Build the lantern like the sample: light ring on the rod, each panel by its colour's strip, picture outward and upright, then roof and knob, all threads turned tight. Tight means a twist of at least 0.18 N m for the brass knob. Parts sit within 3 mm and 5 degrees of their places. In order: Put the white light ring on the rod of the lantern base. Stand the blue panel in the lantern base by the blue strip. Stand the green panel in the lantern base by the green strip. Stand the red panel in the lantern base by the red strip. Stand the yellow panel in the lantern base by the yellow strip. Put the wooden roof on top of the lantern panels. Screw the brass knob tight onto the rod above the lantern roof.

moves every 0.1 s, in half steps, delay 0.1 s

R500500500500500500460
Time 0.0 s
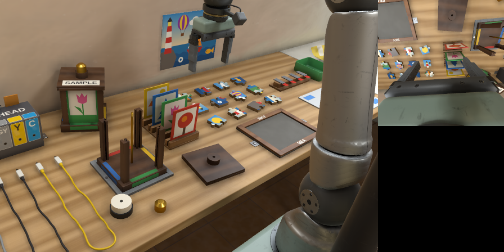C533 R523597476500600500424500435110e571525400

R495502487501494495460
R486504469501482486470
R472508445502470476500
R463512427506458466500
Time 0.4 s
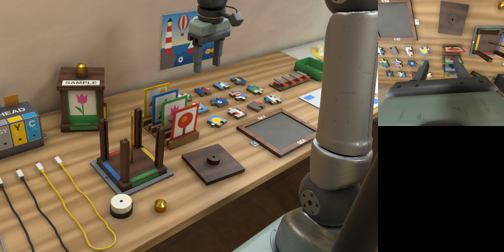C533 R522598473505600501428504431062e570525399

R457512412507452461500
R456510410506450459500
R454512411503450459500
R452510412503450459500
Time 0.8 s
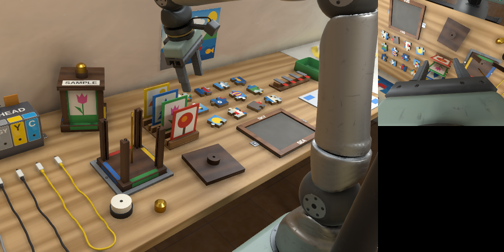C533 R511600452534593514466526410062e566525396

R452510412505450457500
R452510412505450457500
R449510414505450457500
R449508414504448460500
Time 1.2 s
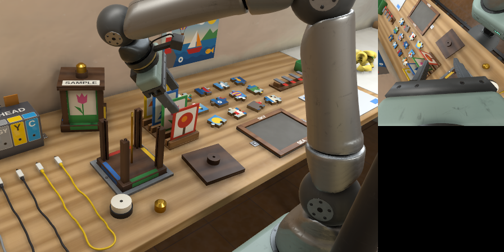C533 R501602433553578534512533406062e555527396

R447508415504450460500
R447508415505450457500
R444514414505450457500
R446520413504450460500e424538466
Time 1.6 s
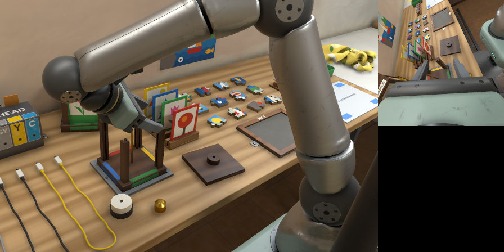C533 R489604414556558559557525422062e540533394

R448532421504454463500e431538446
R452548431504460467500e437538430
R460560445503468475500e448536429
R471568459502476480500e458536437
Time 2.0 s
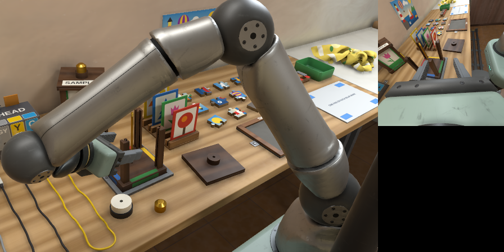C533 R478613397547541578584508446062e524542383

R481574472502482487500e464536447
R487578482500488493500e464536463
R494570490500494496500
R498554497
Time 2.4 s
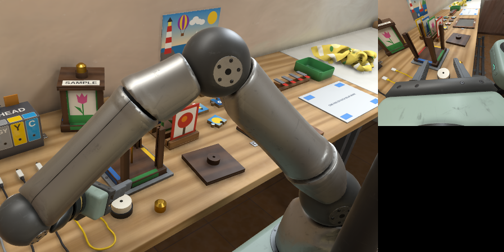C533 R474629391541536584590500456062e515550371

R500532500
R500512500
hold
R500500500
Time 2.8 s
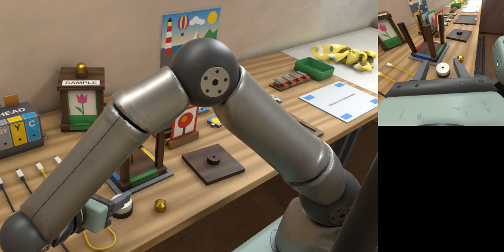C533 R474635391540536584590500457062e511554370

hold
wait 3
R506520510
R512542521
R515552526
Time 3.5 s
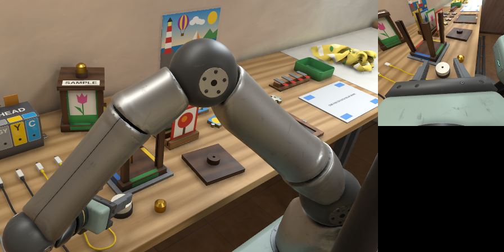C533 R474638392540536584590500457062e511554370

R514550524
R510540517
R506526510
R502514503
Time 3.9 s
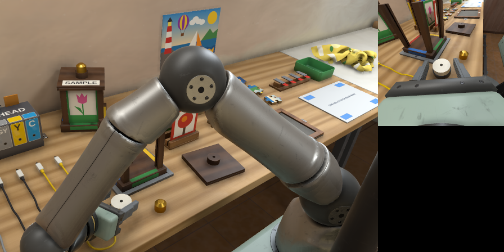C533 R477648397541536584590500457062e508558372

hold
R500500500
hold
R500500500500500500479
hold
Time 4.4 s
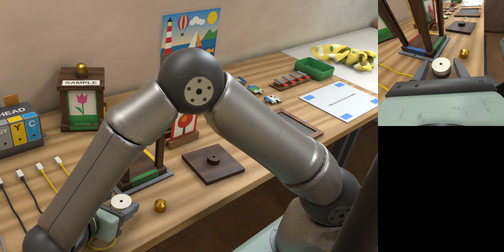C533 R477649397540536584590500457062e507559372

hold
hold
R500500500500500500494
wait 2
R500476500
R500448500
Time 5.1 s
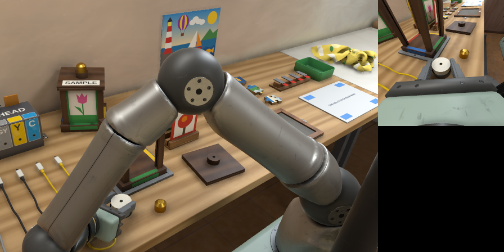C533 R477649397541536584590500457045e507559372

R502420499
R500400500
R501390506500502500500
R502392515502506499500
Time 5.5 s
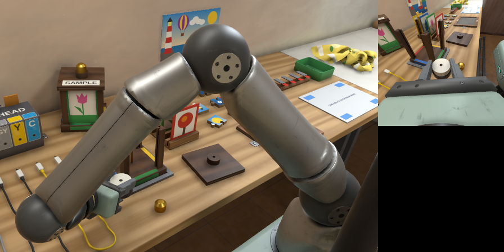C533 R477633397540536584590500457043e515550373

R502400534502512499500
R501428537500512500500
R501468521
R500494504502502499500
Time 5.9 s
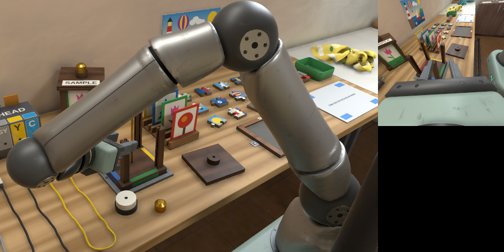C533 R478611404546537581587500450039e524542376

hold
R500500500500500500523
R500512488500498500500
R500528477500494500500
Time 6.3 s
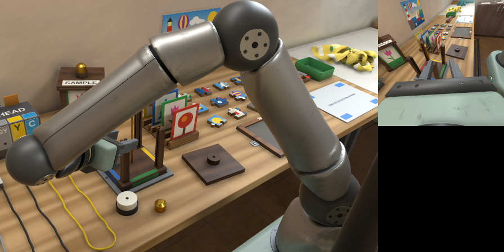C533 R478611403546536581587500450057e524542377

R498550469500492500500
R498566466500492500500
R499576470500492500500
R502574480
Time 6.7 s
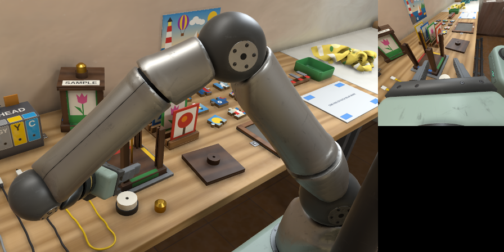C533 R477623397542536583589500455062e520545374

R501560490500498500500
R499546498
R500524500
R500508500
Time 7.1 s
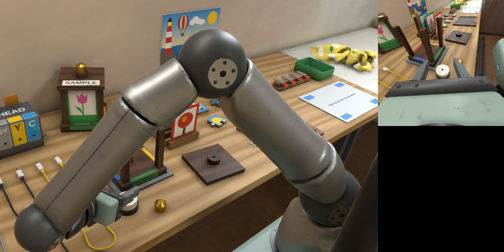C533 R478635395541535584590500457062e514551372

hold
hold
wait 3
R505520509
R510542517
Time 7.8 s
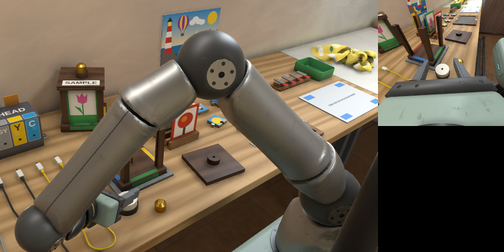C533 R478636395541536584590500457062e513552372

R511550522
R509548518
R507538512
R504526507
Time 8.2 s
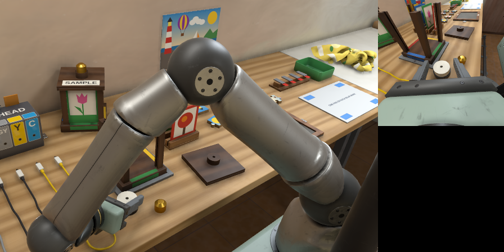C533 R480646399541536584590500457062e510556373

hold
R499504503
hold
R500500500
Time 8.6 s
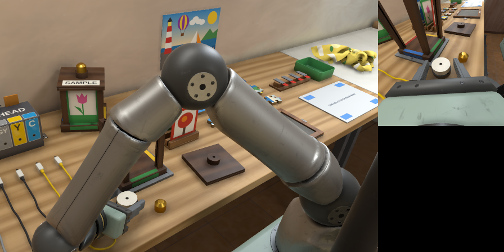C533 R480649400541536584590500457062e508557373

R499498498500500500477
hold
R500500500
hold
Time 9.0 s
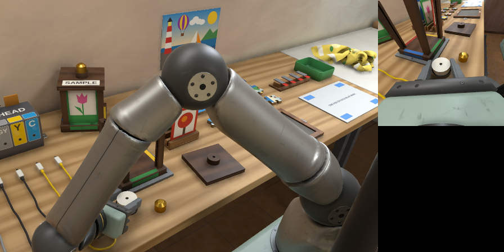C533 R480649400541536584590500457045e508557373

R500500500500500500492
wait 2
R500480500
R500454500
R500428500
R500408500
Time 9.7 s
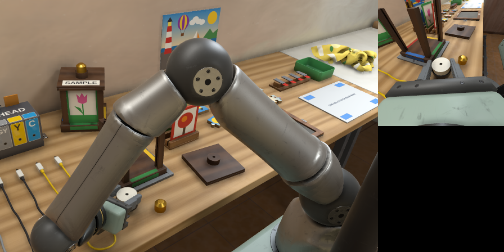C533 R480644400540536584590500457045e511554373

R500400504
R501398509500504500500
R500400519500508500500
R501402532502512499500
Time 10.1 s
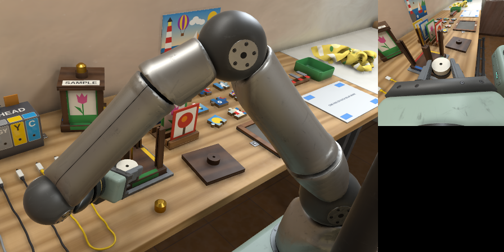C533 R480623401541536583590500456045e522544375

R500410547502518499500
R498418559502522499500
R497430569502526499500e505496520
R498440578500528500500e494504513
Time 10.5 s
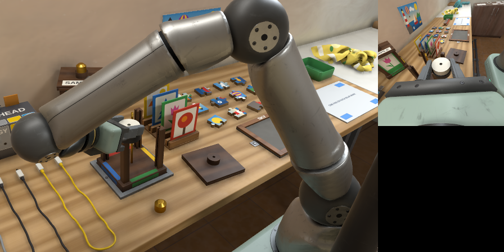C533 R480603410552536578583500445045e528539379

R498458578500530500500e482514506
R498478575502528499500e470522501
R497512558502520499500e465526504
R497538539500514500500
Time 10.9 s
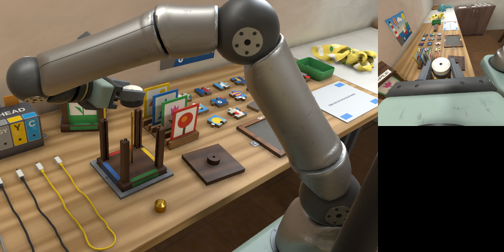C533 R480593427568536564568500427045e524542381

R498546520500508500500
R500540507
R500522500
hold
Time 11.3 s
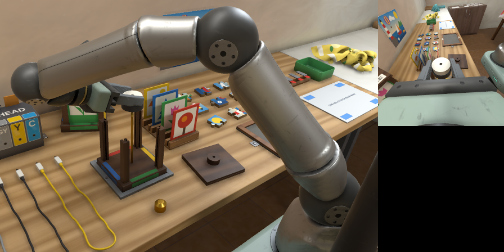C533 R479602433572536559563500422045e519546383

R500500500
hold
hold
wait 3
R500508500
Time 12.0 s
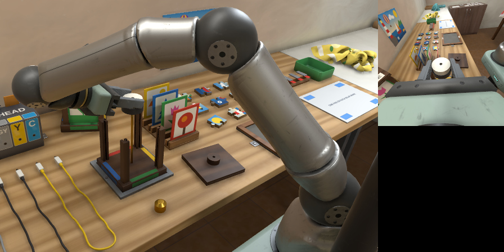C533 R479603433572536559563500423045e519546383

R499516498
R499516498
R500512500
hold
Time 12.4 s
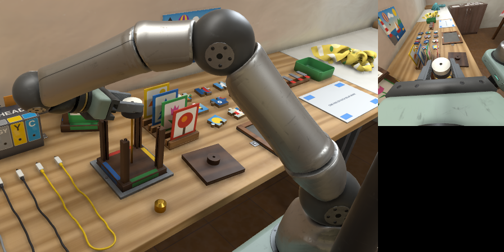C533 R479605433572536559563500423045e518547383

hold
hold
R500522500
R500546500
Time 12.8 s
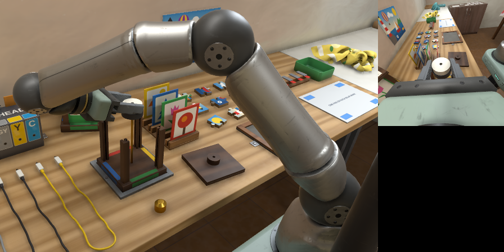C533 R479606433572536559563500423045e518547383

R500562500
R502566499
R500570500
R500572500
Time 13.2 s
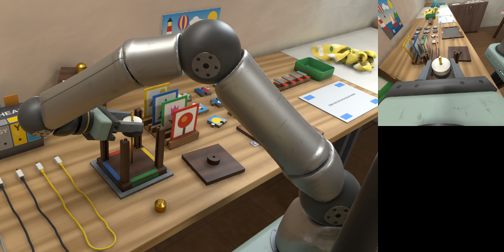C533 R479620433572536559563500423045e513551384

R500572500
R500570500
R500562500
R499554498
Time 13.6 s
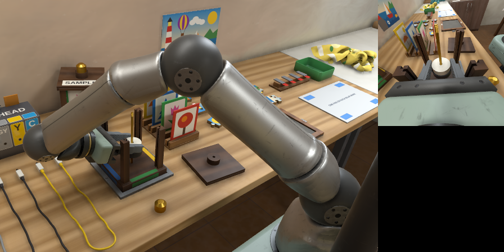C533 R479636433572536559563500423045e507558384

R499538498
R500522500
R500510500
hold
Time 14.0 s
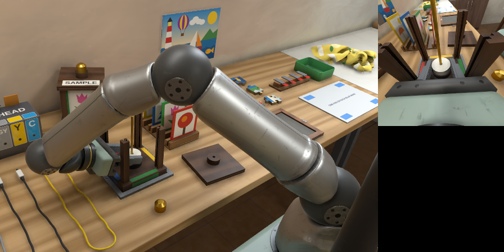C533 R479643433572536559563500423045e504563385

hold
R500504500500500500510
R500504500500500500504
hold
hold
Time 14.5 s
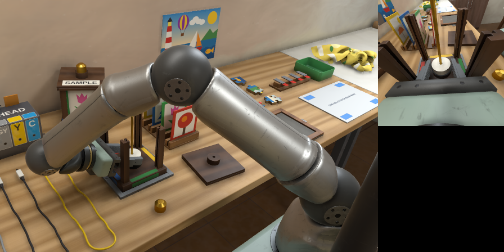C533 R479644433572536559563500423049e504563385

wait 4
R487480489
R473460479
R464444470
R460434468
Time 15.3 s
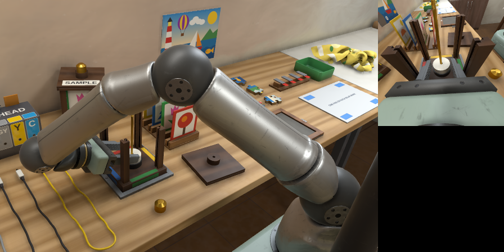C533 R476639430572536559563500423049e504562384

R463422469
R472414477
R490404499498500504500
R507398519493500509500
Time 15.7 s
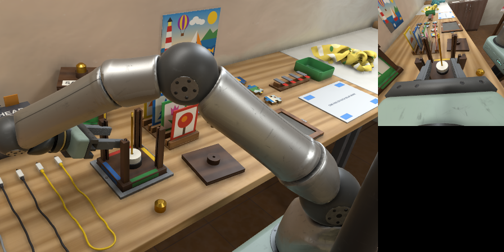C533 R468623424572536559563500423049e506560381

R523410547483500519500
R532436569475498529500
R540466586469498537500
R544492593466500541500
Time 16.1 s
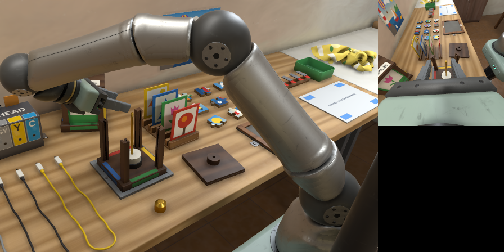C533 R472604433565553554564500423049e519546386

R544506597465500542500
R544510597463498543500
R543508595464498545500
R540508595464500545500
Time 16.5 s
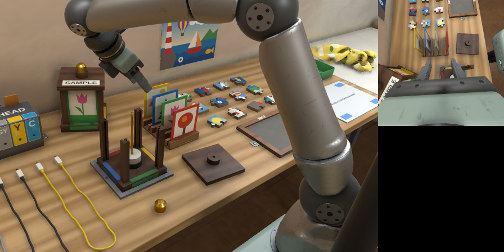C533 R482604455543583535564499423049e537535397

R540512595464500545500
R538520591466500541500
R531538572474498534500
R521558550480498526500
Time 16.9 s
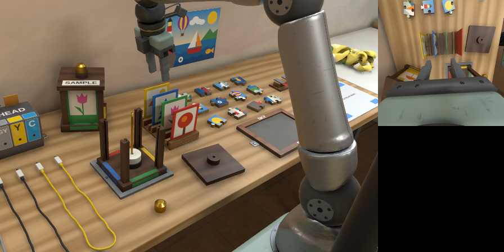C533 R491607475513599510564499424049e549533408

R512558528488500514500
R505548513
R501526502
hold
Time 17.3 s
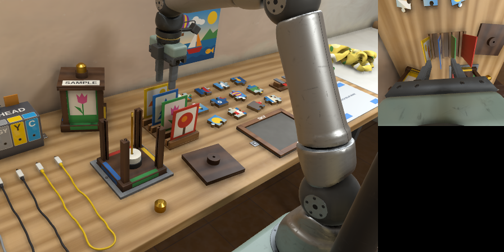C533 R494618483500600500565500424049e550535416

R502500499
hold
hold
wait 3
R505516504500502500475e493502500
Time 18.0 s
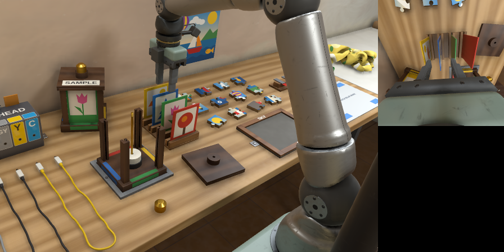C533 R494619483500600500565500424049e550535416

R509534507500506500500
R506544506
R504546502
R500538500
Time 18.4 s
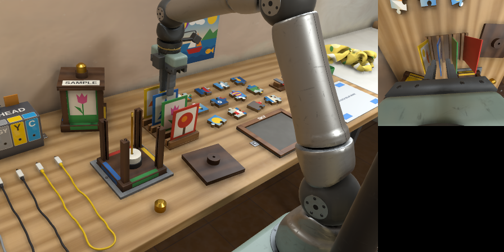C533 R496625484500600500563500422024e548536417

R500526500
hold
R500502500
hold
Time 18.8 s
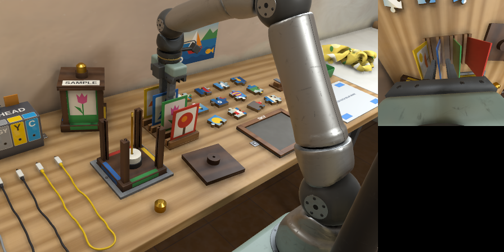C533 R496631484500600500563500422024e547538418

hold
R500500500500500500476
hold
hold
hold
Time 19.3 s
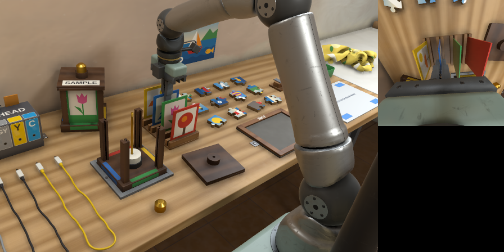C533 R496631484500600500563500422002e547538418

hold
hold
R500478500
R500450500
R500422500
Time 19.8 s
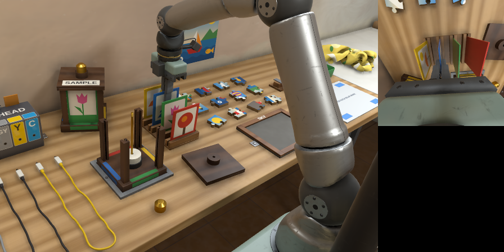C533 R496628484500600500563500422002e548537418

R499404498500502500500
R494396485500510500500
R485402467500524500500
R473420444500542500500
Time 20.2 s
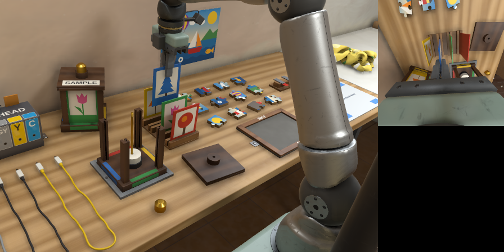C533 R495607482500600500558500419002e551534413

R463442422498556501500
R458456411498566501500
R456464407499570498500
R455468406499570498500
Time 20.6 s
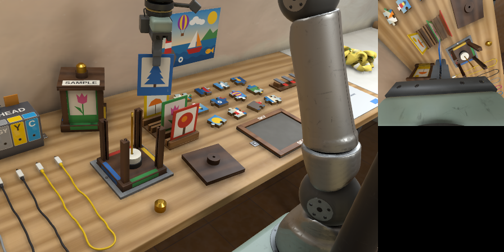C533 R487594464500600500517500401002e553530404

R455468406500570500500
R457466405500572500500
R457468405498572501500
R456476407498570501500
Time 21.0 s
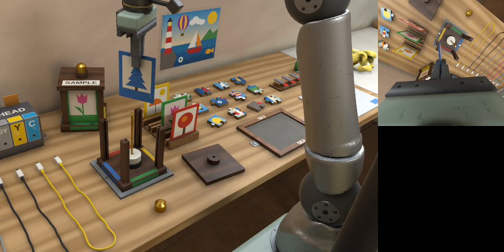C533 R477587443500600500464501407002e553528396

R459486412500566500500
R465516430500554500500
R476542452498538501500
R487550475498522501500
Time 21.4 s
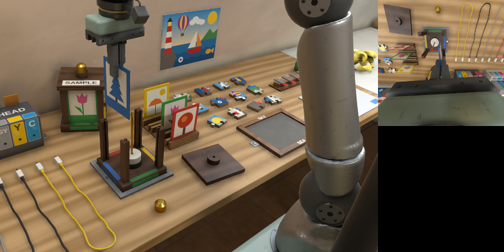C533 R469587426500600500427500432002e552528390

R497542490
R501524497
R500506500
hold
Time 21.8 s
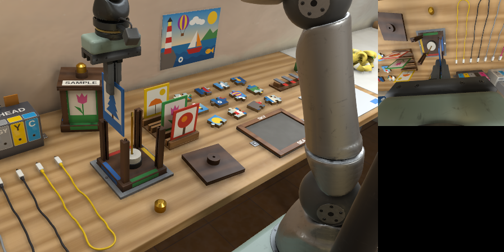C533 R468595423500600500423500436002e551528390

hold
hold
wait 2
R500508500
R500516500
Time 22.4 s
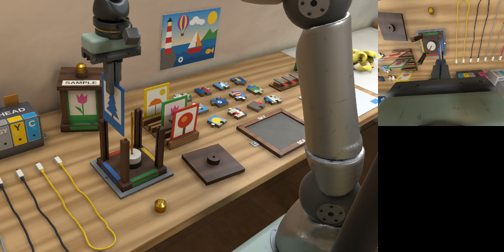C533 R468595423500600500423500436002e551528390

R500516500
R500512500
hold
R500502500
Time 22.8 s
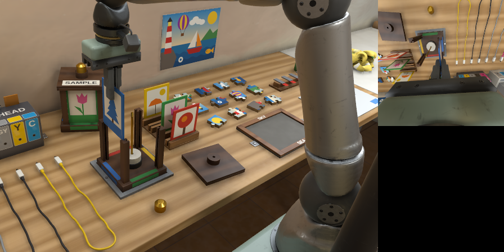C533 R468598423500600500423500436002e551528390

hold
hold
R500520500
R500542500
R500560500
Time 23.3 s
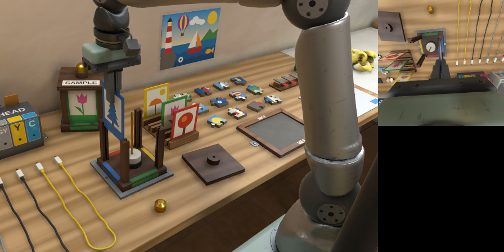C533 R468601423500600500423500436002e551528390

R500570500
R500574500
R500574500
R500562500
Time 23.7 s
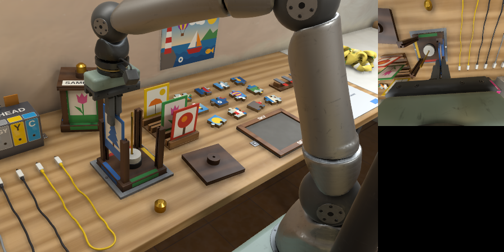C533 R468617423500600500423500436002e548529391

R500548500e480508498
R500532500
R500520500
R500510500
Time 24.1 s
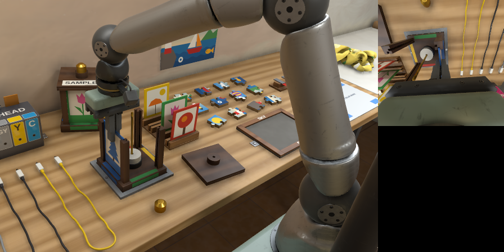C533 R468626423500600500423500436002e544531391

hold
hold
R500502500500500500522
hold
hold
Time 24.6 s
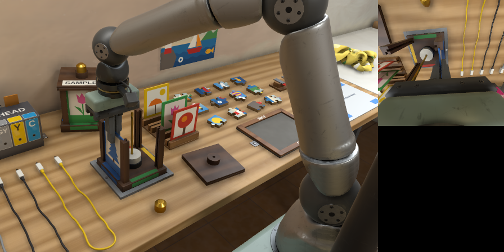C533 R468627423500600500423500436017e544531391

hold
hold
hold
R500476500
R501450502
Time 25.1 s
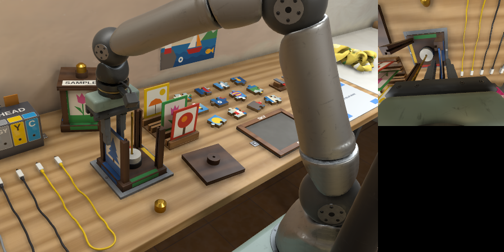C533 R468627423500600500423500436024e544531391

R504424502
R505410509500494500500
R517420525500478500500
R530444547500460500500
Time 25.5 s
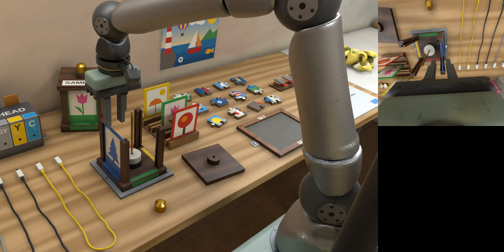C533 R468612424500600500424500435024e549529390

R545472568500440500500
R556494583500426500500
R561504591501420497500
R561504591502420499500
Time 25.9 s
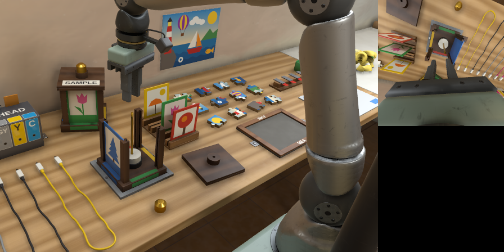C533 R478604438499600500458500409024e554527393

R561502591500420500500
R563504590500418500500
R560512590500420500500
R557520585500424500500
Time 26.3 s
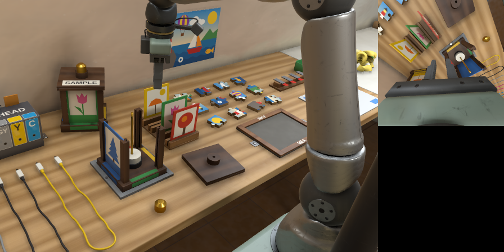C533 R492605459500600500518500402024e557528399

R545540568502440499500
R530558547502458499500
R516558523500478500500
R505544509500492500500
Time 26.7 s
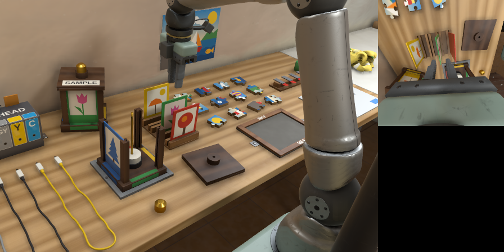C533 R502613474500600500560499420024e556530407

R501524502
hold
hold
hold
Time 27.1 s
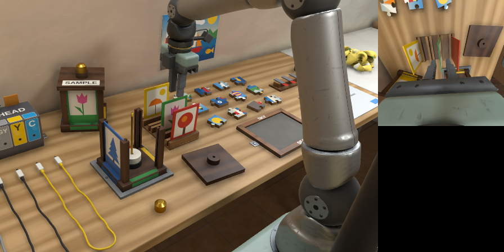C533 R503620475500600499563499422024e555531409

R499516498
R499534498
R500544500
R500544500
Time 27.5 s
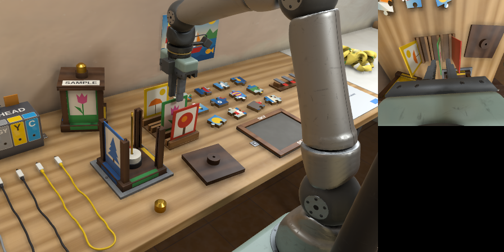C533 R502625475500600499563499422024e555531409

R500536500
R500524500
R500512500
hold
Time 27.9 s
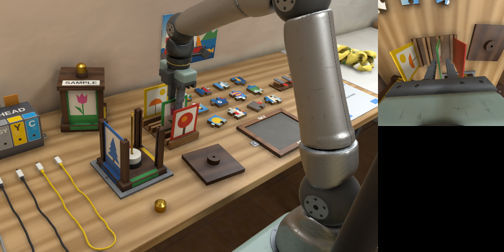C533 R502631475500600499563499422024e553533412

hold
hold
R500500500501500502476
hold
hold
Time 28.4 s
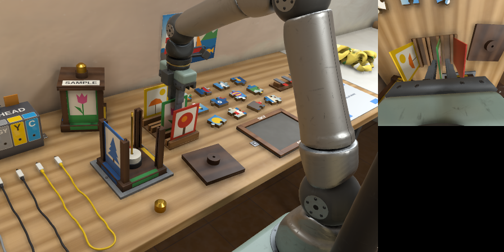C533 R502632475500600500563500422007e553533412

hold
hold
hold
R500476500
R500450500
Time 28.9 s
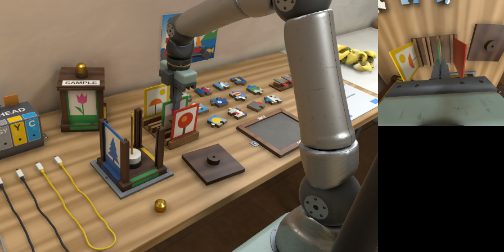C533 R502631475500600500563500422002e553533412

R498424492
R494406482
R489400467
R484406454
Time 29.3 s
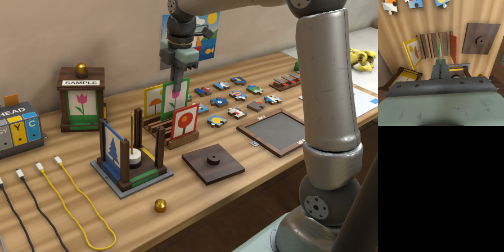C533 R502613472499600500563501422002e557530407

R479418438499498498500
R477428426
R472440414
R469452409
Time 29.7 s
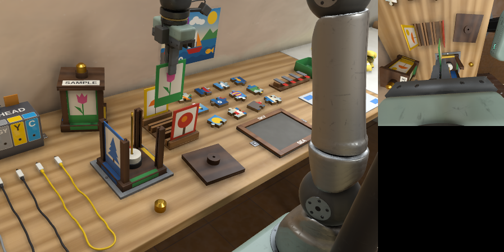C533 R497595457500600500564500423002e562526398

R469458405
R469462405
R469470405
R470484411
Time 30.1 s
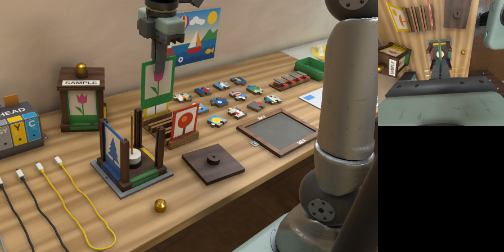C533 R490586436500600500564500423002e567524390

R477512430
R485540451
R491546473
R496540489
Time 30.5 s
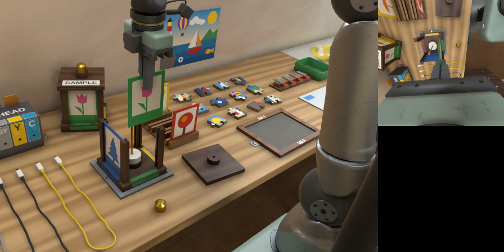C533 R485591422500600500564500423002e568524386

R499524498
hold
hold
hold
hold
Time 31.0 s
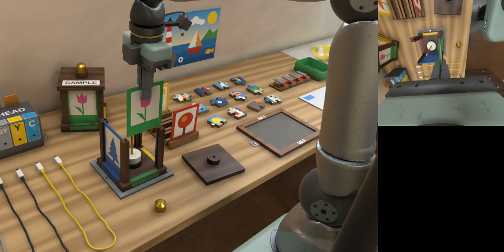C533 R485595422500600500564500423002e568524387

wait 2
R499508498
R497514499
R497516499500498500500
R499512498
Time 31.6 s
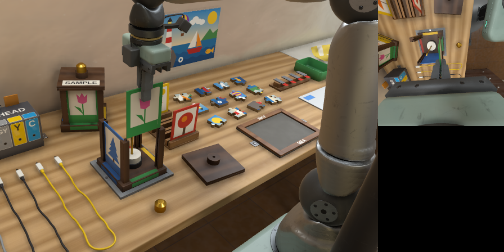C533 R485596422500600500564500423002e567524387

R502506499
R500502500
hold
R500500500
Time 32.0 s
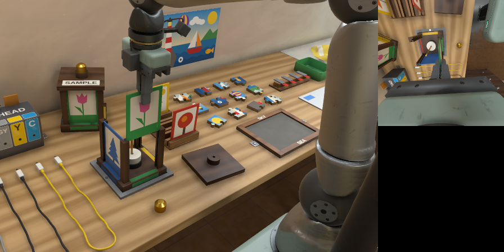C533 R485598421500600500564500423002e567524387

R500504500
R500520500
R500540500
R500560500
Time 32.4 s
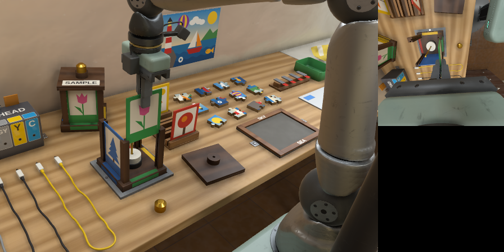C533 R485601421500600500564500423002e567524387

R500570500
R500574500
R500572500
R500562500
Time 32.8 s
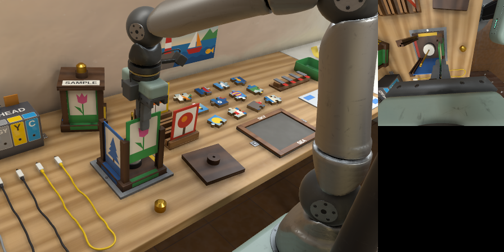C533 R485617421500600500564500423002e563525389

R500548500
R500534500
R500520500
hold
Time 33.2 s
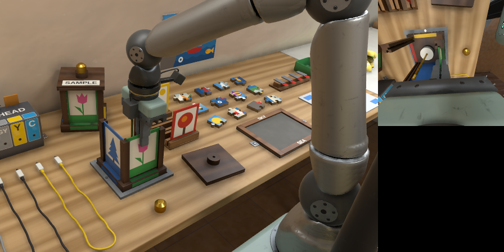C533 R485626421500600500564500423002e559526391

R500502500
hold
hold
R500502500500500500522
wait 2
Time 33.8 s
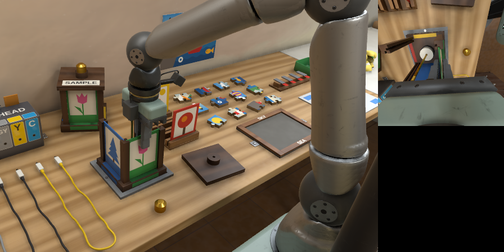C533 R485627421500600500564500423023e559526392

hold
hold
hold
R500474500
R501448502
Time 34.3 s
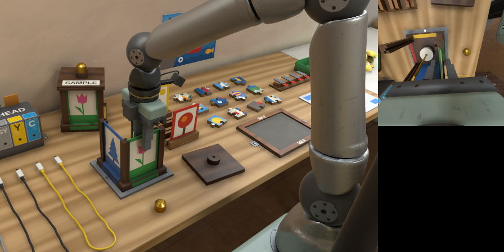C533 R485627421500600500564500423024e559526392

R509428515
R518422534
R533444559
R546474582
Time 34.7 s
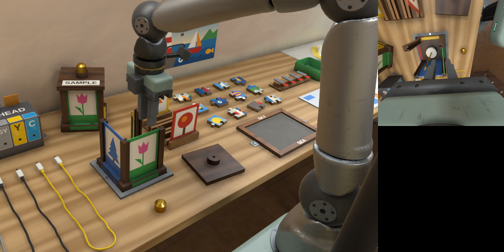C533 R488611427500600500564500423024e565524389

R553492597500502500500
R555500600
R555504600
R554508598
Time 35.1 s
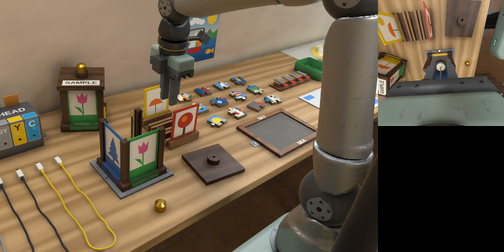C533 R499610448499600500564500423024e566524392

R547520586
R538534571502502499500
R525542541
R510540517e483506510
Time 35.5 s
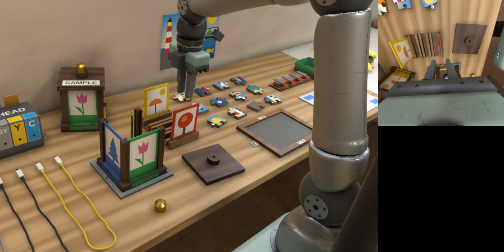C533 R509615465500600500563500422024e564526399

R502524503
hold
R500500500500500500500
R500500500
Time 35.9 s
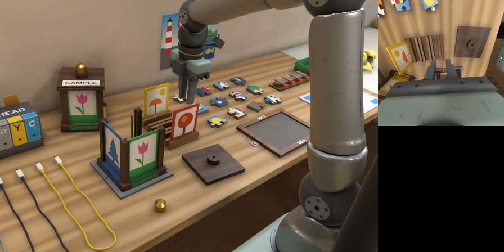C533 R510619466500600500563500422024e562527401

R500504500
R500516500
R499532498
R499544498
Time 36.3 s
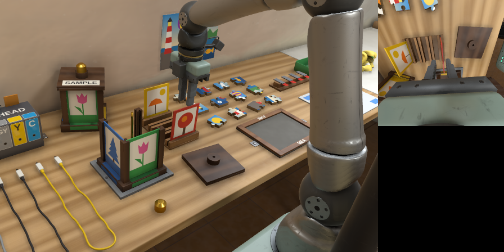C533 R510622466500600500563500422024e561527401

R500544500
R500536500
R500524500
hold
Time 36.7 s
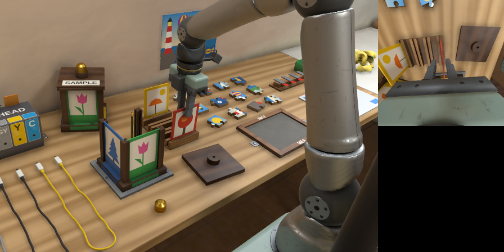C533 R510631466500600500563500422024e559528404

R500504500
hold
R500500500
R500500500500500500476
hold
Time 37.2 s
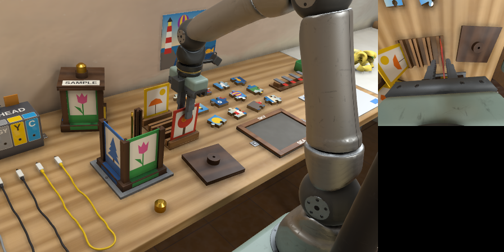C533 R510632466500600500563500422024e558529404

hold
hold
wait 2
R500476500
R497448499500504500500
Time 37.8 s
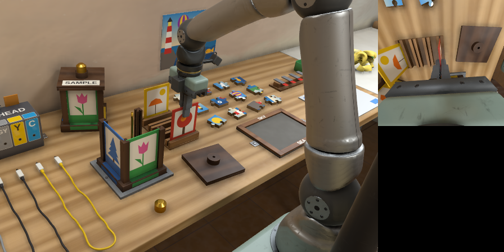C533 R510632466500600500563500422002e558529404

R491422493500520500500
R482408490500540500500
R470414481500566500500
R460432475500588500500
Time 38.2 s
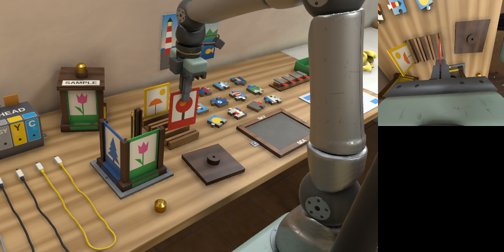C533 R508616465500600500550500413002e562527400

R456450473500598500500
R456462473500600500500
R456466473500600500500
R456466473500600500500
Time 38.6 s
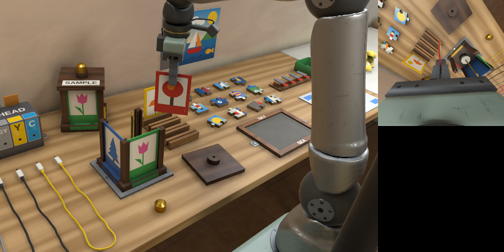C533 R498604459500600500481500402002e561526397

R456464473500600500500
R456464473498600501500
R456466473498600501500
R456466473500600500500
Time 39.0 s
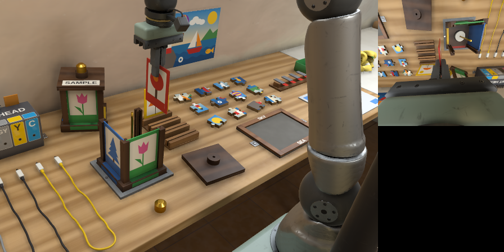C533 R488596453500600500418500442002e557527395

R456466473500600500500
R456466473500600500500
R456472473500600500500
R456482473500598500500
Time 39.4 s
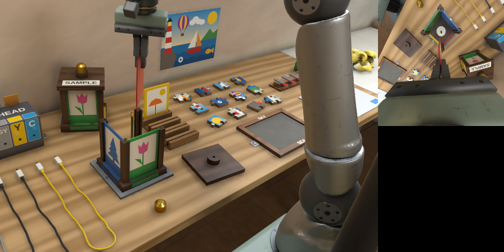C533 R479588447500600500401500515002e552528394

R462508476500586500500
R471534482501568502500
R482544490501542502500
R492540495500518500500
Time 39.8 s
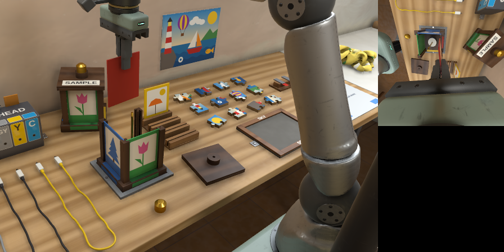C533 R470589442500600500430500572002e547530393

R499524498
hold
hold
hold
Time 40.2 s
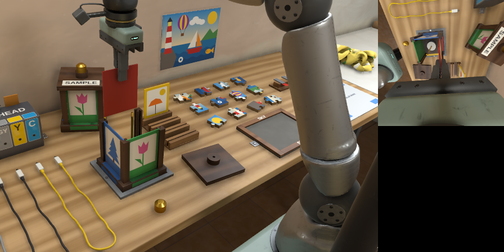C533 R469595441500600500436500577002e546530393

hold
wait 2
R500508500
R501516502500502500500
R501516502
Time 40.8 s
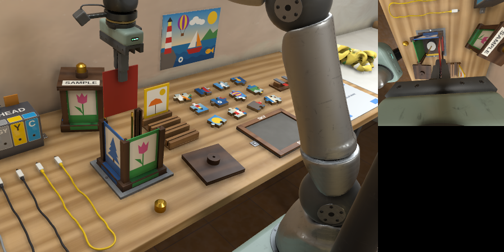C533 R470596441500600500436500577002e546530393

R500512500
hold
hold
R500500500
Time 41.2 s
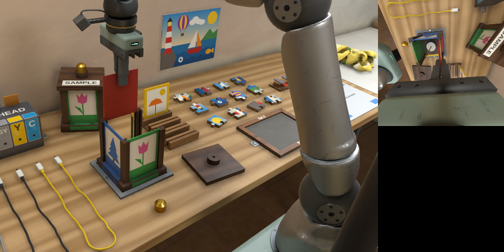C533 R470598441500600500437500577002e545530393

hold
R500504500
R500520500
R500540500
R500560500
R500570500
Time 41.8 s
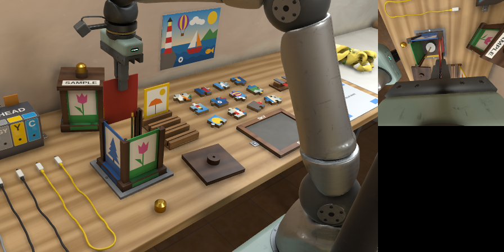C533 R470603441500600500437500577002e545531393

R500574500e480508498
R500572500
R500562500
R500550500
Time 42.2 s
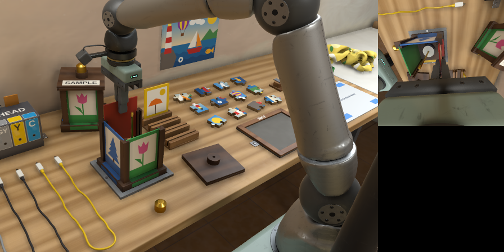C533 R469619441500600500437500577002e541532393

R500532500
R500520500
R500510500
hold
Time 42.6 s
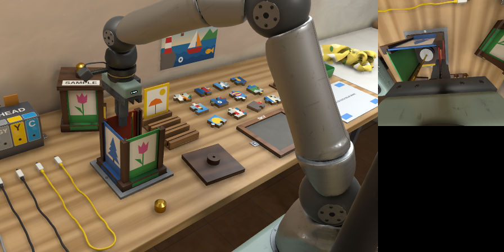C533 R470627441500600500437500577002e538534394

hold
R500502500500500500522
hold
hold
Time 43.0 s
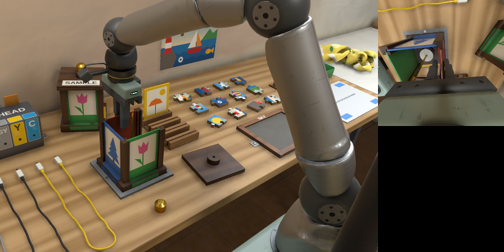C533 R469627441500600500437500577024e538534394

hold
hold
hold
R501476502
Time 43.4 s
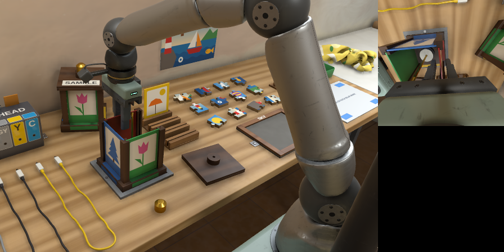C533 R469627441500600500437500577024e538534394

R501450502
R505424509
R508410521
R517422548
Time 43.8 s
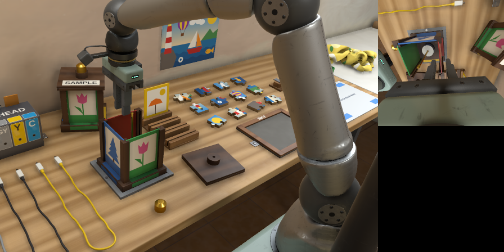C533 R470615443500600500437500577024e542532393

R528446574
R534474592
R537494601
R539504605
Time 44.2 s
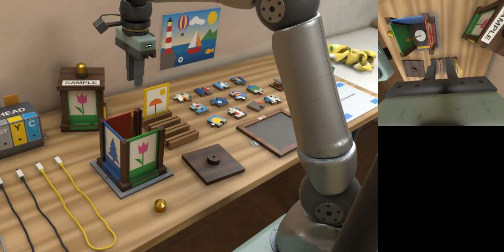C533 R476604459500600500437500577024e543532398

R539506605
R537510601
R535520598
R530540578
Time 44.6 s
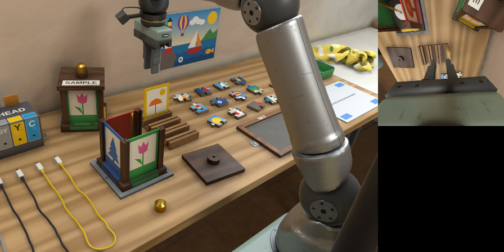C533 R485606483500600500437500577024e539537409

R520558553
R509558527
R503546510
R501524502
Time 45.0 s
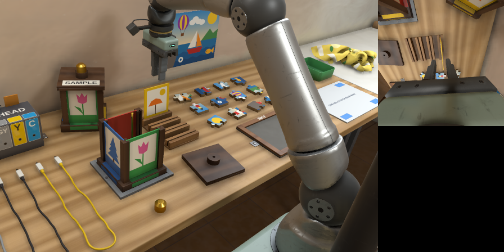C533 R489618493500600500437500577024e537543418

hold
hold
hold
R500516500
R500534500
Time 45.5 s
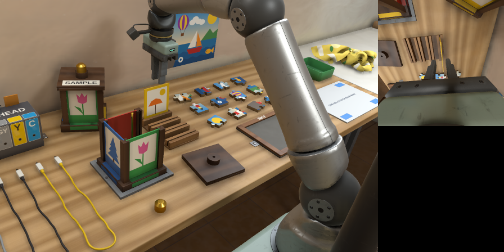C533 R489620493500600500437500577024e536543418

R500544500
R500546500
R500536500
R500524500
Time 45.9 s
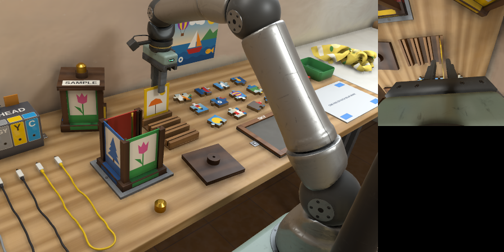C533 R489628493500600500437500577024e535545419

R500510500
hold
hold
R500500500500500500476
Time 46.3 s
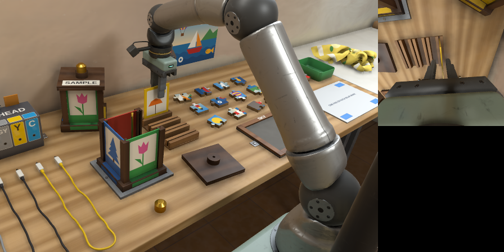C533 R489632493500600500437500577024e534545420

hold
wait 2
R500500500
hold
hold
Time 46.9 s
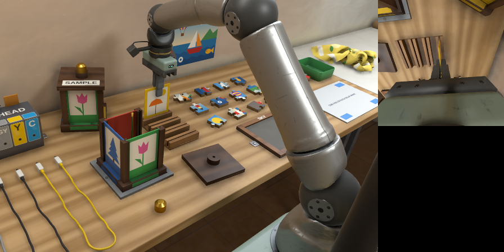C533 R489632493500600500437500577002e534545420

R500478500
R499454498
R499428491500492500500
R499414479500482500500
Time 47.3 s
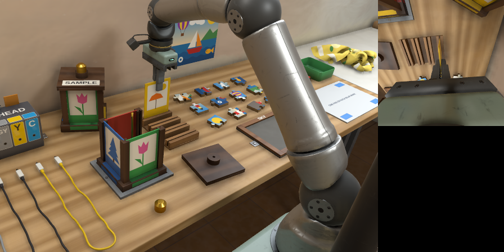C533 R489625492500600500436500577002e535544419

R499412459500466500500
R498420438500448500500
R496432423500436500500
R497442413500428500500
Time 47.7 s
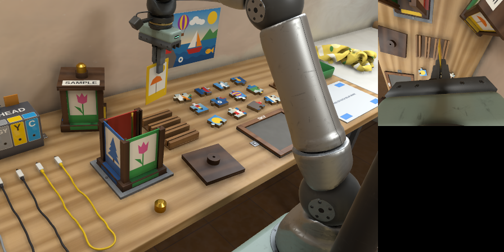C533 R488606482500600500415500553002e542537412

R496446411499424498500
R498446410499424498500
R497446413500426500500
R497448413500426500500
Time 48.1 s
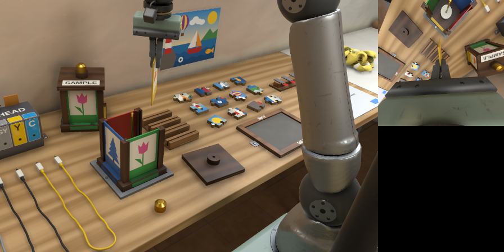C533 R488596464500600501400500505002e552530401

R497458413499426498500
R496472419497432499500
R497504437497448499500
R499532459500464500500
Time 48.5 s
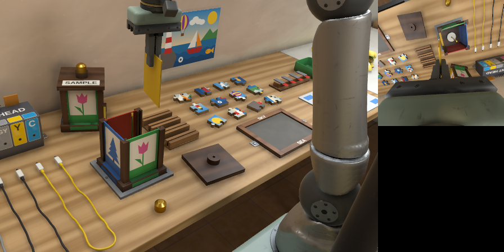C533 R487586444500600500415500447002e561526393

R499542479500480500500
R499536491500492500500
R499522498
hold
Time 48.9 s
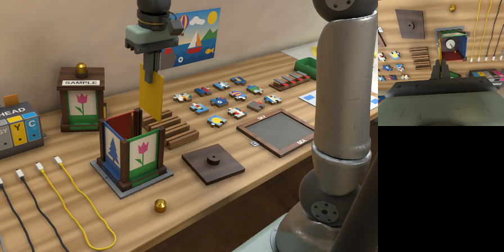C533 R487595439500600500423500436002e563525391

hold
R500500500
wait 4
R498508501
R499514503
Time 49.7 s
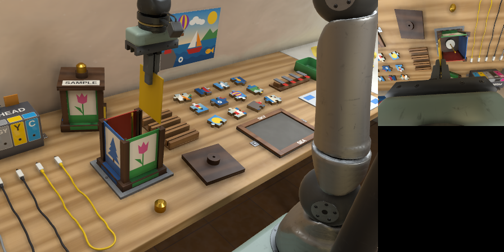C533 R487595439500600500423500436002e563525391

R499516503
R500512500
hold
R500502500
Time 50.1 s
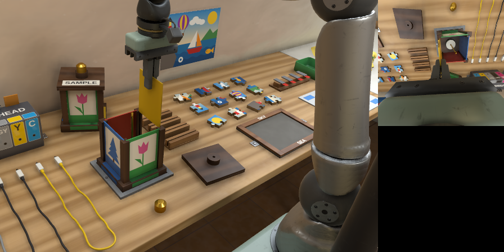C533 R487598440500600500423500436002e562525391

hold
hold
R500520500
R500542500
R500560500
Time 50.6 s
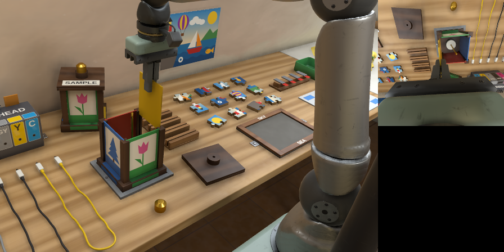C533 R487601440500600500423500436002e562525391

R500570500
R500574500
R500572500
R500562500
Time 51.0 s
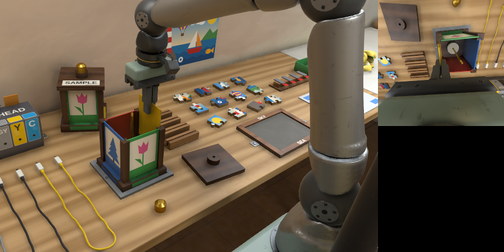C533 R487617440500600500423500436002e558526393

R500548500
R500532500
R500520500
R500510500
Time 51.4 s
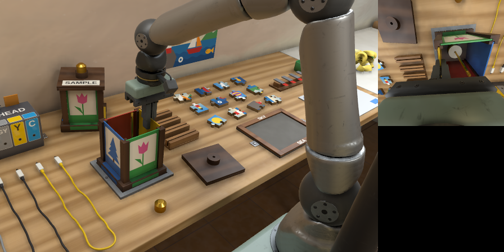C533 R487627440500600500423500436002e555527395

hold
hold
R500502500500500500522
hold
hold
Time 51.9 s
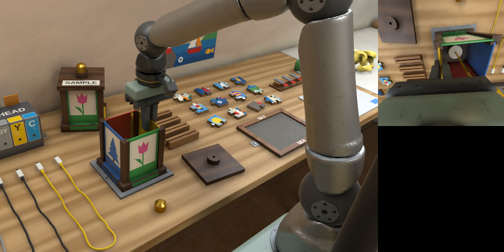C533 R487627440500600500423500436022e554528396

hold
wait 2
R500478500500500500528
R503452501
R509428499
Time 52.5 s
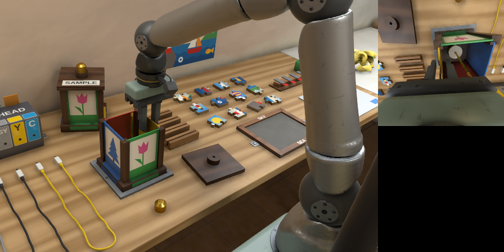C533 R487626440500600500423500436036e555527395

R517420501500498500500
R540438504500496500500
R563468504499496498500
R582502505499494498500
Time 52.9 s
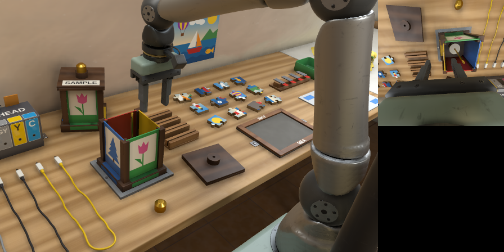C533 R491610440500600500424500435052e563525391

R595526506500494500500
R599538506500494500500
R597542507500494500500
R590550507500494500500
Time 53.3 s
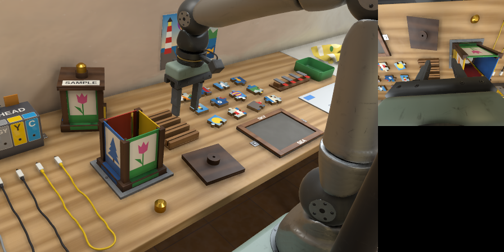C533 R511614441500600500427500432052e575523386

R582558505500494500500
R560566504
R539568503501498497500
R520558502
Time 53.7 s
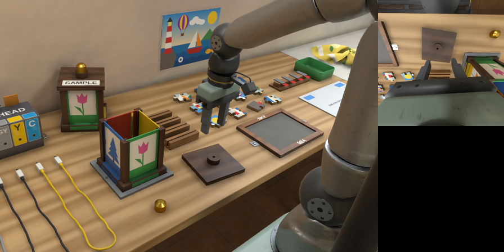C533 R529627442499600500430499429052e580522383

R507542500
R502522499
hold
R500500500
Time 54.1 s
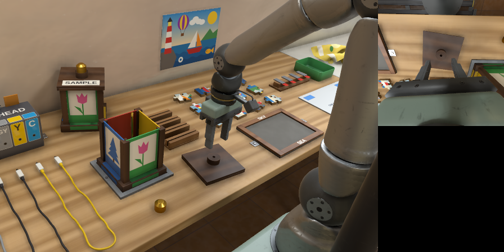C533 R532637443500600500430500429052e576523387

hold
R500504500
R500522500
R500542500
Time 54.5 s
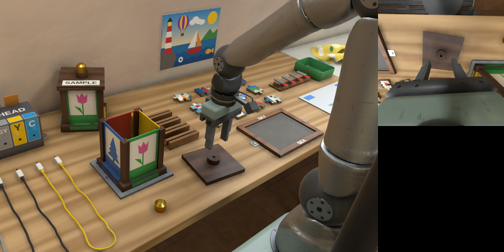C533 R532638443500600500430500429052e576523387

R498554501
R500556500
R500544500
R500528500
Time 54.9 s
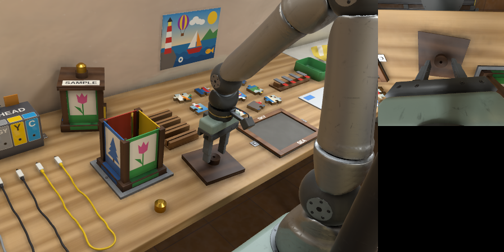C533 R532649443501600500430500429052e569524393

R500512500
hold
hold
R500500500500500500460
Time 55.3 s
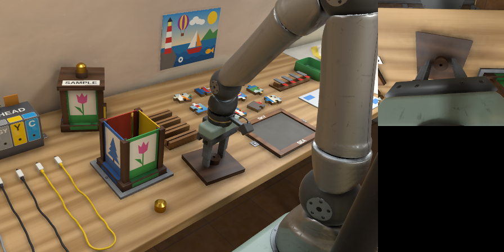C533 R532652443500600500430500429052e567525395

R500500500500500500460
R500500500500500500460
hold
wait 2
R500476500
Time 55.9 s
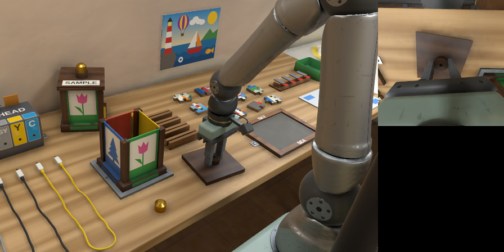C533 R532652443500600500430500429034e567525395

R500450500
R493422497
R484404496500498500500
R471398494
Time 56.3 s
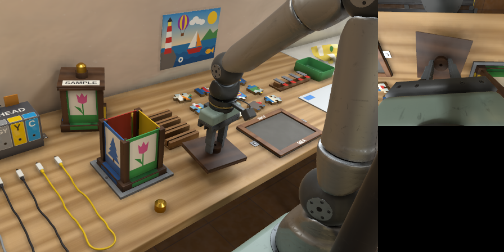C533 R531642443500600500430500429034e573523389

R455402492498496501500
R439412487498494501500
R426422486500494500500
R415434483500494500500
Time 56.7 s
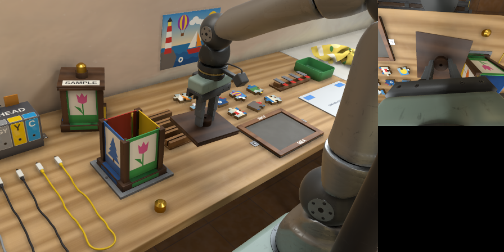C533 R519618440500600500433500426034e580522383

R408446483500494500500
R404452480500494500500
R402456480500494500500
R402458480500494500500
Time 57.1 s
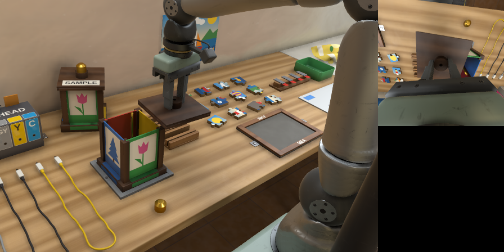C533 R499605436501600500436501423034e572523386

R407466481500492500500
R424490485
R444516489500496500500
R468534493
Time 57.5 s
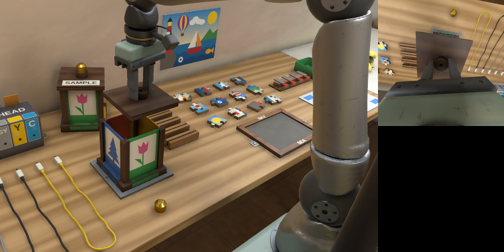C533 R480601432501600500440501420034e560525391

R486536497e483504499
R497522499
hold
hold
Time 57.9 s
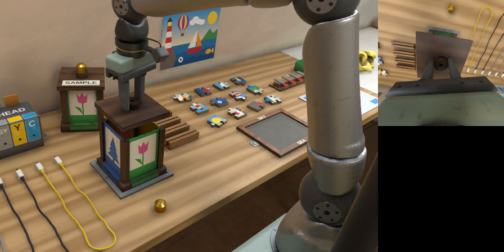C533 R477607431501600500440501420034e555527392

R501500502
hold
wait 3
R499508498
R499514498501500502500
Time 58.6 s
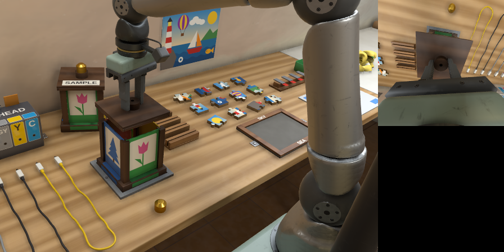C533 R477607431501600500440501420034e555527392

R500516500
R500512500
hold
hold
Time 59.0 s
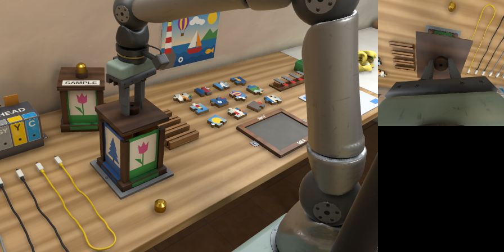C533 R477610431500600501440501420034e555527392

hold
R500512500
R500526500
R500528500
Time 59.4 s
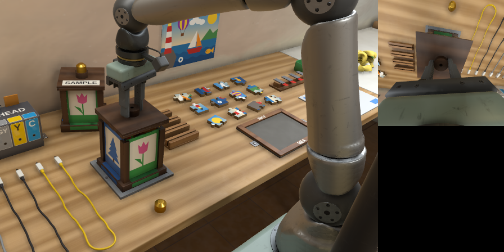C533 R477612431500600501440501420034e555527392

R500522500
R500518500
R500514500
R500508500
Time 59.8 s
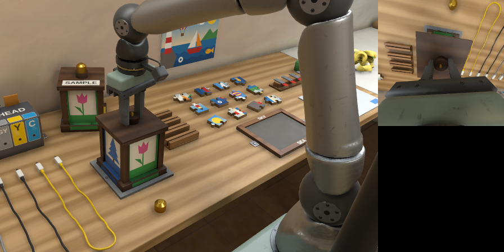C533 R477617431500600501440501420034e553527393

hold
R500502500
hold
R500502500500500500512
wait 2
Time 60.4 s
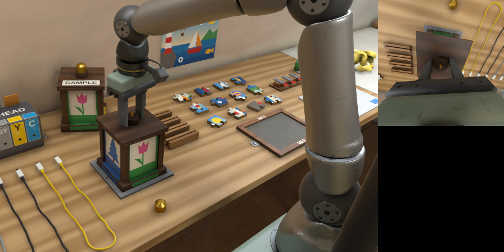C533 R477618431500600501440501420046e553528393

hold
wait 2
R502480499500498500500
R502458496500494500500
R509440488500482500500
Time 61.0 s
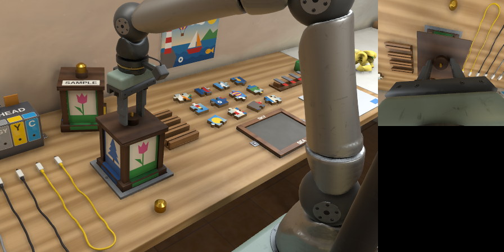C533 R477615431500600501441501419046e554527393

R515436475500468500500
R527458459500446500500
R534488447499428498500
R539520440499416498500
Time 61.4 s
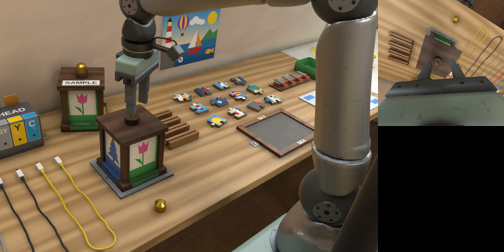C533 R482604424500600501470501405046e561525389

R543542435500410500500
R543554432500408500500
R543560435499410498500
R538566442499420498500
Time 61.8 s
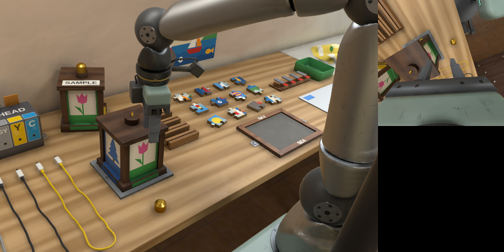C533 R490612411500600501529501404046e571523384

R533572450500430500500
R524574462498450501500
R514572477498468501500
R507558489500484500500
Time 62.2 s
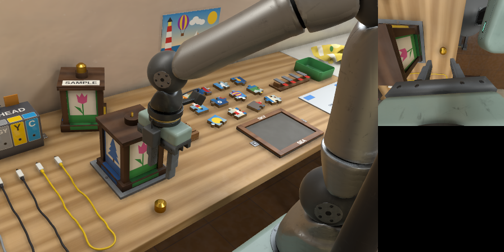C533 R498630400500600500575500434046e573523382

R504540495500494500500
R502520499
R498506501
hold
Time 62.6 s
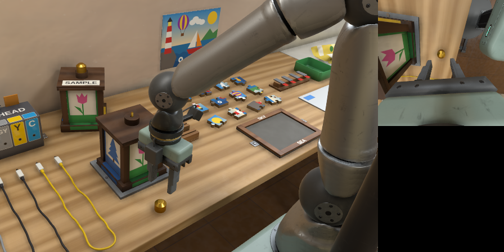C533 R498637399500600500579500438046e569523383

hold
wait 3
R502516499500500500492
R502534499
R500548500
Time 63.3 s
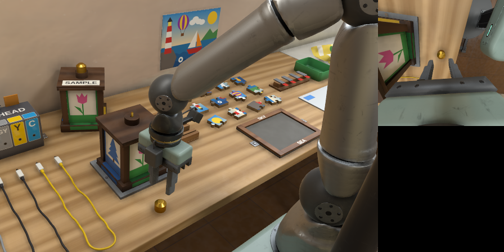C533 R498640399500600500578500438038e568523384

R500554500
R500552500
R502544499
R502532499
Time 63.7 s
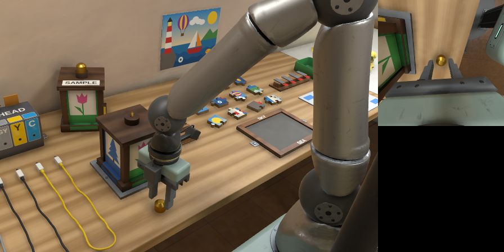C533 R499651399500600500578500438038e559525387

R500520500
hold
R500502500
hold
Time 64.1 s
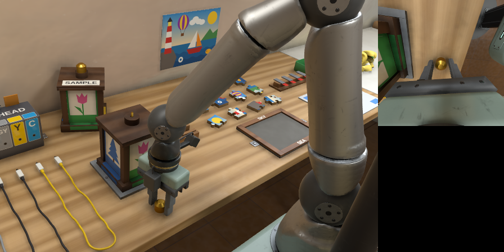C533 R499655399500600500578500438038e555526388

hold
R500500500500500500462
hold
hold
hold
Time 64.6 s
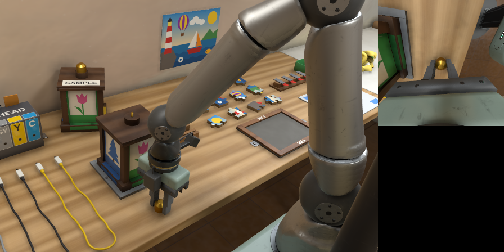C533 R498655399500600500578500438027e555526388

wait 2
R500478500
R499452503500496500500
R495424508500488500500
R489406513500480500500
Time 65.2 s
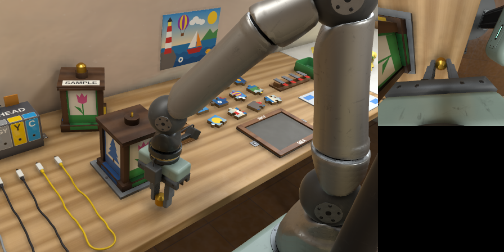C533 R498648399500600500580500440027e560525387

R487400522499466498500
R481400530499454498500
R472404540500440500500
R469408546500428500500
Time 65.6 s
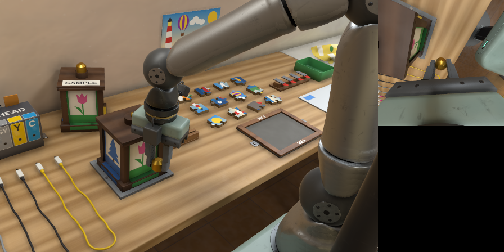C533 R495628404500600499592500461027e570523383

R466414553500418500500
R462420558500412500500
R461424560501406502500
R461430560501406502500
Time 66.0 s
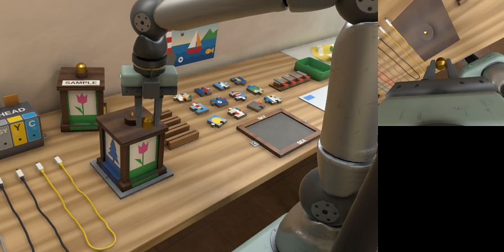C533 R487606417500600499596500529027e569523385

R462450558500410500500
R465474551500420500500
R477500535500446500500
R489520516500472500500
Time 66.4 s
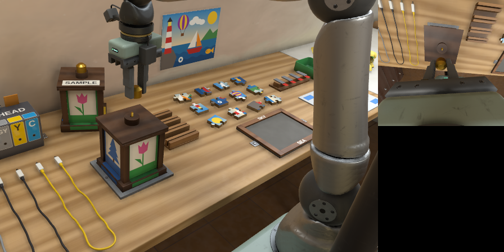C533 R479597429501600499560500580027e561525391

R493528509500482500500e497506525
R494530510500484500500e506506541
R497530511501488502500e507506543
R498534504e504506530
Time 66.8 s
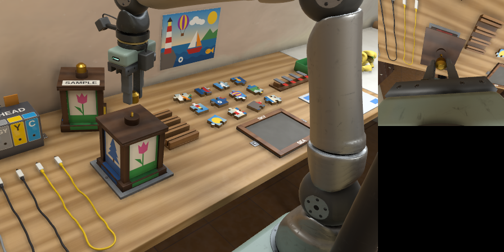C533 R478603431501600500548500588027e559527397

R497528499500498500500
R499516498500498500500
hold
hold
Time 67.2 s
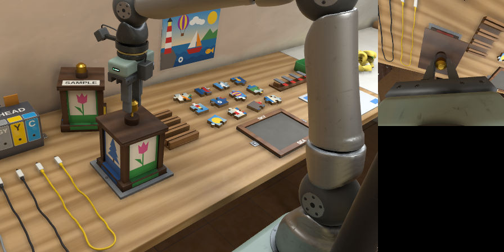C533 R477608431500600500546500589027e559528402

hold
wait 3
R500506500500504500500
R498514501500508500500
R498514501
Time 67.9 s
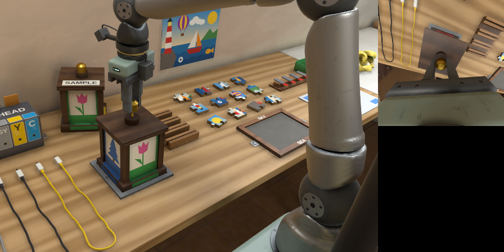C533 R477609431500600500547500588027e559528402

R500510500
R502510499
R500510500
R500506500
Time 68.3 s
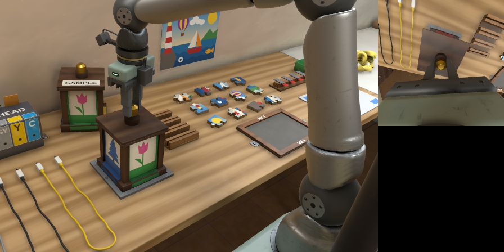C533 R477612431500600500549500587027e559528402

hold
hold
R500500500500510500500
R500500500500522500500
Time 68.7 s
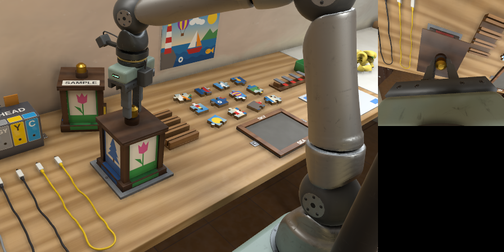C533 R477612431500600500550500587027e559528402

R500500500500540500500
R500502500500560500500
R500502500500580500500
R500500500500596500500
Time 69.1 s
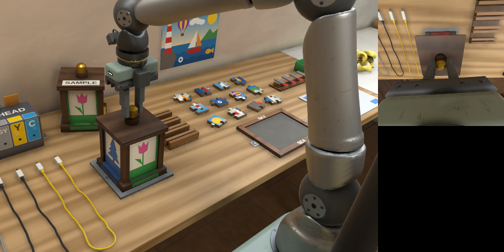C533 R477612431500600500578500563027e558528402

R500502500500602500500
R500502500500604500500
R500500500500604500500
R500500500500604500500
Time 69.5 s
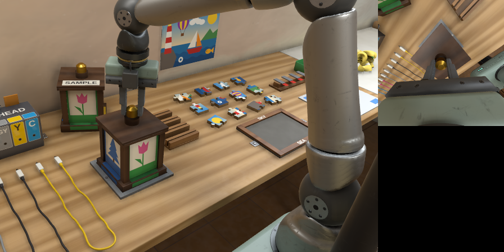C533 R477612431500600500599500490027e558528400

R500500500500602500500
R500502500500602500500
R500502500500604500500
R500502500500604500500
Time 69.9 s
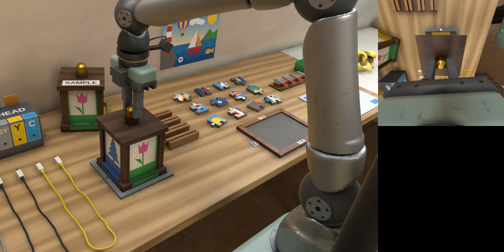C533 R477612431500600500563500422027e557527398

R500502500500602500500
R500500500500602500500
R500502500500604500500
R500502500500604500500
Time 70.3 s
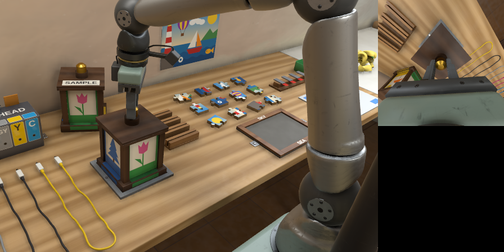C533 R477612431500600500499500400027e557527396

R498502501500604500500
R498502501500604500500
R500502500500604500500
R500502500500602500500
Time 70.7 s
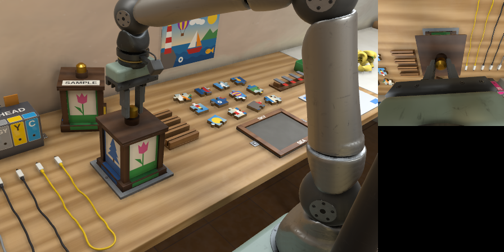C533 R477612431500600500427500431027e556527395

R500502500500602500500
R498502501500604500500
R500502500500604500500
R500500500500604500500
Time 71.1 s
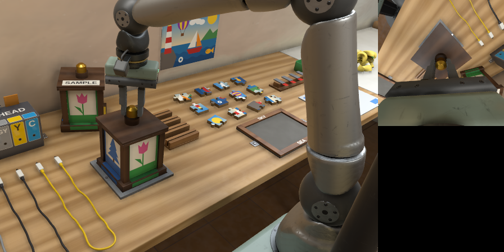C533 R477612431500600500401500513027e555527394

R500502500500604500500
R500502500500604500500
R500502500500602500500
R500502500500602500500
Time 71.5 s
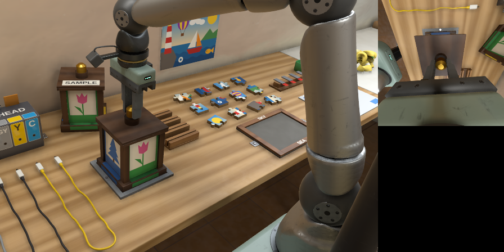C533 R477612431500600500440500580027e554527392

R500502500500604500500
R500500500500598500500
R500500500500568500500
R500500500500536500500
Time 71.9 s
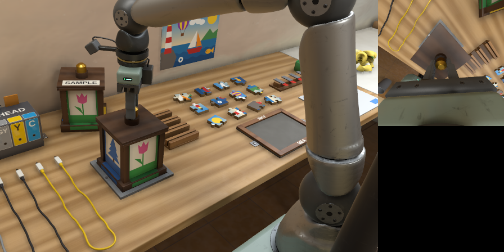C533 R477612431500600500509500600027e554527391

R500500500500522500500
R500500500500520500500
R500500500500520500500
R500500500500520500500
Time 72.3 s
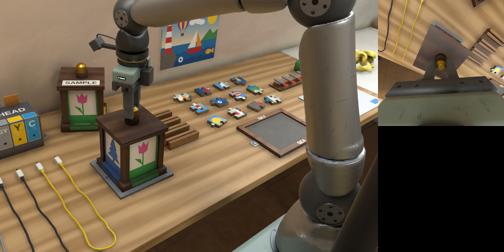C533 R477612431500600500527500596027e553527391

R500502500500520500500e492500491
R500504500500520500500e482502474
R500504500500520500500e474506460
R500502500500518500500e471508455
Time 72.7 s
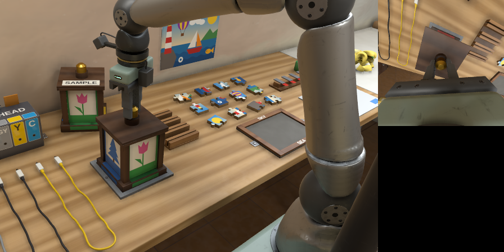C533 R477613431500600500542500591027e552527388

R500502500500522500500e464512447
R500504500500530500500e455520436
R500502500500532500500e447528431
R500502500500528500500e449530437
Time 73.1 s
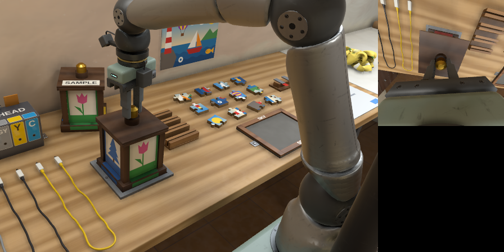C533 R477613431500600500559500581027e544530376

R500502500500516500500
hold
hold
R500500500500492500510e492506491
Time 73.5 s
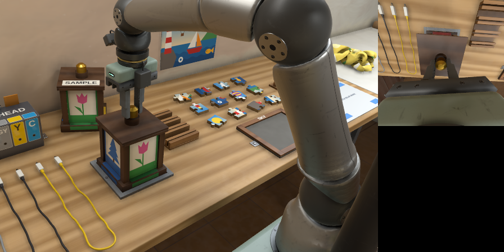C533 R477613431500600500567500574027e538534368

R500502500500480500507e488508488
R500502500500458500500
R500500500500438500500
R500498500500418500500
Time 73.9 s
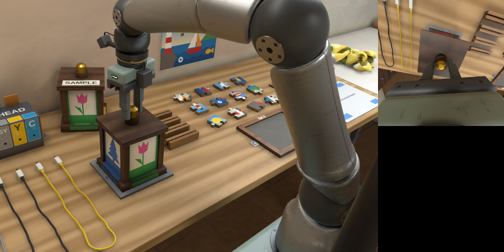C533 R477613431500600500547500588034e537534367

R500500500500404500500
R500500500500398500500
R500500500500396500500
R500500500498396501500
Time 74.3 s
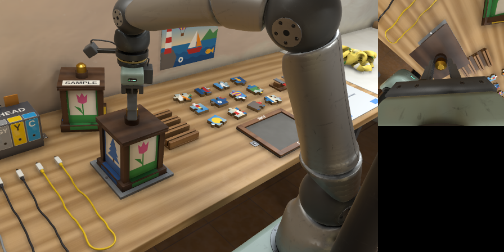C533 R477613431501600500476500597034e542531373

R500500500498396501500
R500498500500398500500
R500500500500398500500
R500500500500396500500
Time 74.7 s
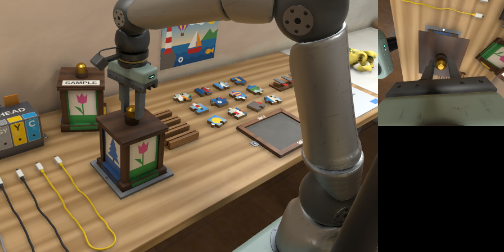C533 R477613431500600500414500551034e546529378

R500500500500396500500
R500500500500396500500
R500500500500396500500
R500500500500396500500e504498507
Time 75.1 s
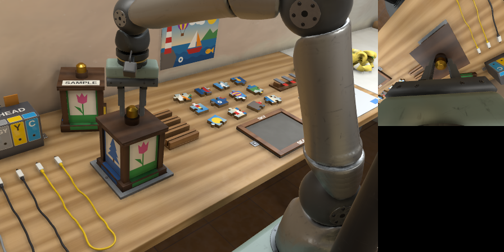C533 R477613431500600500404500474034e549528382

R500500500500396500500
R500500500500396500500
R500500500500396500500
R500500500500396500500
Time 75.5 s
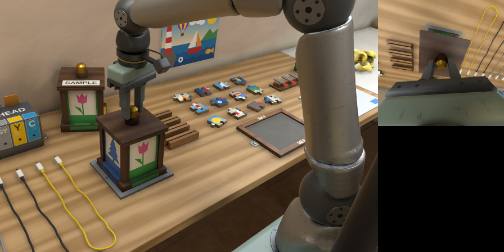C533 R477613431500600500452500413034e550528384

R500500500500396500500
R500500500500396500500
R500500500500398500500
R500500500500396500500
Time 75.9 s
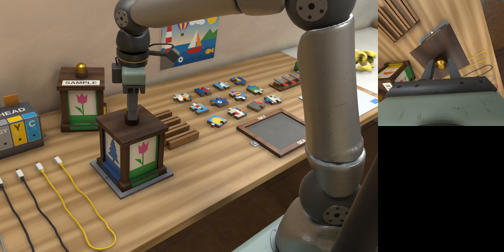C533 R477613431499600500529500404034e551527386

R500500500500396500500e499500503
R500500500500396500500
R499500498500396500500
R501500502500396500500
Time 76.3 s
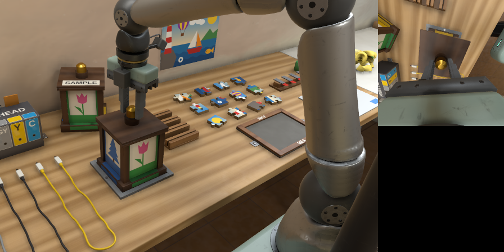C533 R477613431500600500589500454034e552527388

R500500500500396500500
R500500500500396500500
R500498500501396502500
R500498500501396502500
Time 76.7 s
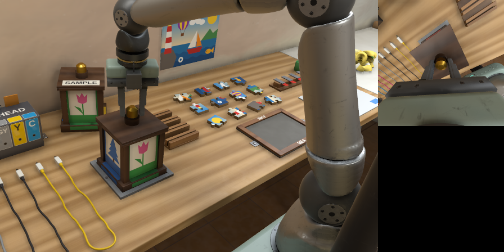C533 R477613431500600500595500531034e553527390

R500500500500402500500
R500500500500434500500
R500502500500466500500
R500502500500478500500e510502520
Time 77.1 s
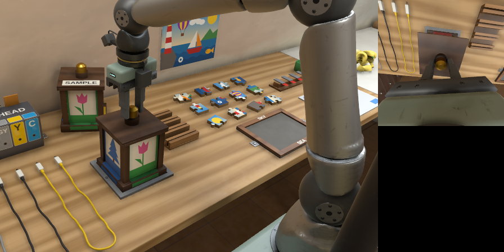C533 R477612431500600500560500580034e554527391

R500502500500482500500e518502538
R501498502500484500500e522502545
R500498500500484500500e519502544
R498498501500488500500
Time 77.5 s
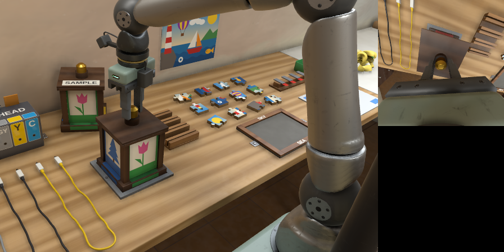C533 R477613431500600500549500587034e557527398

Re505502513
hold
hold
R499500498500508500466
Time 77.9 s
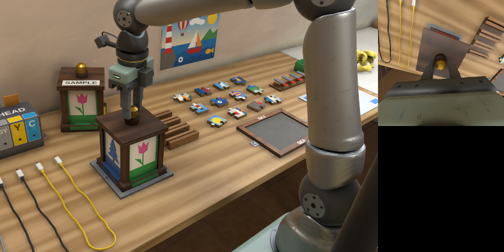C533 R477612432500600500545500589034e559528402

R499500498500520500500
R500500500500540500500
R500500500500562500500
R500500500500582500500
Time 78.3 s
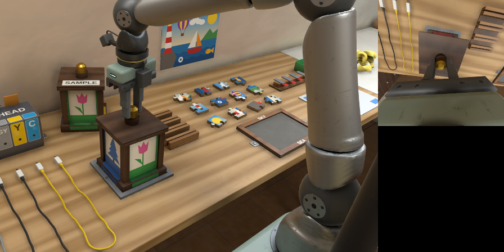C533 R477612431500600500564500576027e558528401

R500500500500596500500
R500500500500602500500
R500500500500604500500
R499500498500604500500
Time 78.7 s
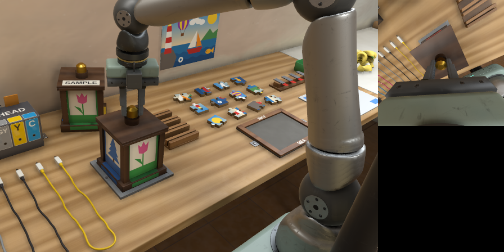C533 R477612432500600500599500514027e558528400

R499500498500604500500
R499500498500604500500
R499500498500604500500
R499500498500604500500
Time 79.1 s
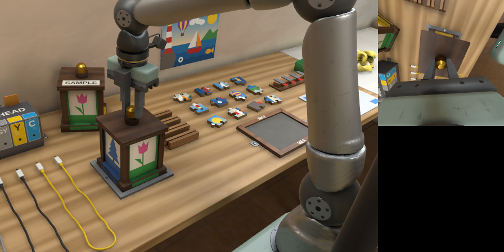C533 R477612431500600500579500438027e557527398

R497500499500604500500
R498500501500604500500
R498500501500604500500
R500500500500604500500
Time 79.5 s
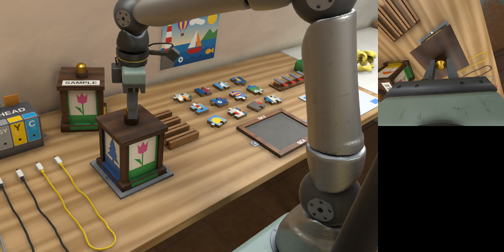C533 R477612431500600500511500401027e556527396

R500500500500604500500
R500500500500604500500
R499500503500604500500
R499500503500604500500
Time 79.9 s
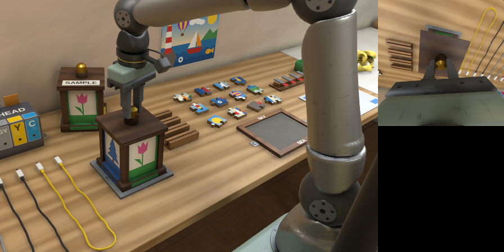C533 R477613431500600500437500423027e556527395

R501500502500604500500
R501500502500604500500
R501500502500604500500
R501500502500604500500
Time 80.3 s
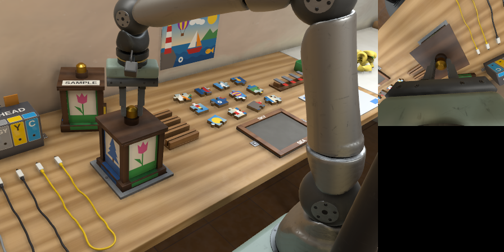C533 R477613431500600500400500491027e555527394

R501500502500604500500
R501500502500604500500
R501500502500606500500
R500500500500606500500
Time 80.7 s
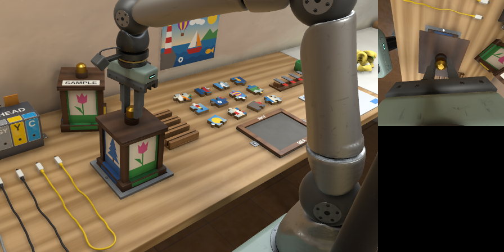C533 R477613431500600500424500565027e554527392

R502502499500604500500
R502500499500604500500
R503500501500598500500
R502500499500568500500
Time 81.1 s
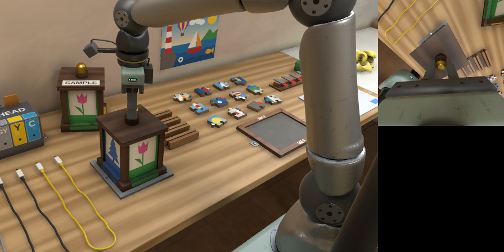C533 R477613431500600500485500599027e554527391

R502500499500536500500
R502500499500522500500
R502500499500518500500
R502500499500518500500
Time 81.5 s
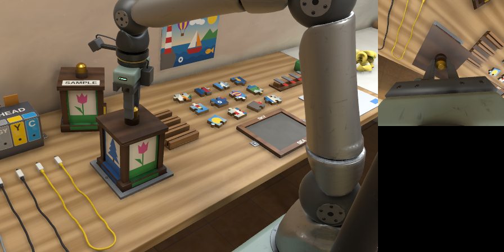C533 R477613431500600500523500597027e553527390

R500500500500520500500
R500502500500520500500
R502502499499518498500e486502480
R502502499499518498500e475504459
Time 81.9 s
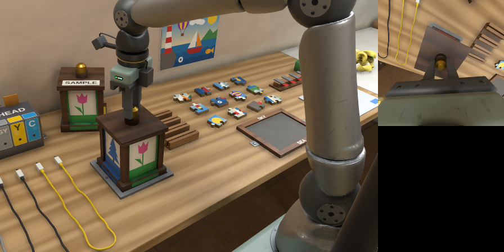C533 R477613432500600500538500593027e553527390

R501502497500518500500e471506452
R502502499500522500500e467510448
R502502499500528500500e458518437
R502502499500532500500e449526430
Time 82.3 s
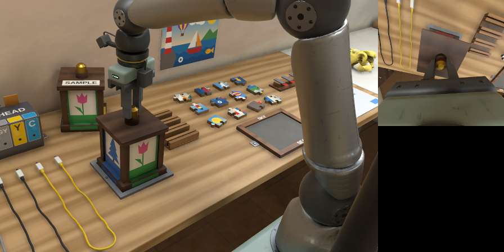C533 R477613432500600500552500585027e547529380

R500502500500530500500e448530433
R500500500500518500500e465522458
hold
hold
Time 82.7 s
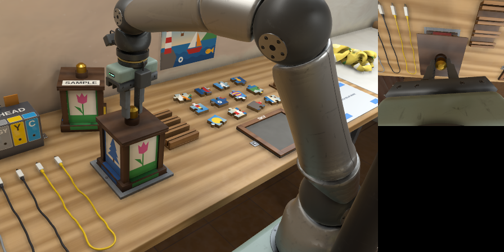C533 R477613431500600500567500575027e538534368

R500500500502492499510e493504492
R500500500502480499507e491506489
R500500500500458500500
R500500500500438500500
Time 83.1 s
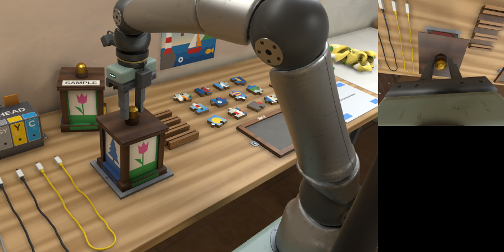C533 R477613431500600500561500579037e537535366

R501500502500418500500
R500502500500404500500
R500500500500398500500
R499498498500396500500
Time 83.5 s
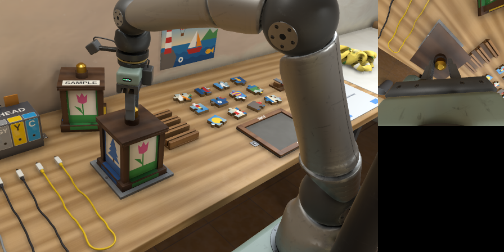C533 R477613432500600500496500600034e541532371

R499500498500396500500
R500500500500398500500
R500500500500398500500
R500500500500396500500
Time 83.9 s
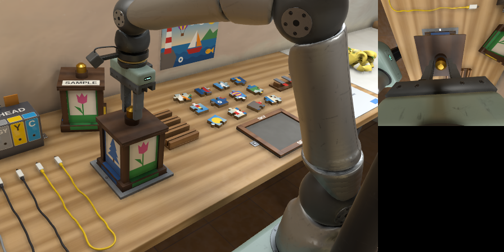C533 R477613431500600501426500567034e545529377

R500500500500396500500
R501500502499396498500
R500500500499396498500
R500500500500396500500
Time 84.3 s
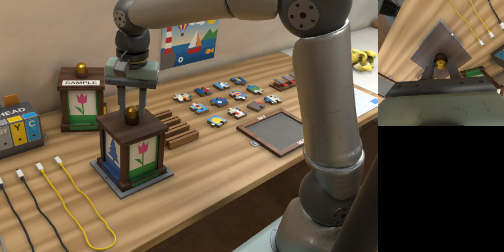C533 R477613432500600500400500493034e548528381

R500500500498396501500e506498506
R500500500500398500500
R499500498500396500500
R500500500500396500500
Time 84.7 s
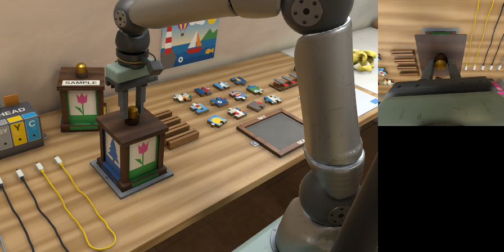C533 R477613431500600500428500431034e549528383

R498500501500396500500
R500500500500396500500
R500500500500398500500
R500500500500396500500
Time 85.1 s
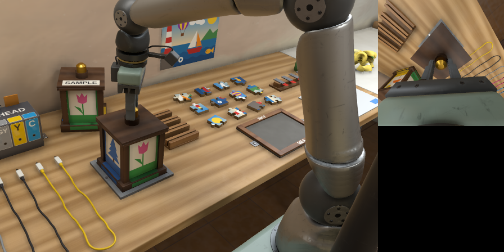C533 R477613431500600500509500400034e551528386

R500500500500396500500
R501500502500396500500
R500500500500396500500e501500502
R500500500500398500500
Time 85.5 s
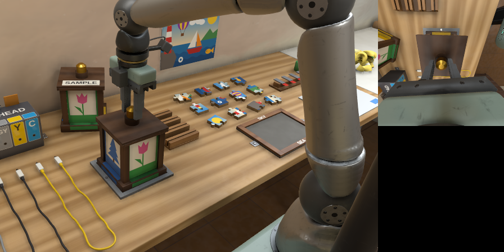C533 R477613432500600500578500437034e552527388

R499500498500398500500
R501500502500396500500
R500500500500396500500
R500500500500396500500
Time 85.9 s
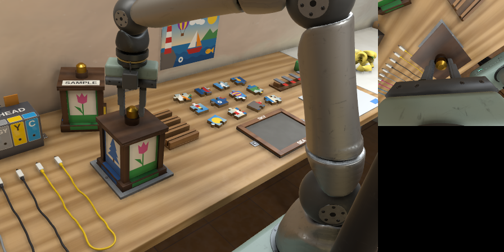C533 R477613431500600500599500511034e552527389

R500500500500396500500
R500500500500402500500
R500500500500434500500
R500500500498466501500
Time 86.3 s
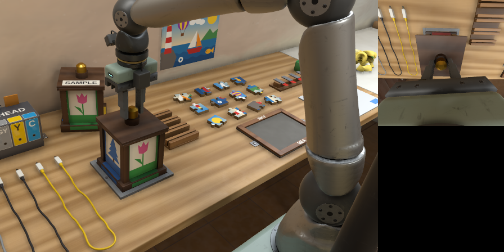C533 R477613431501600500570499571034e553527391

R500500500498480501500e510500517
R500502500500482500500e518500534
R501500502500482500500e521500543
R500500500500482500500e521502543
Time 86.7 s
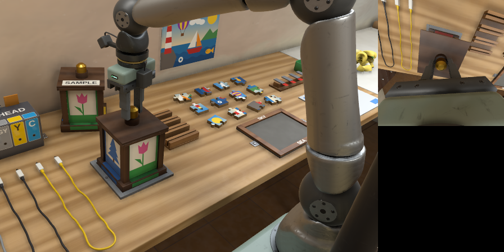C533 R477613431500600500552500585034e555527395

R500498500500488500500
Re507502512
hold
hold
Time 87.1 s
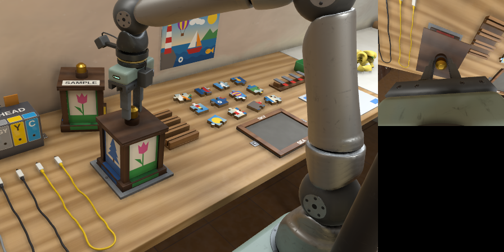C533 R477613431500600500546500589034e558528401

R499500498500510500466
R500500500500522500500
R500500500500540500500
R500500500500560500500
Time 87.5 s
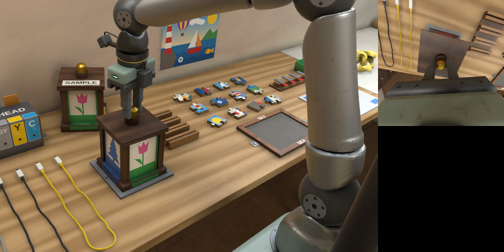C533 R477613431500600500556500583027e558528401

R500500500500582500500
R500500500500596500500
R500500500500602500500
R500500500500604500500
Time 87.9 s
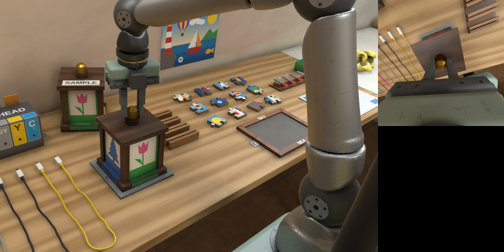C533 R477613431500600500595500532027e558528400

R500500500500604500500
R500500500500604500500
R500500500500604500500
R498500501500604500500
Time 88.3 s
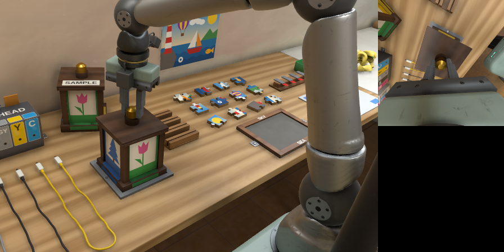C533 R477613431500600500589500455027e557527398

R498500501500604500500
R498500501500604500500
R500500500500604500500
R500500500500604500500
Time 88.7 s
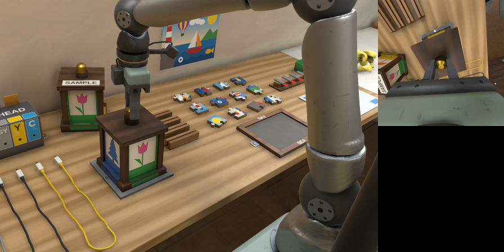C533 R477613431500600500530500405027e556527396

R500500500500604500500
R500500500500604500500
R498500501500604500500
R498500501500604500500
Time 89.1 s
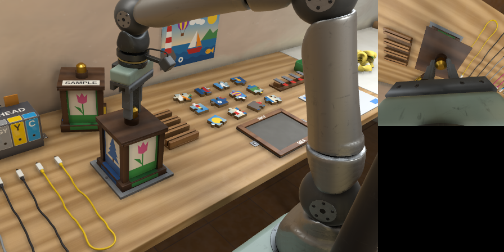C533 R477613431500600500452500412027e556527395

R500500500500604500500
R500500500500604500500
R501500502500604500500
R501500502500604500500
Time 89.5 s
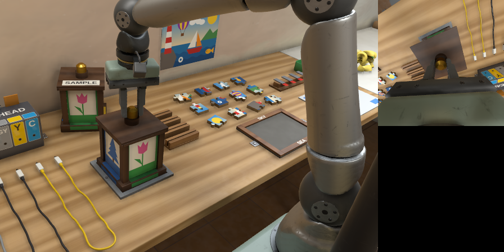C533 R477613431500600500404500473027e555527393

R501500502500604500500
R501500502500604500500
R501500502500604500500
R501500502500604500500
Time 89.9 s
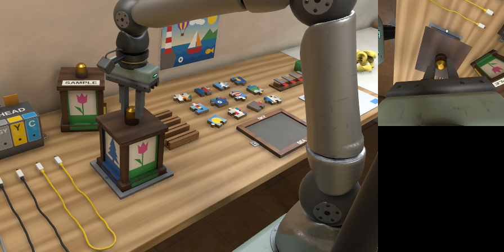C533 R477613431500600500413500550027e554527392

R500500500500604500500
R500500500500606500500
R500500500500606500500
R501500502500598500500
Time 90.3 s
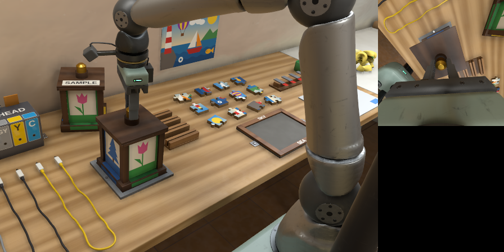C533 R477613431500600500476500597027e553527391

R501500502500568500500
R500500500500536500500
R500500500500522500500
R500500500500520500500
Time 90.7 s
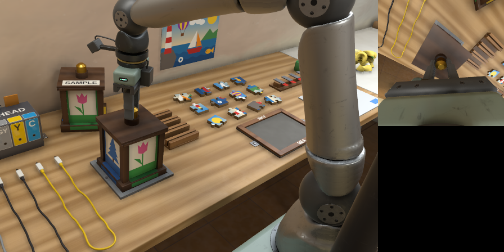C533 R477613431500600500520500598027e553527390

R500500500500520500500
R502500499500520500500
R502502499500520500500e497500490
R502502499500520500500e485502474
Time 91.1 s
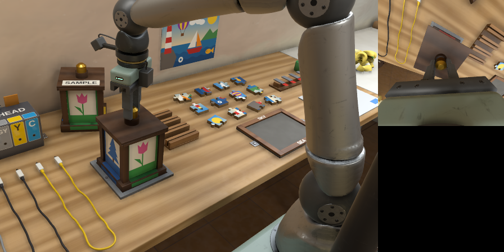C533 R477613431500600500535500594027e553527390

R502502499500518500500e476504460
R502502499500518500500e472508454
R502502499500524500500e465514446
R502502499500530500500e455520436
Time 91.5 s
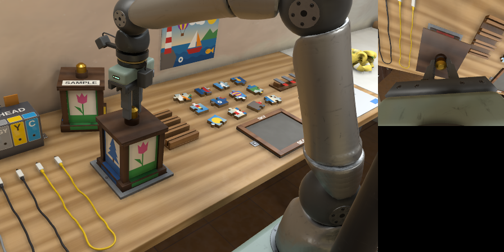C533 R477613431500600500549500587027e548528382

R502502499500532500500e446528430
R500500500500528500500e448530436
R500500500502516499500
hold
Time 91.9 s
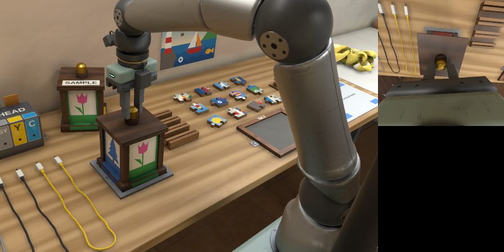C533 R477613431500600500567500575027e538534368

hold
hold
R500500500500492500510e492506491
R500500500500480500507e487508487
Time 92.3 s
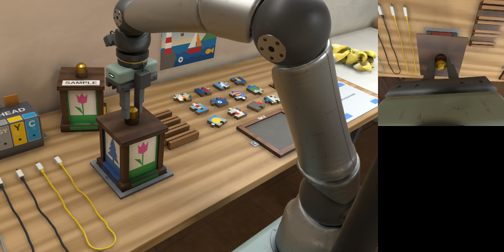C533 R477613431500600500567500575027e537534367

R500500500500460500500
R501500502500438500500
R501500502500418500500
R500500500500404500500
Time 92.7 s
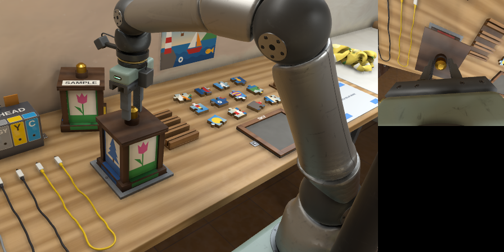C533 R477613431500600500534500594036e538534368

R500500500500400500500
R500500500500398500500
R500500500500396500500
R500500500500396500500
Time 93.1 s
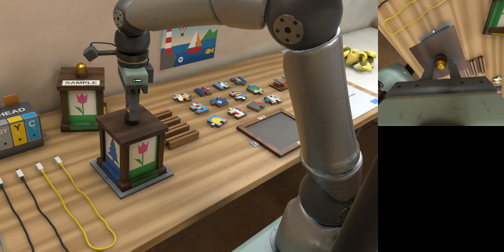C533 R477613431500600500459500591034e543531374

R500500500500398500500
R500500500500398500500
R500500500500398500500
R500498500500396500500
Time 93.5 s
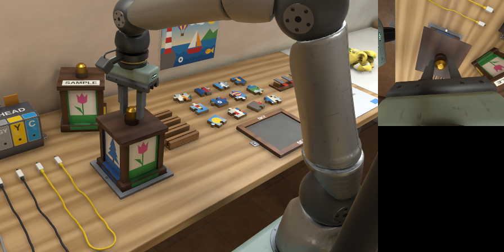C533 R477613431500600500406500535034e546529379

R500500500500396500500
R500500500500398500500
R500500500498398501500e504500507
R500500500500398500500
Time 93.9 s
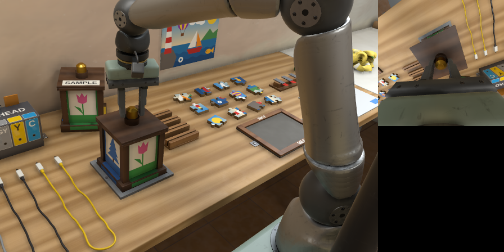C533 R477613431500600500409500458034e549528382

R499500498500398500500
R500500500500396500500
R501500502500396500500
R500500500500398500500
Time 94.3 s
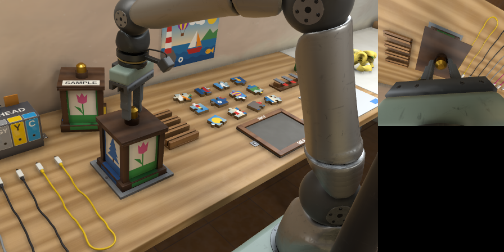C533 R477613431500600500466500406034e550528384

R500500500500398500500
R500500500500398500500
R500500500500398500500
R500500500500396500500
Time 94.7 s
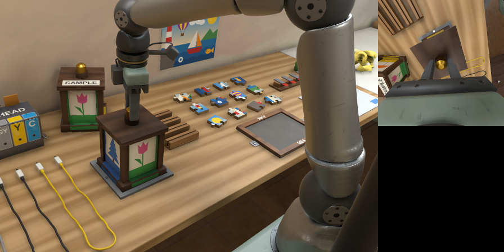C533 R477613431500600500543500410034e551528387

R500500500500396500500
R500500500500398500500e501500502
R500500500500398500500
R499500498500396500500
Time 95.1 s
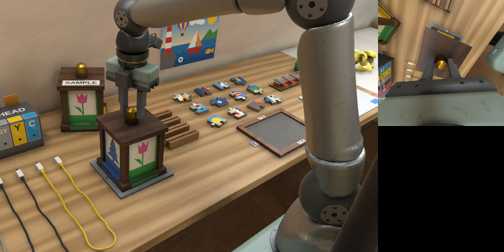C533 R477613431500600500594500467034e552527388

R500500500501396502500
R500500500501398502500
R500500500500398500500
R500500500500402500500
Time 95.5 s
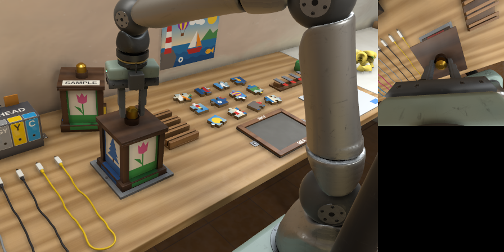C533 R477613431500600500590500544034e553527390

R500500500500432500500
R500500500500466500500
R500500500500480500500
R500500500500482500500e503500510
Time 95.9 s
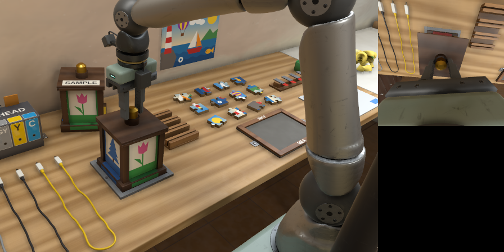C533 R477613431500600500562500578034e553527391

R500502500500482500500e511500526
R501500502500484500500e518500538
R501498502500490500500
hold
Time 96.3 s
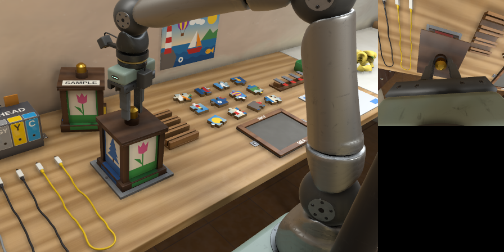C533 R477613432500600500552500586034e556527396

hold
hold
R500500500500508500466
R499500498500520500500
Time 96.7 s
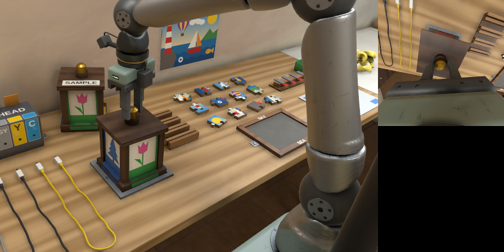C533 R477613432500600500552500586033e556527397

R500500500500542500500
R500500500500562500500
R500500500500582500500
R499500498500598500500
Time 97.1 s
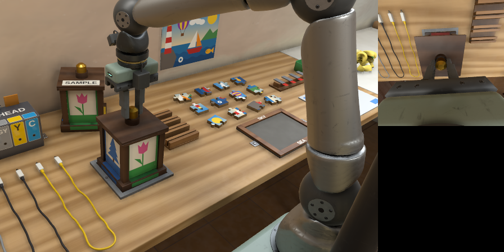C533 R477613432500600500580500560027e556527396

R499500498500604500500
R499500498500604500500
R499500498500606500500
R499500498500606500500
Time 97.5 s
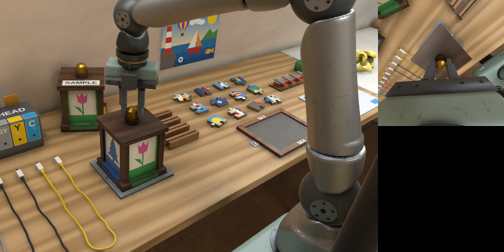C533 R477613432500600500599500486027e555527395

R499500498500604500500
R499500498501604502500
R499500498501606502500
R499500498500606500500
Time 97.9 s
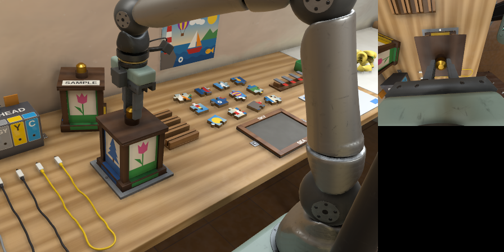C533 R477613431500600500558500419027e555527394

R499500498500606500500
R500500500500606500500
R498500501500606500500
R498500501500606500500
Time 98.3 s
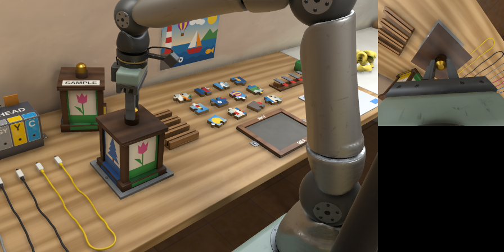C533 R477613431500600500481500402027e554527392

R498500501500604500500
R498500501500604500500
R500500500500606500500
R500500500500606500500
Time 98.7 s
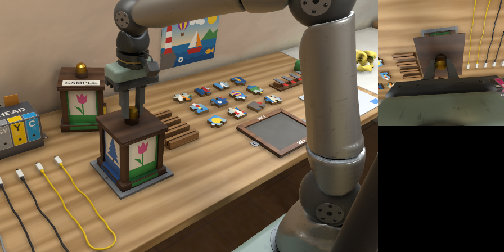C533 R477613431500600500416500446027e553527391

R499500503500606500500
R501500502500606500500
R501500502500606500500
R501500502500604500500
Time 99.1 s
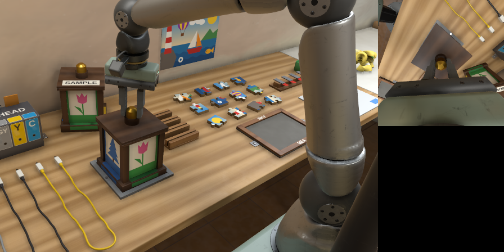C533 R477613431500600500403500524027e553527390

R500500500500604500500
R500500500500606500500
R500500500500606500500
R501500502500606500500
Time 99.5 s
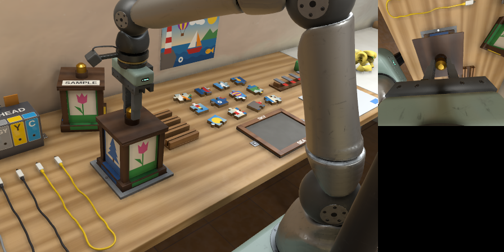C533 R477613431500600500450500586027e552527388

R502500499500606500500
R502500499500602500500
R500500500500580500500
R500500500500558500500e489504486
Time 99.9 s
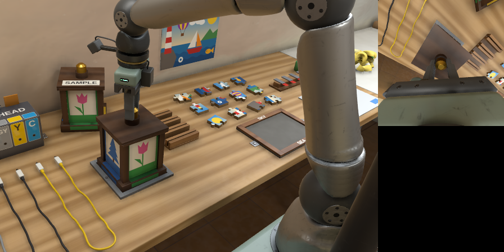C533 R477613431500600500523500597028e551527387

R500500500500540500500e487504478
R500500500500520500500
hold
hold
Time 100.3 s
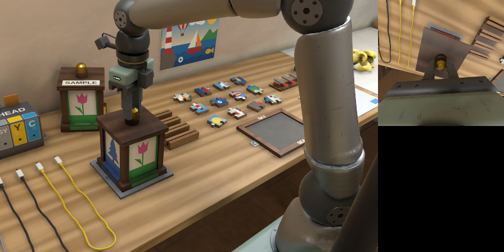C533 R477613431500600500545500589027e549528384

R500500500500492500510
R500500500500482500507
R500500500500464500500
R500500500500444500500
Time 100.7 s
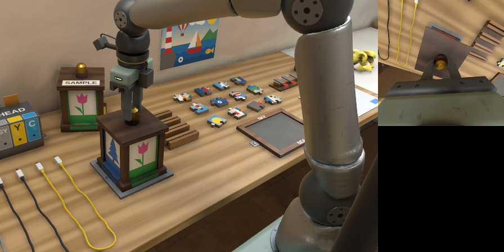C533 R477613431500600500536500593034e550528384

R500500500500426500500
R500500500500414500500
R500500500500424500500
R500500500500444500500
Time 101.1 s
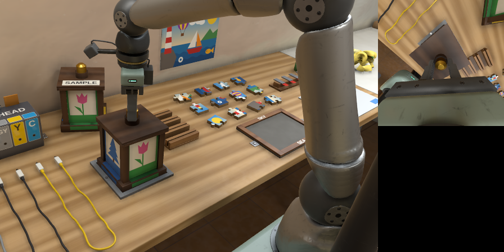C533 R477613431500600500480500598034e550528385

R500500500500470500500
hold
hold
R500500500500506500466
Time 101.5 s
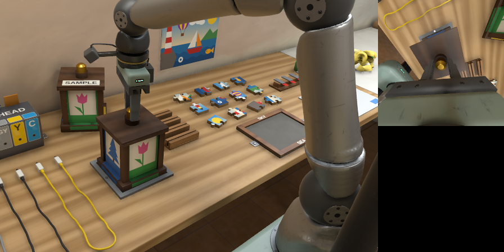C533 R477613431500600500461500592034e551528386

R500500500500514500500
R500500500500526500500
R500500500500540500500
R500500500500554500500
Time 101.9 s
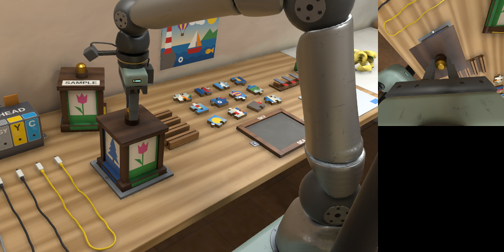C533 R477613431500600500475500597028e551528386

R500500500500560500500
R500500500500554500500
R500500500500542500500
R500500500500524500500
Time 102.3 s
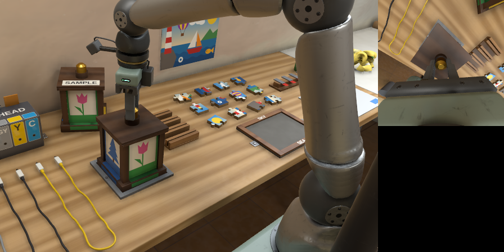C533 R477613431500600500514500599028e550528385

R500500500500510500500
hold
hold
R500500500500502500519
hold
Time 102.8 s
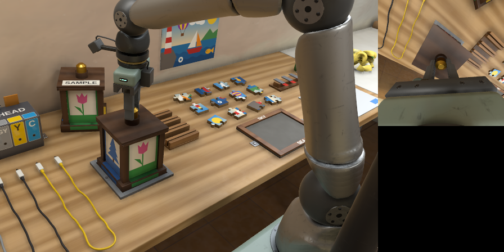C533 R477613431500600500520500598027e550528385

hold
hold
hold
hold
R500480500500496500500
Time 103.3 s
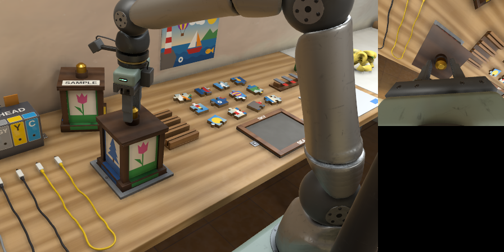C533 R477613431500600500521500598046e550528385

R500458500500492500500
R500436500500490500500
R500424500500486500500
R500418500500484500500
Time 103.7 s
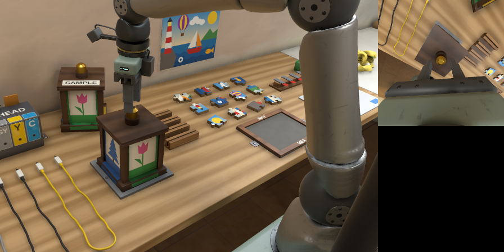C533 R477605431500600500516500599046e552527385

R500422500500486500500
R500440500500490500500
R500460500500492500500
R500480500
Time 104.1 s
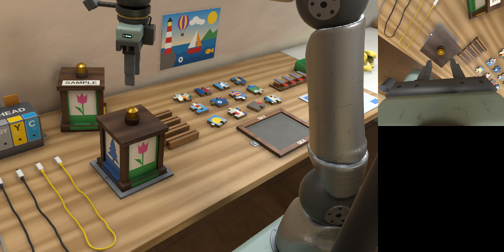C533 R477588431500600500506500600046e555526385

R500494500
hold
hold
hold
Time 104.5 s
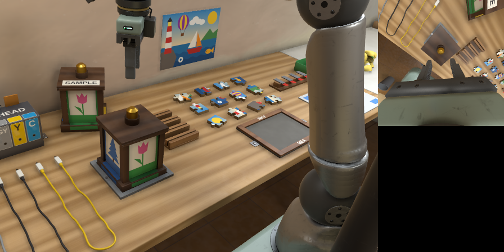C533 R477586431500600500504500600046e555526385

hold
hold
hold
hold
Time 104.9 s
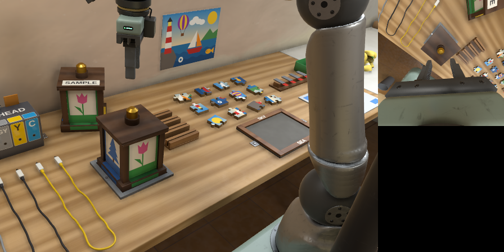C533 R477586431500600500504500600046e555526385

hold
hold
hold
hold
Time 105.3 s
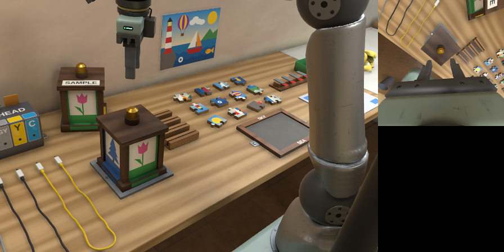C533 R477586431500600500504500600046e555526385

done
